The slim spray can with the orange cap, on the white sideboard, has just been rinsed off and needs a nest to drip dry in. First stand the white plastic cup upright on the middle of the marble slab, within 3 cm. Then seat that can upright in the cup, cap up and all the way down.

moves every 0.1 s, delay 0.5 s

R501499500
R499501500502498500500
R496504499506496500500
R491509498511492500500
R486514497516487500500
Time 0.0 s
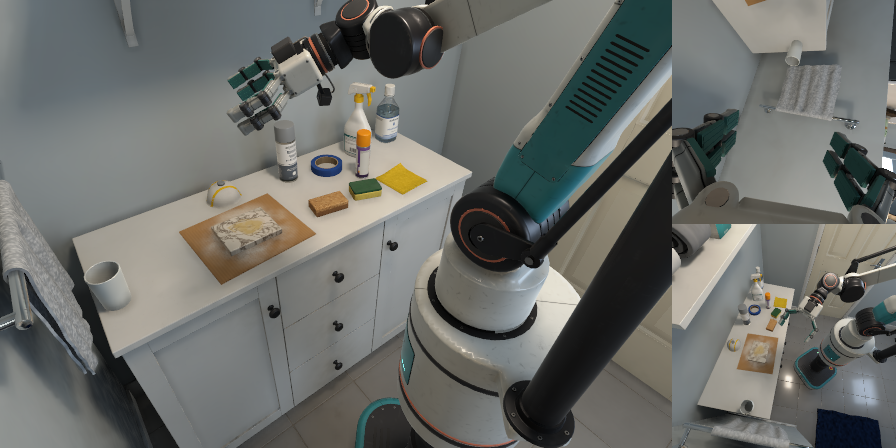C540 R456571414413546485520505402120e581491343

R481517498519484500500
R480519498521483501500
R480519497522483501500
R481519496522483500500
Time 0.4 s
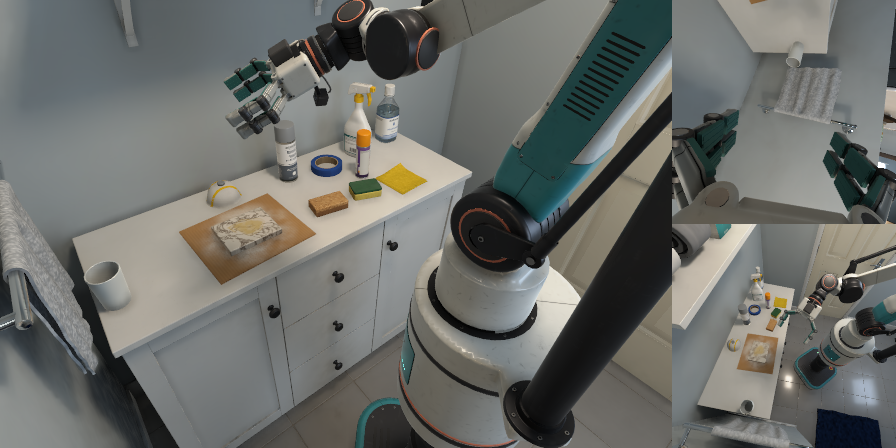C540 R453574413414548483526514405120e579490347

R480519496522482500500
R479520496522482501500
R479520497521482501500
R480519497521481501500
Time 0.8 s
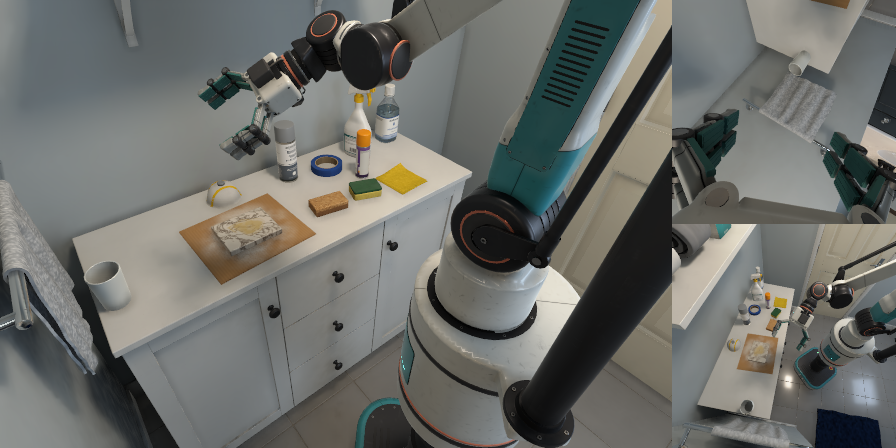C540 R444582412418553478548543424120e569488358

R480519497521481502500
R480519496520481502500
R480519497520481502500
R479519497520481502500
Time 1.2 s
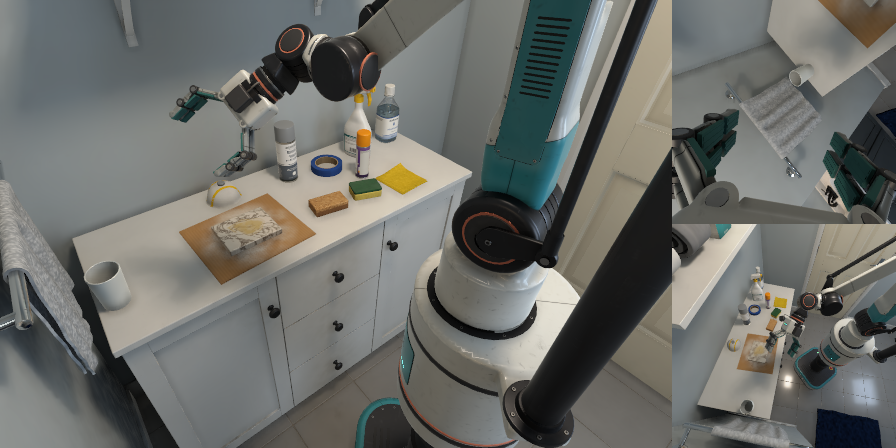C540 R435591411423559475563562453120e560488366

R479519497520480503500
R479520496520480503500
R480520496519480502500
R480519496519480502500
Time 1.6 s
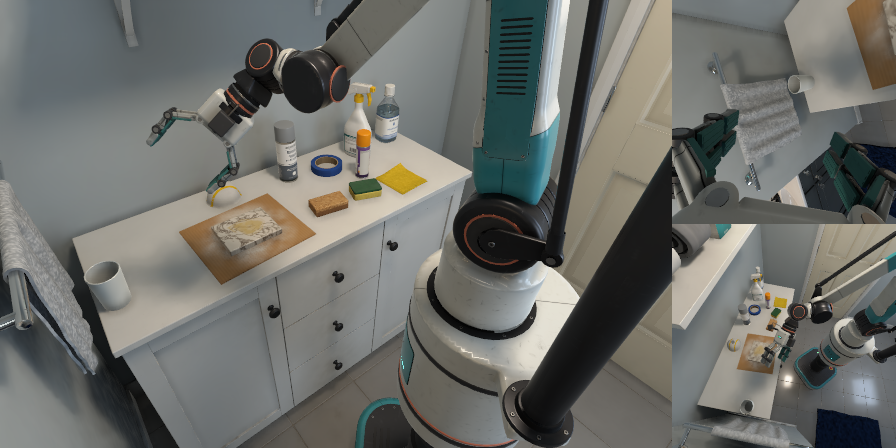C540 R426600409429565473569573496120e548490373

R479519497519480503500
R479519497519479503500
R479519497519479503500
R479520496518479503500
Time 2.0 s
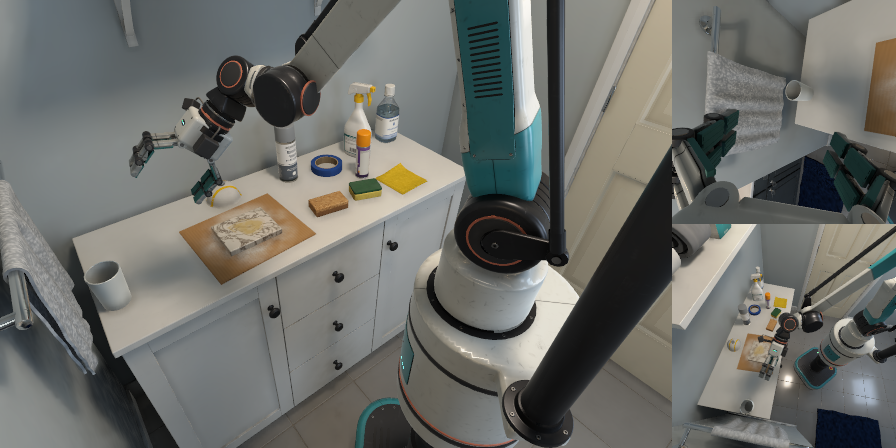C540 R414611408435571473558569544120e533494380

R480520496518479502500
R479519497518479502500
R479519497518478503500
R479520497517478503500
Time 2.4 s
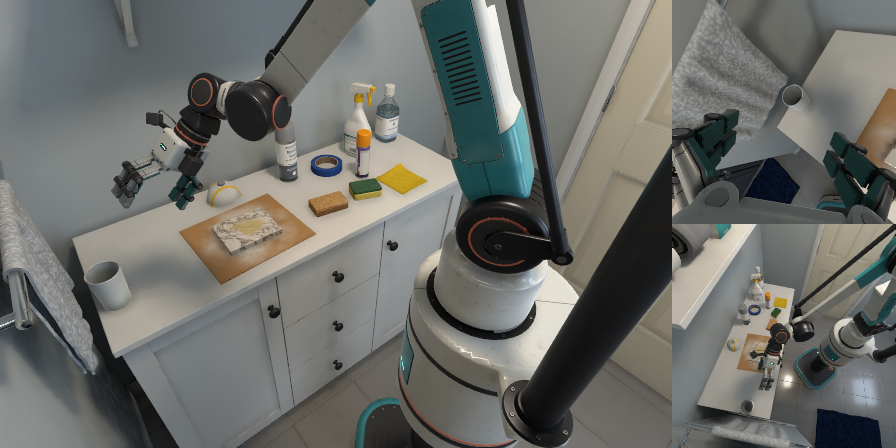C540 R405619407440576475538555574120e524498383

R477523496517479502500
R475528495517479502500
R475534494514483502500
R477537494509489501500
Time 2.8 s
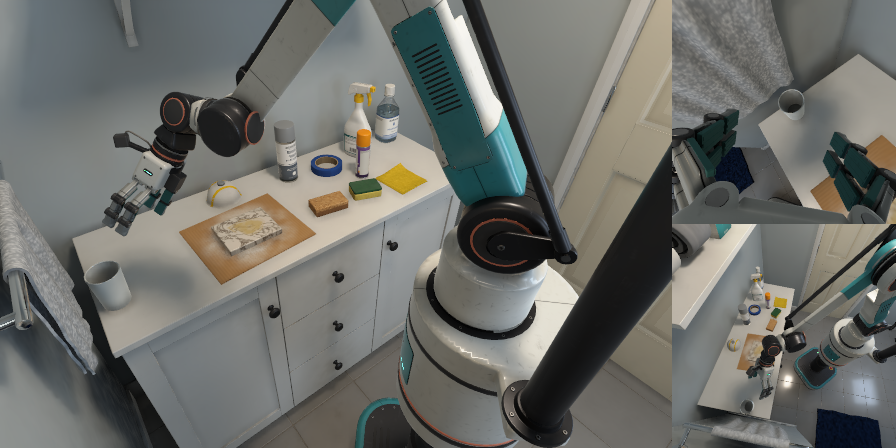C540 R394630405445581478503529596120e510506385

R484531495505494500500
R490521496
R496511498
hold
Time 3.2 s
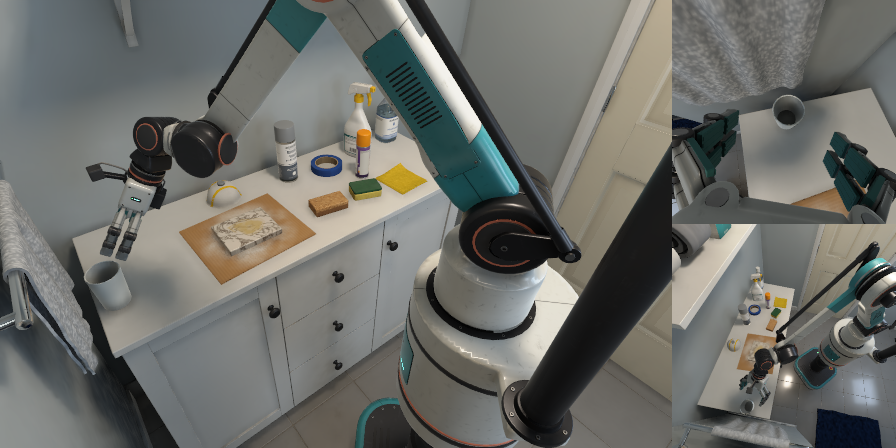C540 R384641403449584481474506596120e501513386

hold
hold
hold
hold
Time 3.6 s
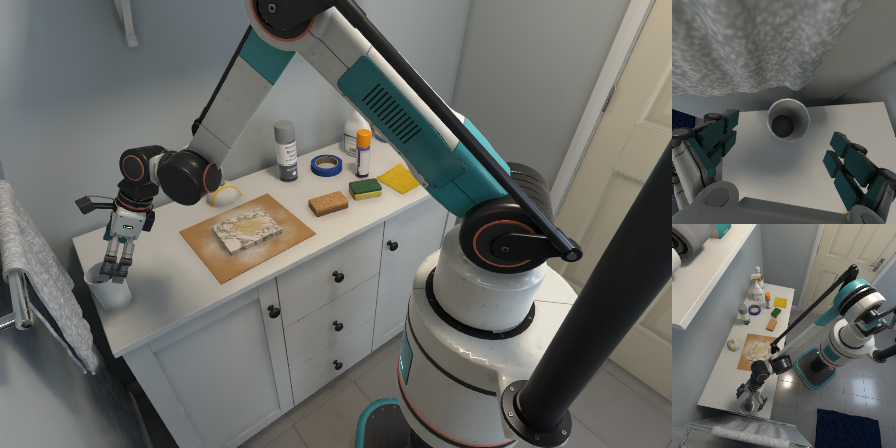C540 R377654401450585482467500594120e490523386

R501497501
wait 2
R501499500500500501494
R499504500
R497509500500500500485
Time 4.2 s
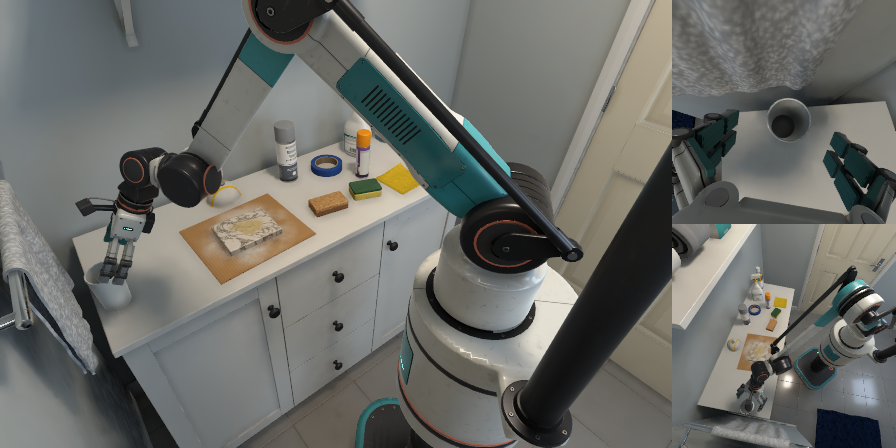C540 R377655401450585482467500594120e489524387

R493515500
R492518500500500500489
R492517499
R493514498500500500492
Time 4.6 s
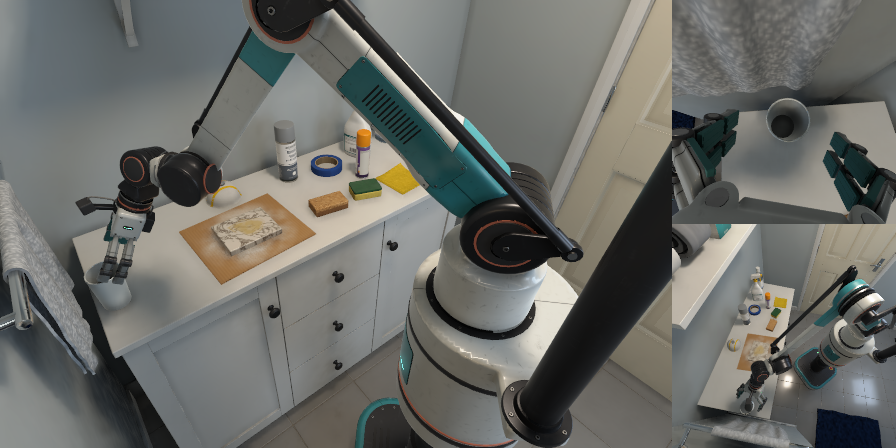C540 R377654401450585482467500594119e489524387

R494510497
R495508497
R498504498
hold
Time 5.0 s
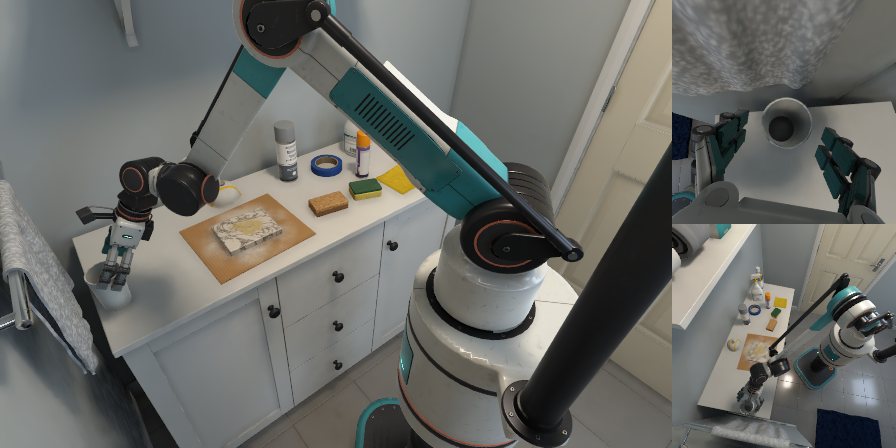C540 R374661402450585482467500594098e485530388

R501498500
R501498500500500500479
hold
hold
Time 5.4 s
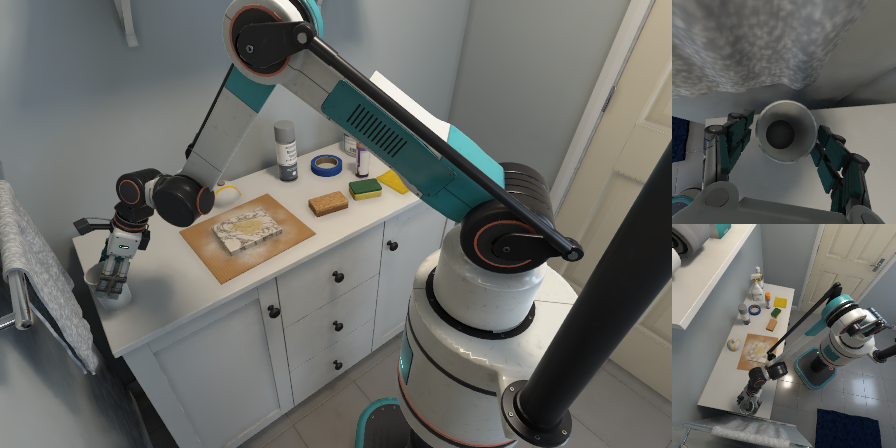C540 R371667401450585482467500594090e481535388

hold
hold
hold
R501496500
R501490500500500500495
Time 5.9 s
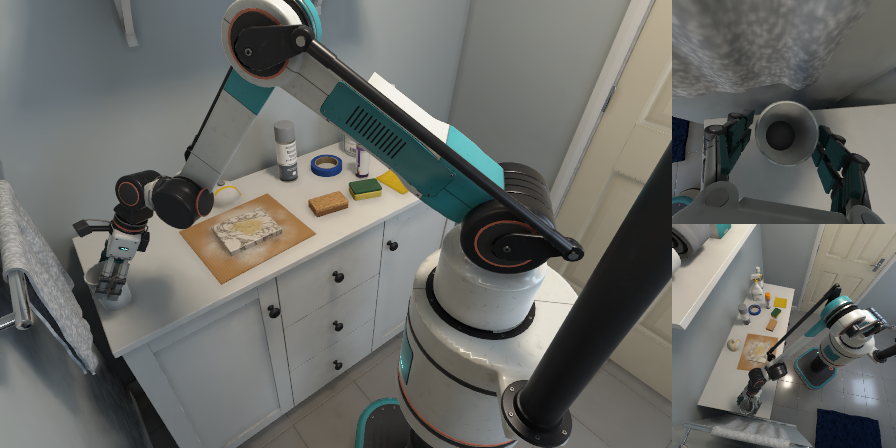C540 R371667400450585482467500594089e481535388

R501481500
R502472501
R507470505500502501500
R513474511500505501500
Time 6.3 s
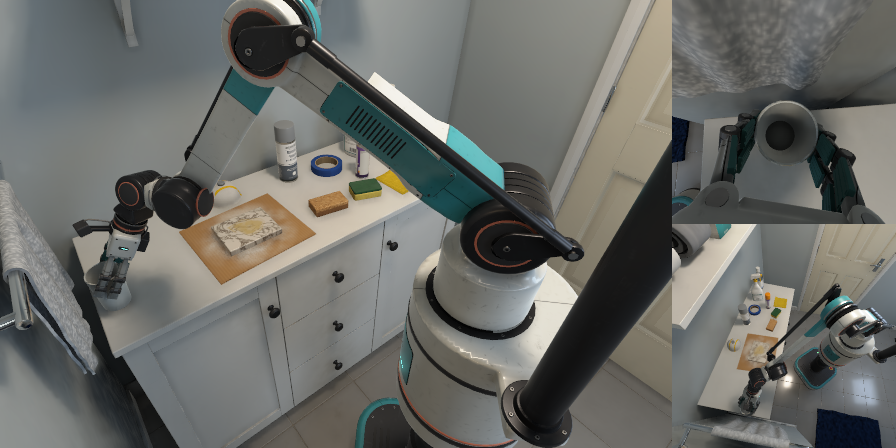C540 R371667400450585482467500594072e481535388

R515482513500506500500
R513491512500506500500
R509497508
hold
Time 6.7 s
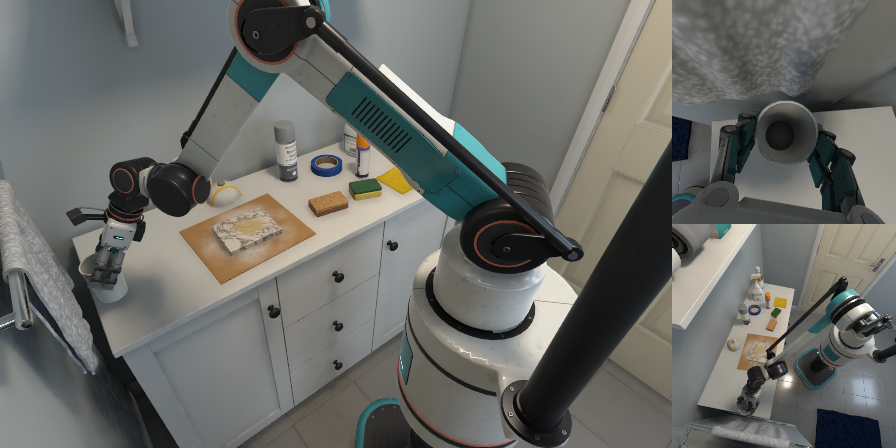C540 R371659401450585483467500594071e484530387

hold
hold
hold
R507497505500503500500
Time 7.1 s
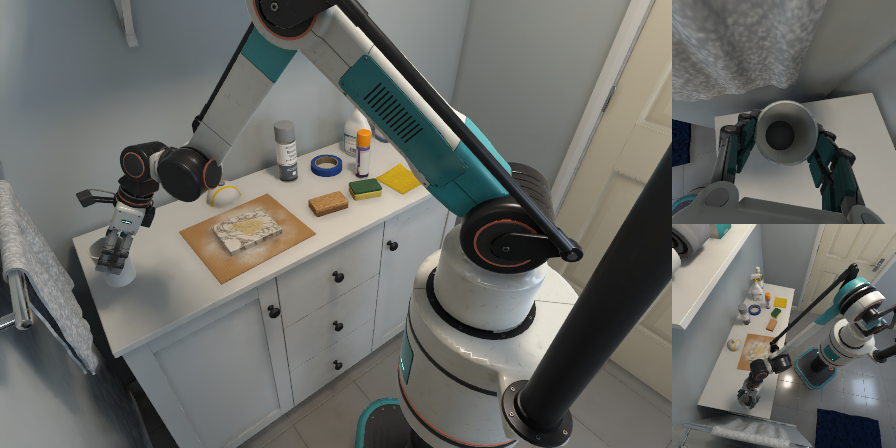C540 R377653406448585487476500597071e491523387

R514497512500506500500
R523497520500509500500
R531497527500512500500
R536497532500515500500
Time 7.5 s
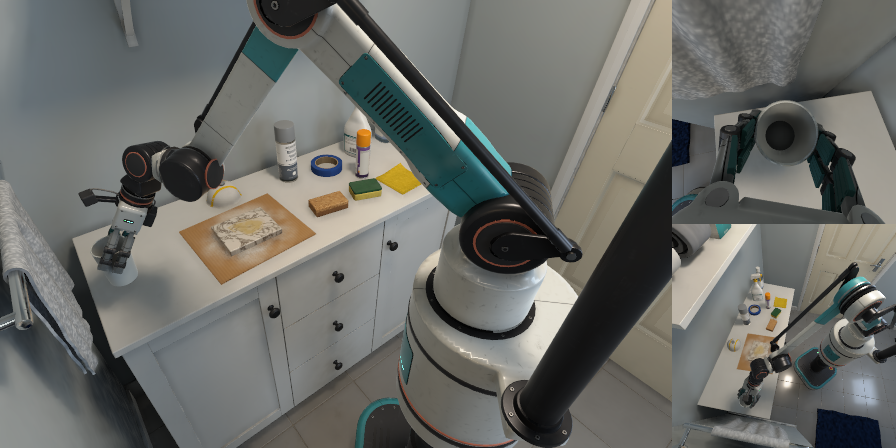C540 R377653406449585487475500597071e491523387

R538497533500516500500
R539497534500516500500
R539497534500516500500
R539496534501517499500
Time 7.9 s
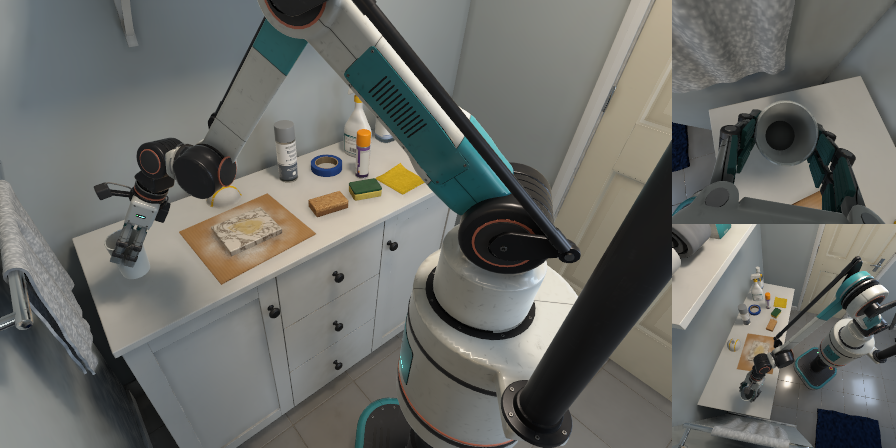C540 R384652413448585493486500599071e493520388

R539496534501517499500
R539497534500516500500
R539497534500517500500
R539497534500517499500
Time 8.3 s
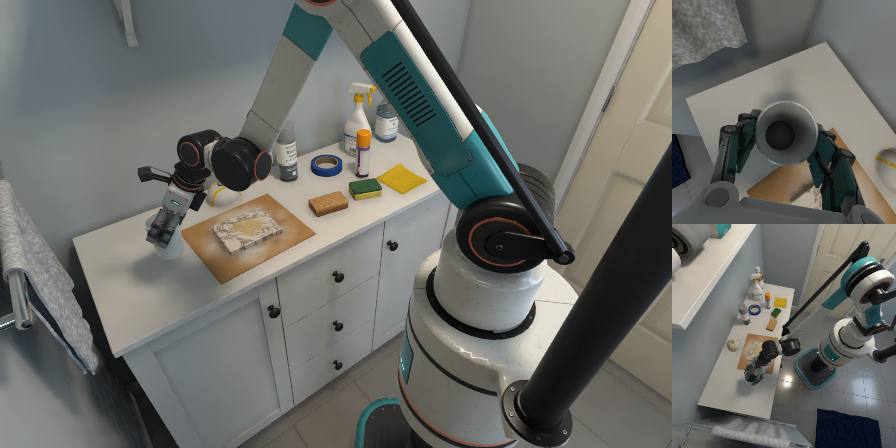C540 R403651430447584507513501599071e503514393

R538498533500516499500
R536502531501515500500
R532509527501513500500
R519518516500508499500
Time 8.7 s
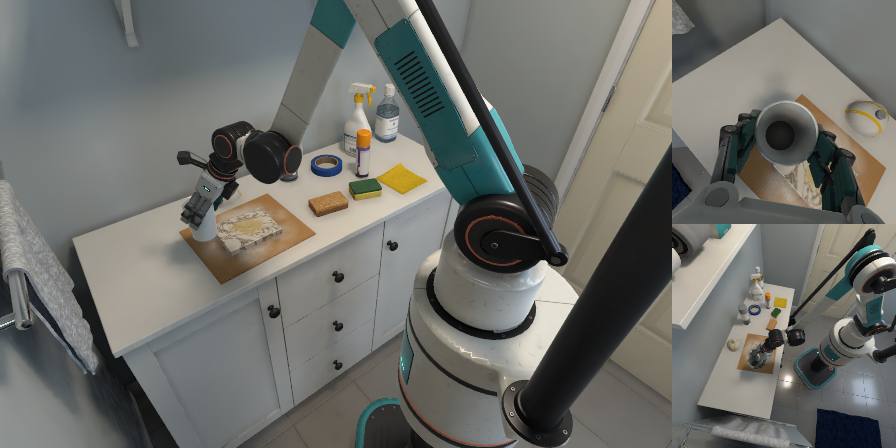C540 R421650445450585520538501592071e510510397

R507525506500503499500
R501522500
R500513499
R501504499
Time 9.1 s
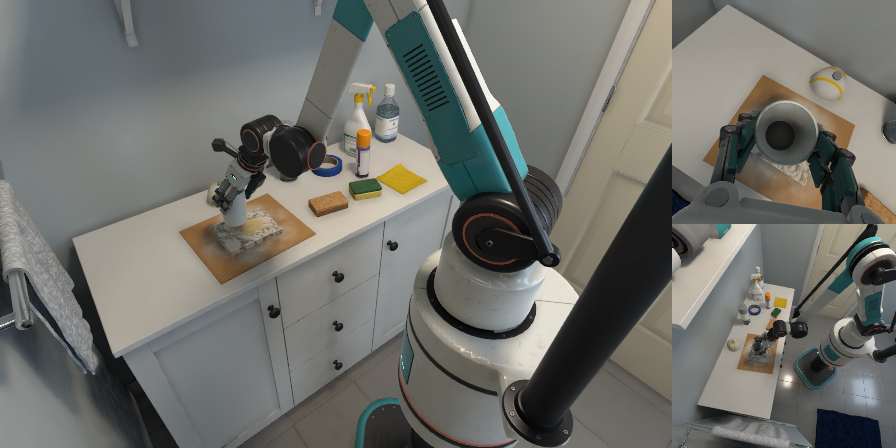C540 R435651458455584530556501583071e514509400

hold
hold
hold
hold
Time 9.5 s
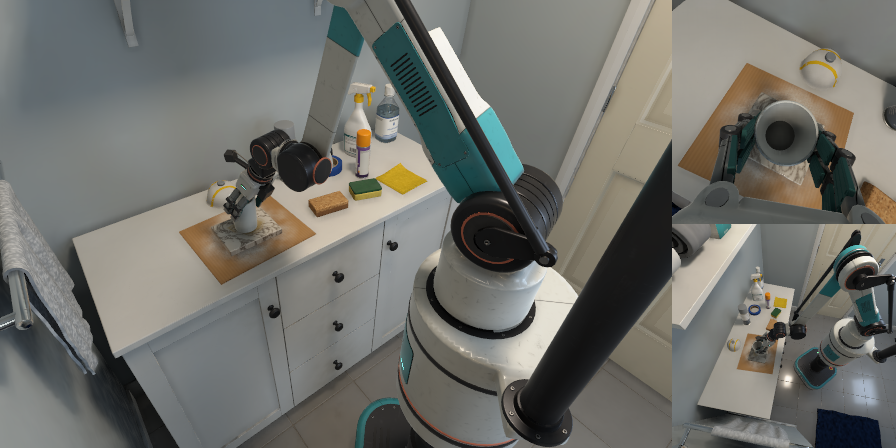C540 R438662461457585532560500580071e508516407

hold
R500499498
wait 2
R501499499
hold
R501499499500500500526
hold
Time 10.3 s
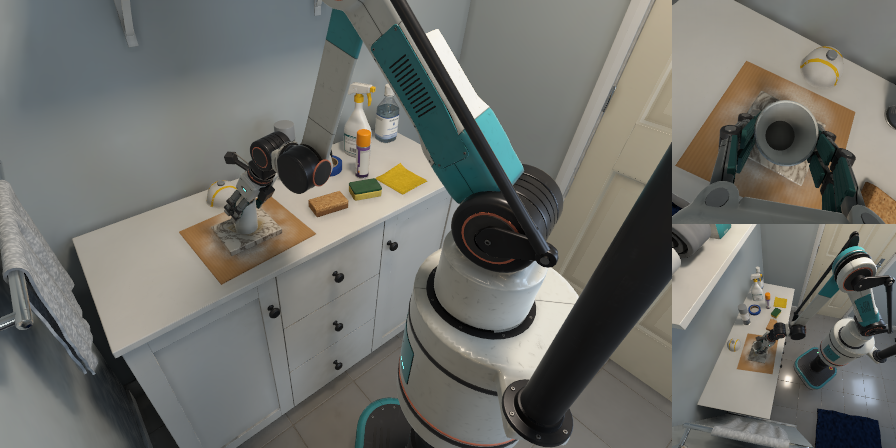C540 R438662461458585532560500580071e508517407

hold
hold
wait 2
R501497499
R502490498
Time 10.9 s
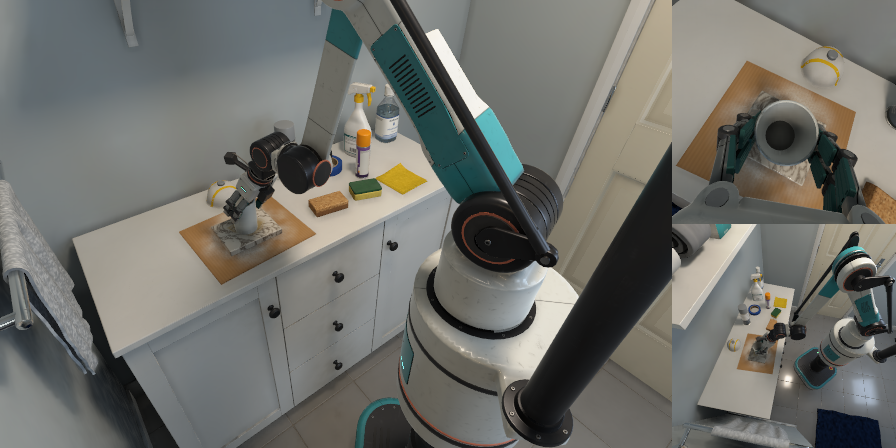C540 R438662460458585532560500580091e508517407

R504481497
R507467494
R510456493
R514450495500501500500
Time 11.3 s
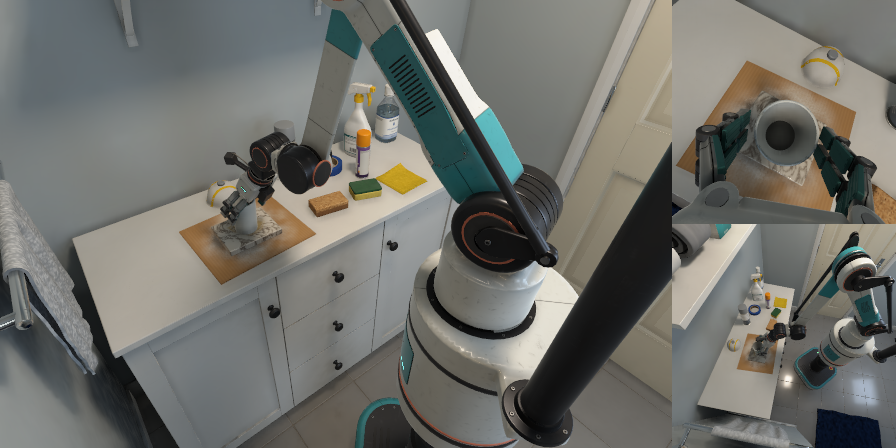C540 R438662460458585532560500580098e508517407

R518451500500502501500
R528463512501505501500
R537478525501508500500
R542489533500510500500
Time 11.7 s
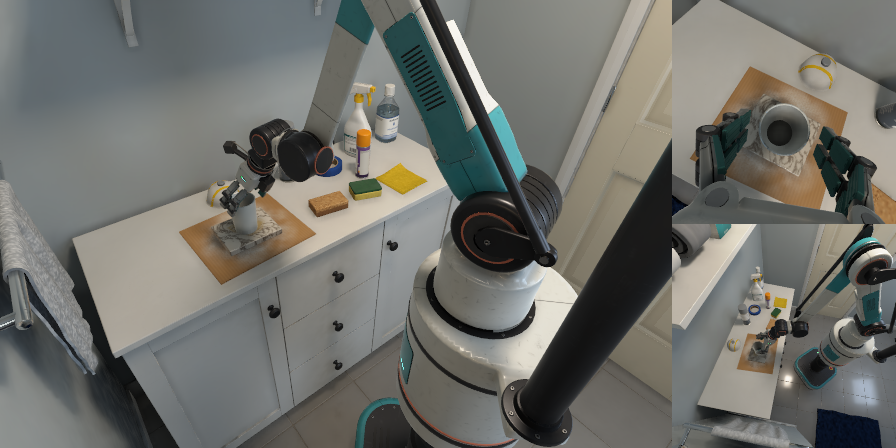C540 R440649459458585532560500580098e518507399

R543495535500510500500
R543497535500510500500
R544497534501511500500
R544497534501511500500
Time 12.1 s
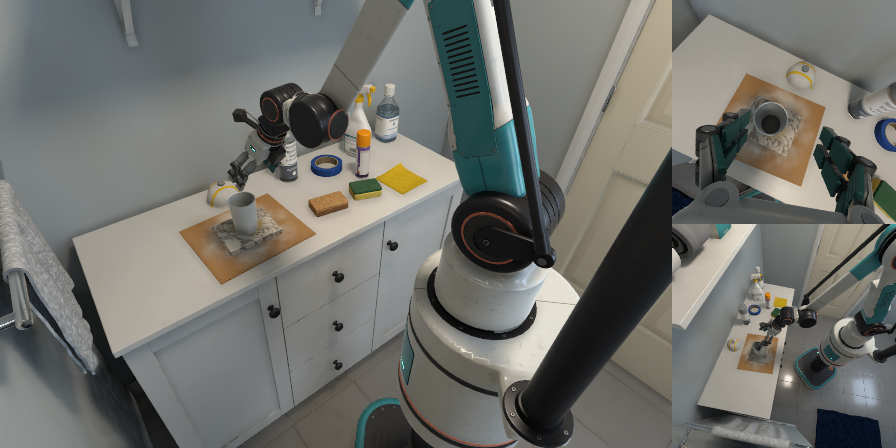C540 R450634462460585534564500576098e530498391

R544498534500511500500
R543498534500511499500
R543497534501511499500
R543497534501511500500
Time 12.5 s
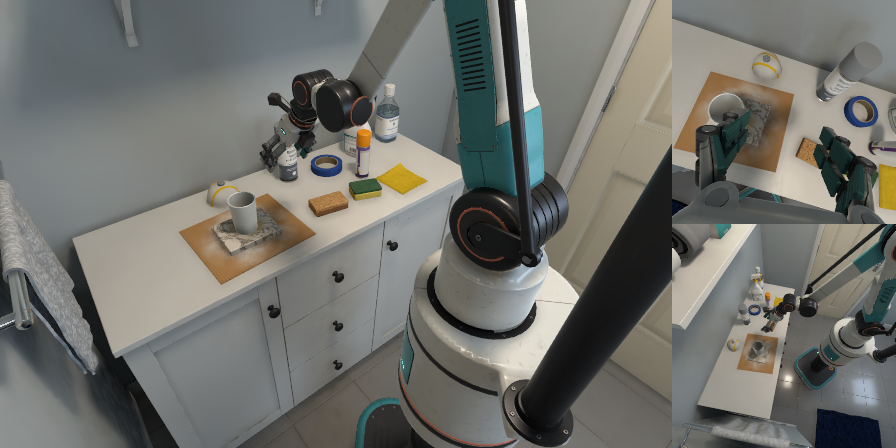C540 R468632477465585539575501566098e538496393

R544497534500511500500
R544497534500511499500
R544498534500511499500
R543498534500511499500
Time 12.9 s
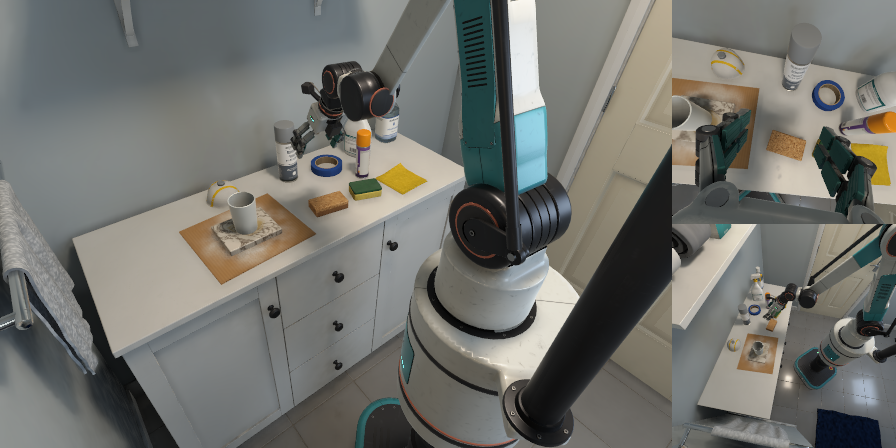C540 R487631493472585544585501553098e544496397

R542499534500510499500
R537506533501509500500
R530514531501508500500
R517517523
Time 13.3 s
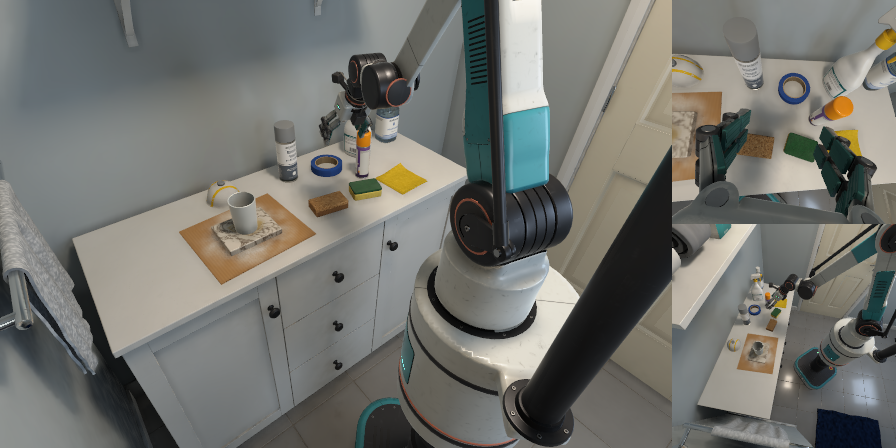C540 R507630508479586547592501539098e548497402

R506515513500502499500
R501508504
hold
hold
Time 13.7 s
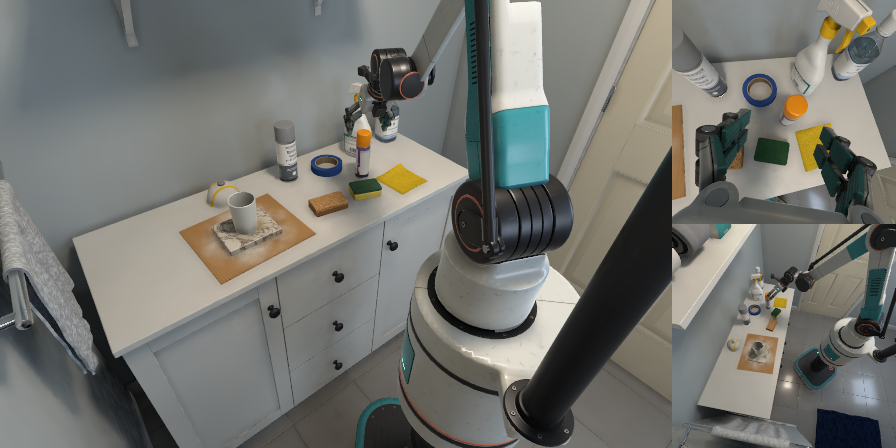C540 R525634525487586550597501524098e552502413

hold
R499505503500500500495
R497511507500500500486
R495517511
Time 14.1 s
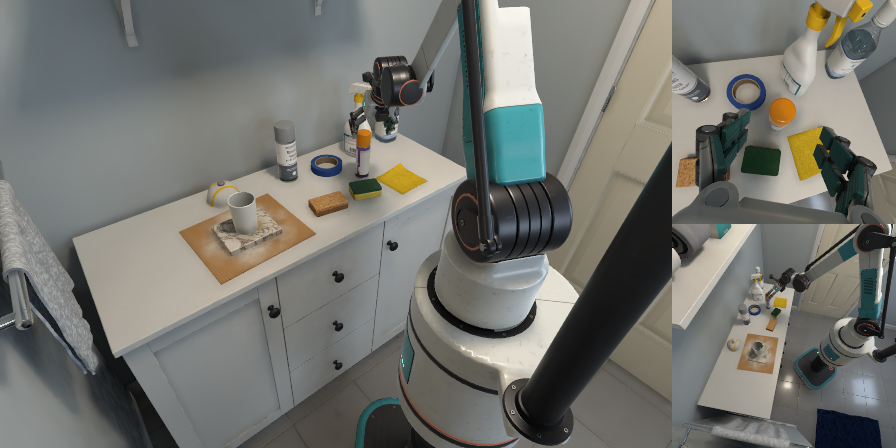C540 R526638529488586550597500522098e552505418

R494521512500500500478
R495520511
R496517509500500500492
R498513507
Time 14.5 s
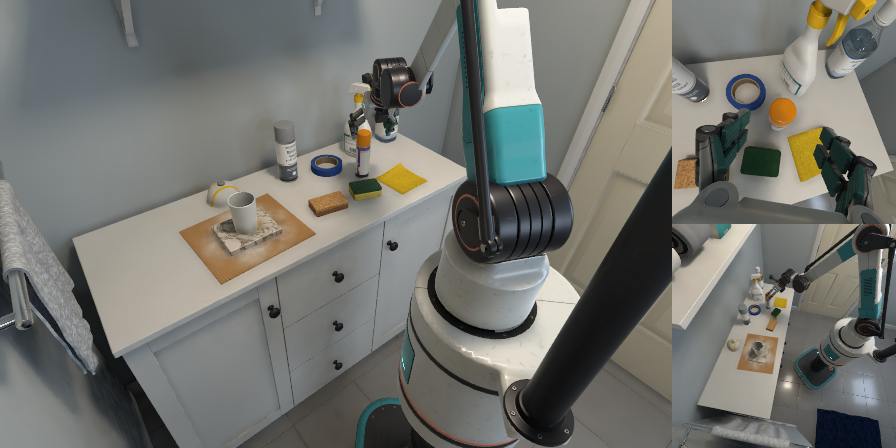C540 R526640530488586550597500522098e551506420

R499510506
R500505503
hold
hold
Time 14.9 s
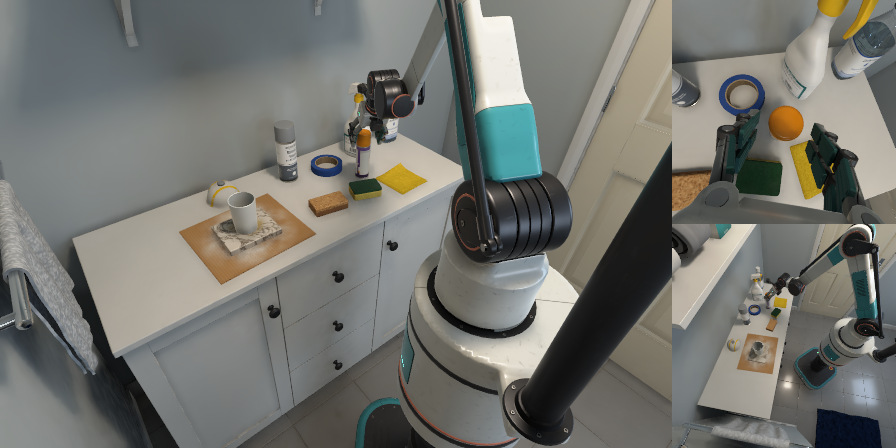C540 R523650536489586550597500522069e548515430

R501498499501500500460
R501498499501500500460
R501498499500500500460
R501498499500500500460
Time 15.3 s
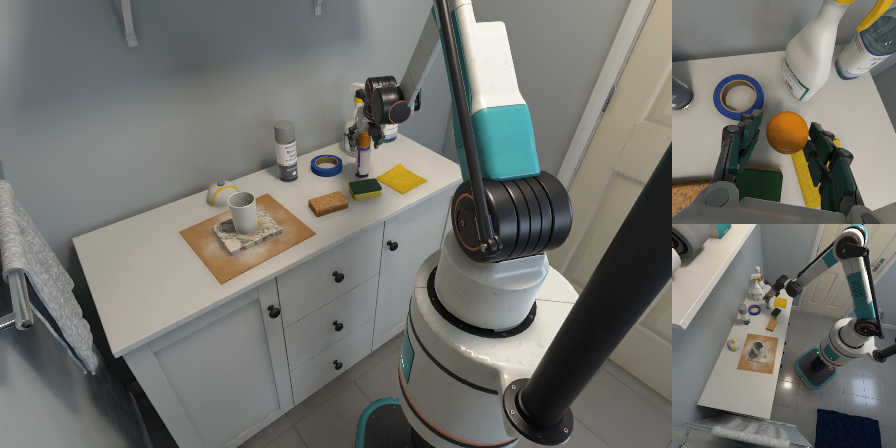C540 R522654538489586550597500522068e548517433

R501498499500500500460
R501499499500500500490
R501499499500500501490
R501499499500500501490
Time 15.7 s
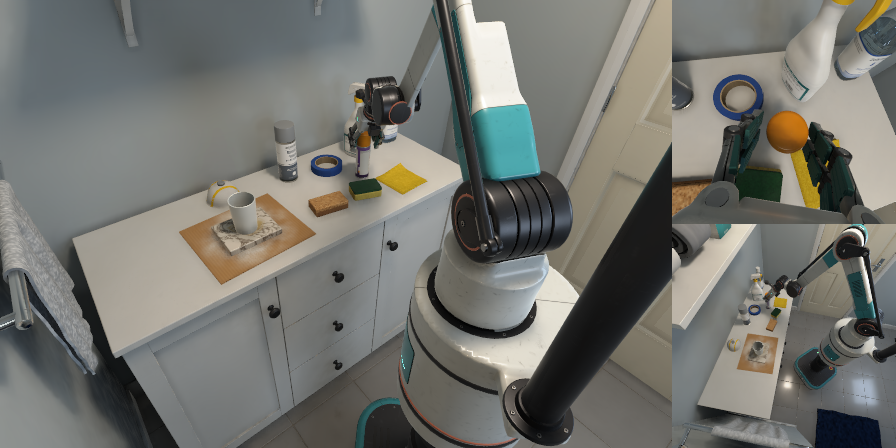C540 R522654538489586550597500522049e548517433

R500499499500500500500
hold
hold
hold
hold
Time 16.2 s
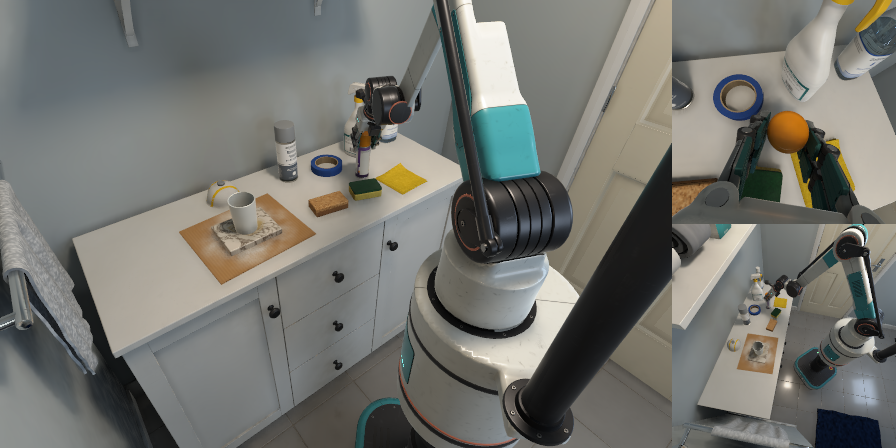C540 R523654538488586550597500522047e548517433

hold
R501491499
R501481499
R501468498
R500457497
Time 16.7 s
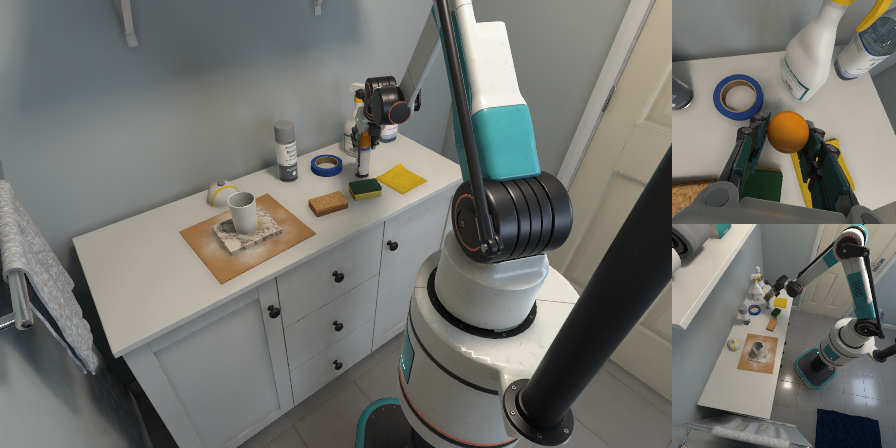C540 R522654538489586550598500522047e547517433

R497452495501499500500
R493450492501498500500
R486454486501496500500
R479460479501495501500
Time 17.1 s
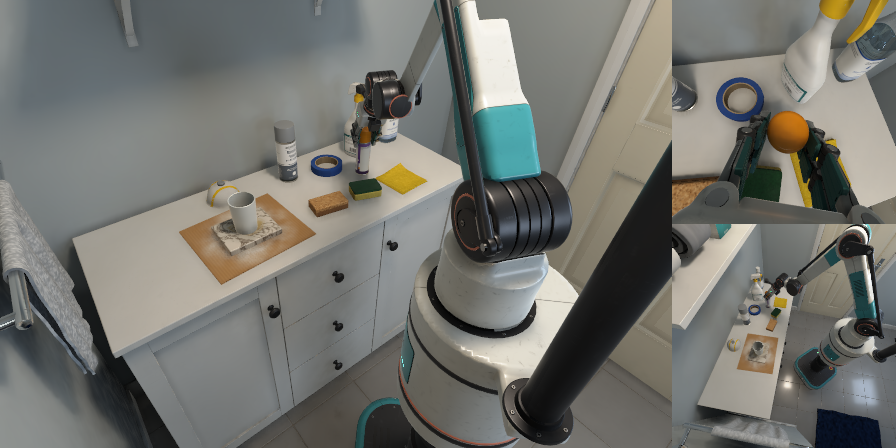C540 R522648538489586550597500522047e548515431

R472469473501493501500
R467478468500492500500
R464488466500492500500
R463495465500491501500
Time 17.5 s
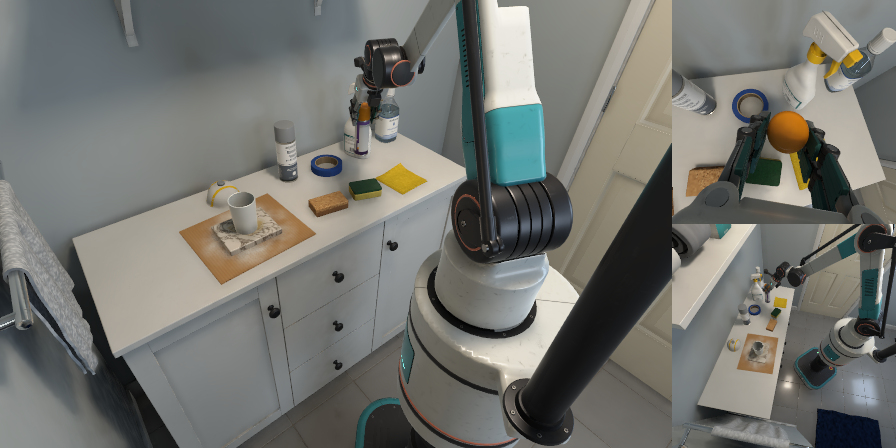C540 R519625535487586549597500525047e551502413

R464498465500490501500
R464499464500491501500
R464500464500491500500
R463499464500490500500
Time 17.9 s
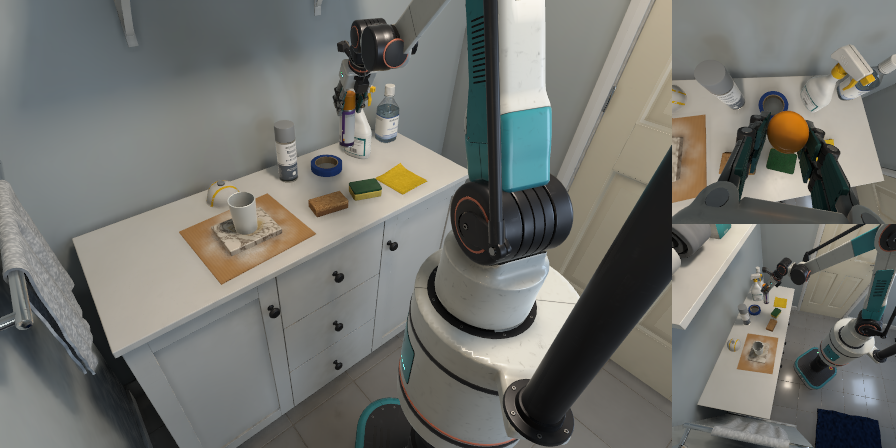C540 R504616521482586548593499536047e550496401

R463499465500490501500
R463499464499491501500
R463499464499491500500
R463499464500490500500
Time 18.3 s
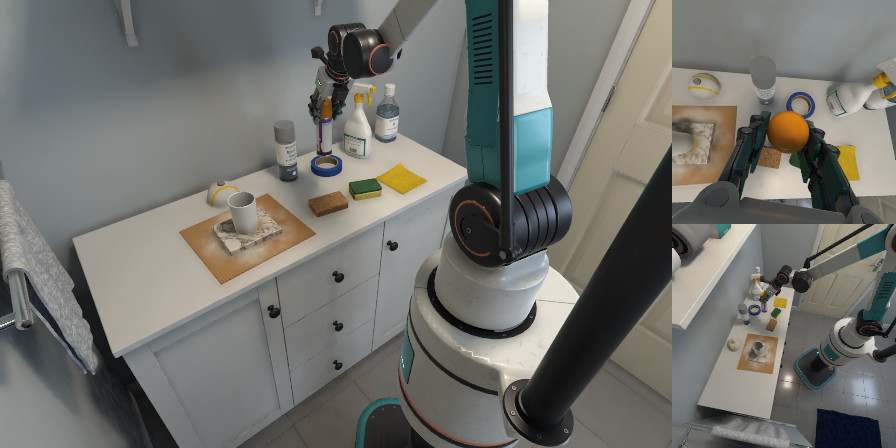C540 R487616506475586545587500549047e547494394

R464499464500490501500
R464499465500491501500
R463499465500491500500
R463499465500491500500
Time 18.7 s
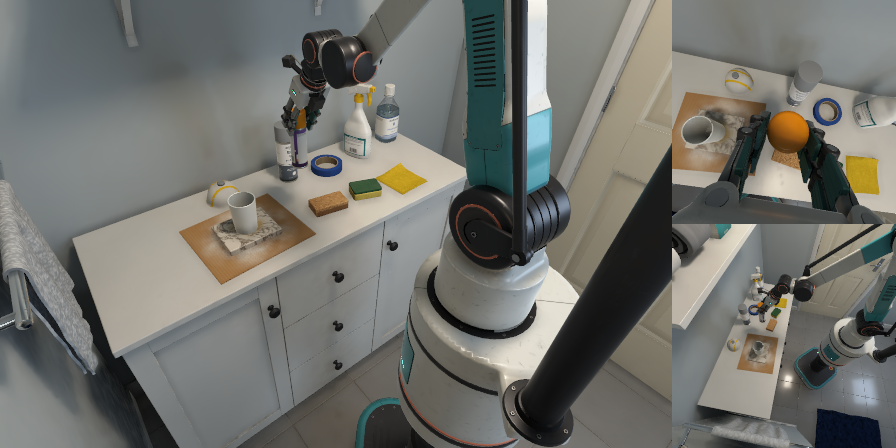C540 R472616492470586541581500559047e546494391

R465499466500491501500
R469499469499492501500
R477499477499494501500
R486498486500496500500
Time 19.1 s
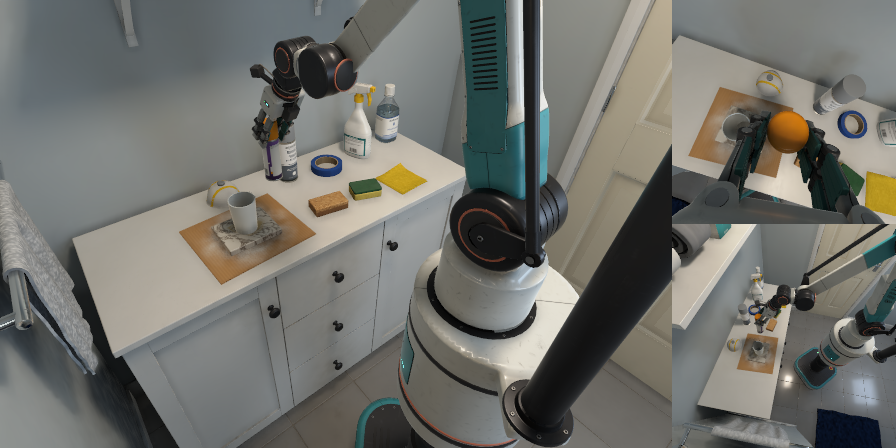C540 R456617477464586537572500570047e542493387

R494498493500498500500
hold
hold
hold
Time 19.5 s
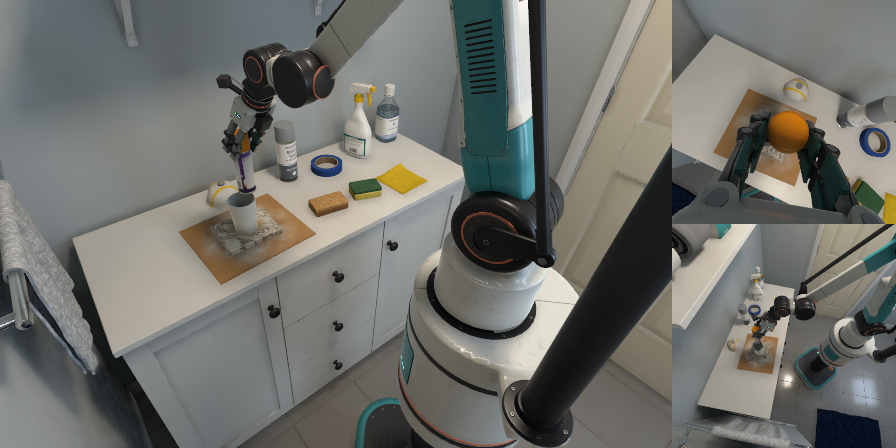C540 R441617463460586532562500578047e538494384

hold
hold
hold
R502498499
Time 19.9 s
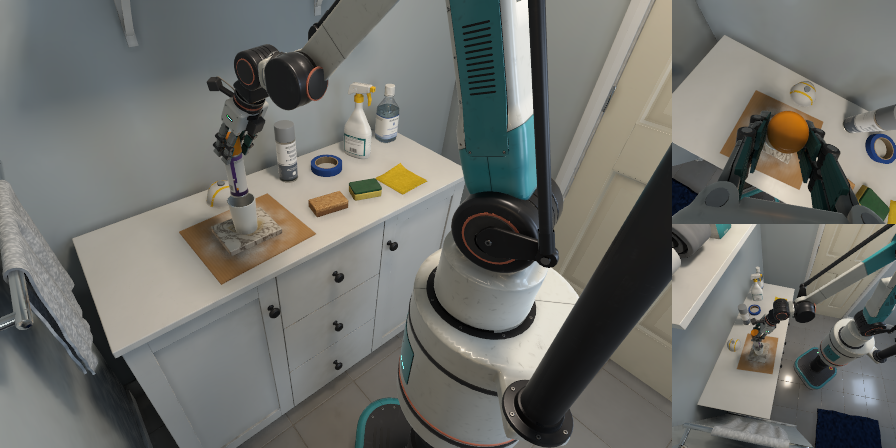C540 R438617460459586531560500580047e537494384

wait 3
R501506500
R500516501
R500525501
R500532500
R501534499
R501534499
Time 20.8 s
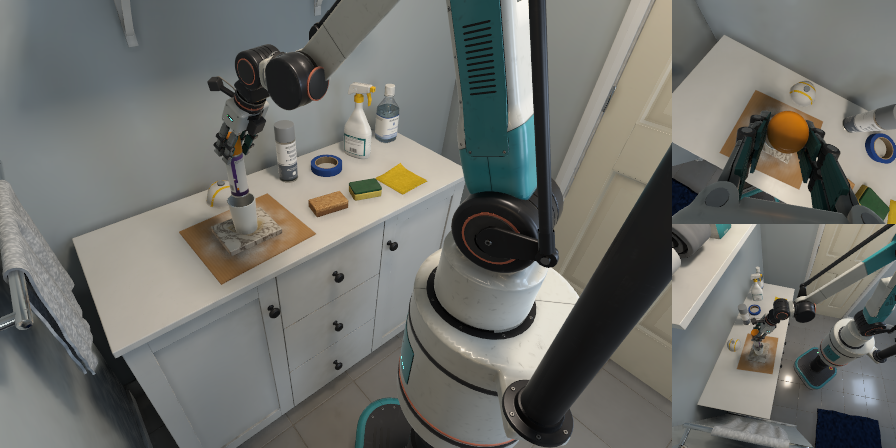C540 R438618460459586531560500580047e536494385

R502529499
R501524499
R501516499
R501509499
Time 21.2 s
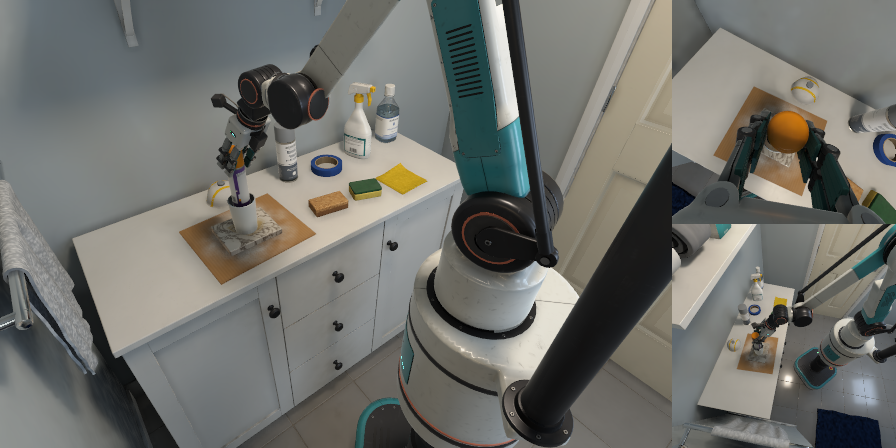C540 R438629461459586531560500580047e530498390

R502503499
hold
R501499499
hold
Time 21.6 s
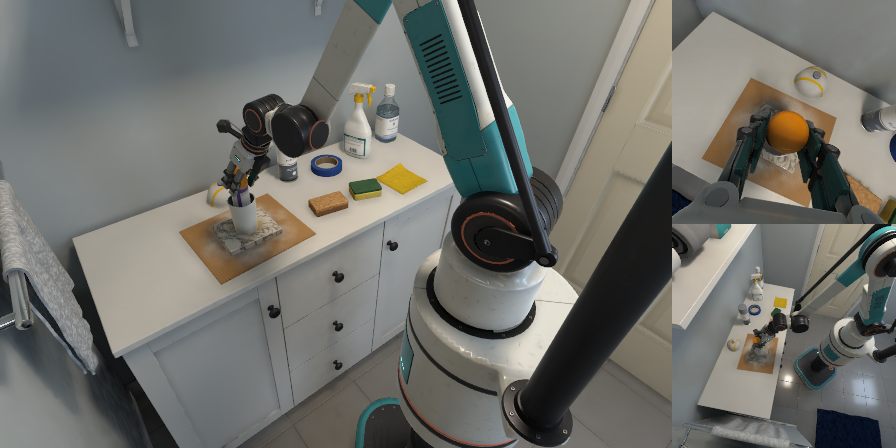C540 R438643461459586531560500580047e520504397

R501499499500500500533
hold
hold
hold
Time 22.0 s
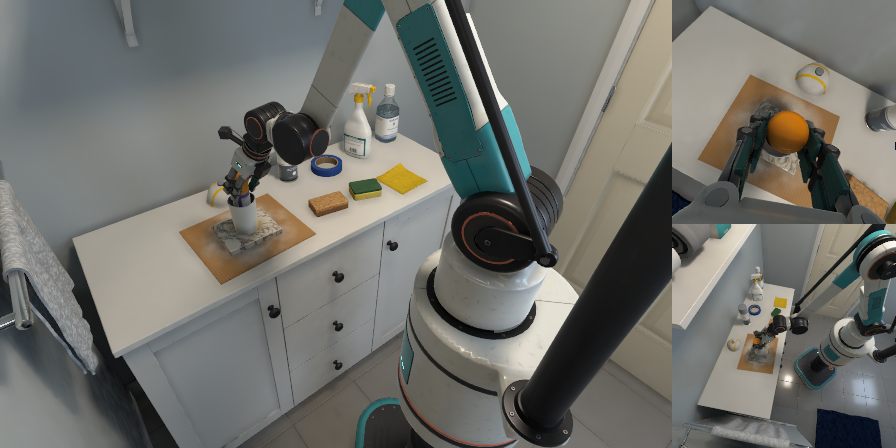C540 R438646461459586531560500580047e519506398

hold
hold
R501498499500500500505
R503492497
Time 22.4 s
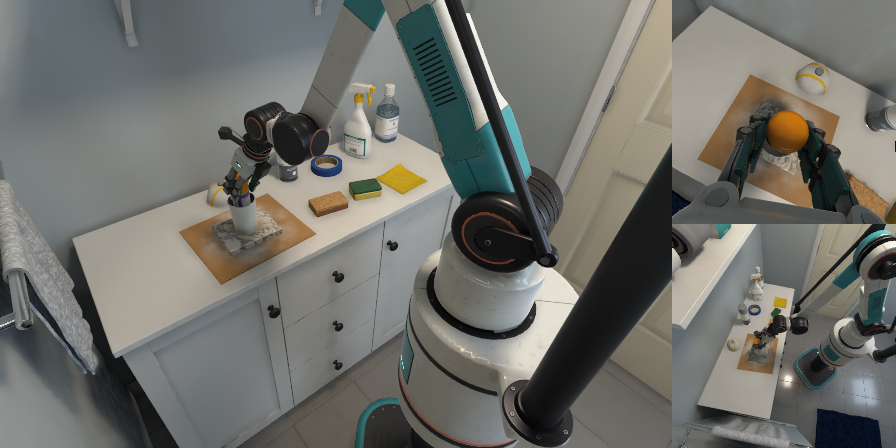C540 R438646461459586531560500580054e519506398

R506484495500500500513
R511474491
R515466489500500500514
R517460487
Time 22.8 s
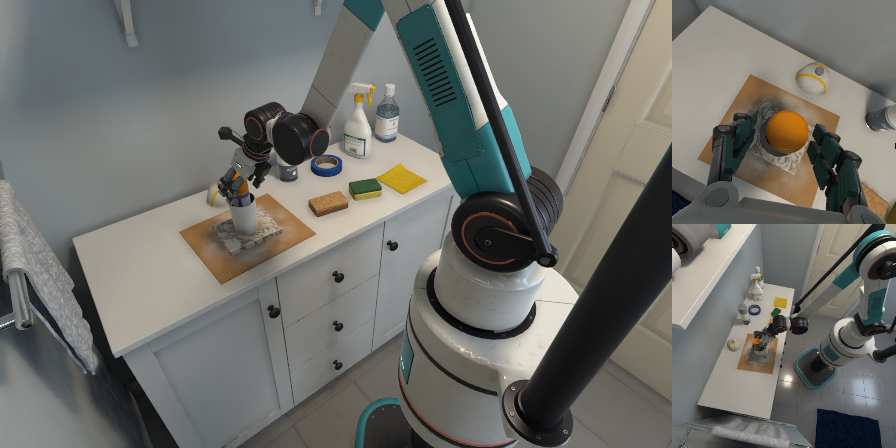C540 R438646461459586531560500580083e518506399

R519458486500500501512
R519460485
R518463486501500500506
R513472489
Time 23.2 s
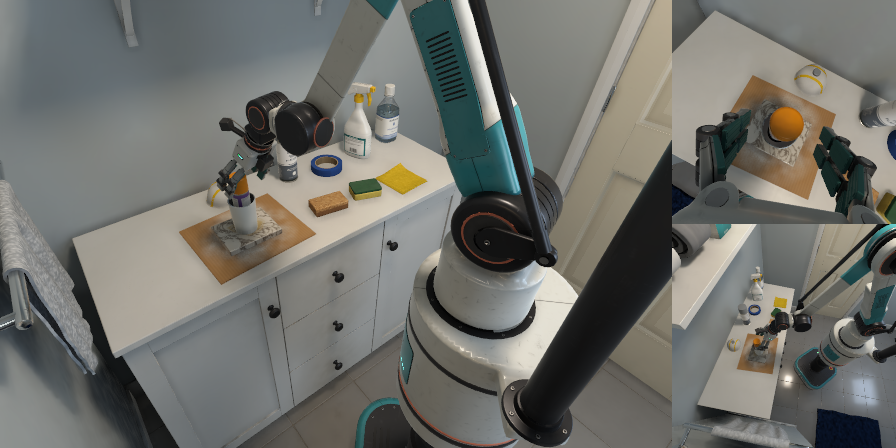C540 R442635458459586531560500580105e528499391

R509481493
R504490497500500501500
hold
hold
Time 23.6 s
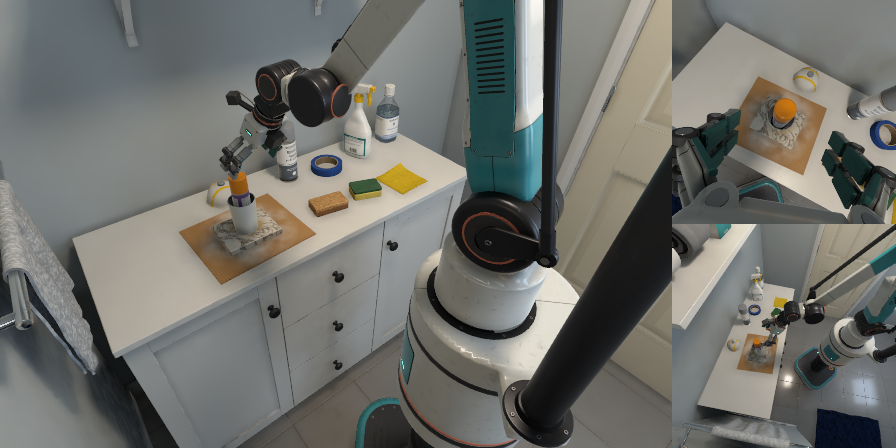C540 R449620452459586531560500580118e541492381

hold
hold
hold
hold
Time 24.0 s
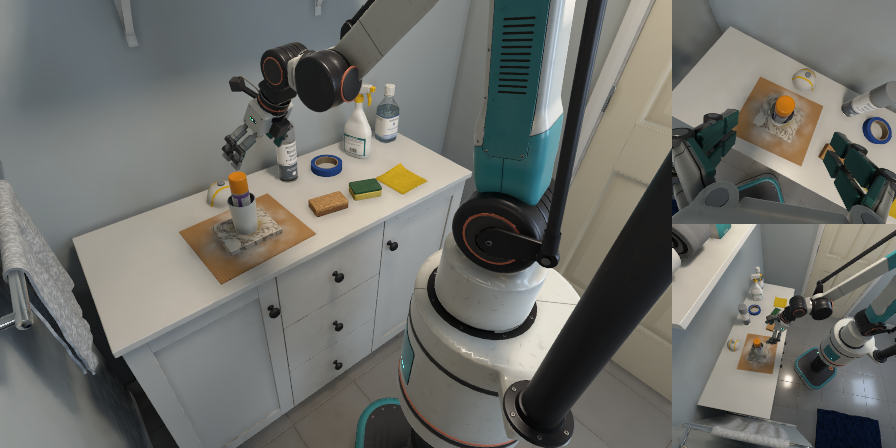C540 R452613450459586531560500580120e550489374

hold
hold
hold
hold
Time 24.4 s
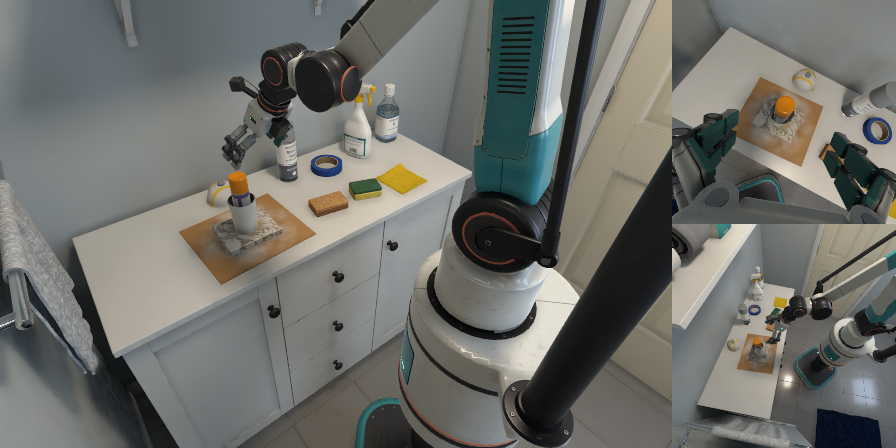C540 R452613450459586531560500580120e550489374

hold
hold
hold
hold
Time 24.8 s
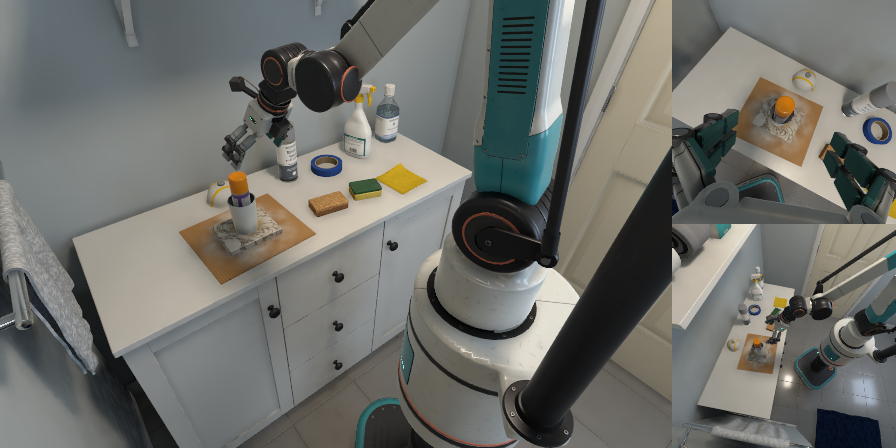C540 R452613450459586531560500580120e550489374

done
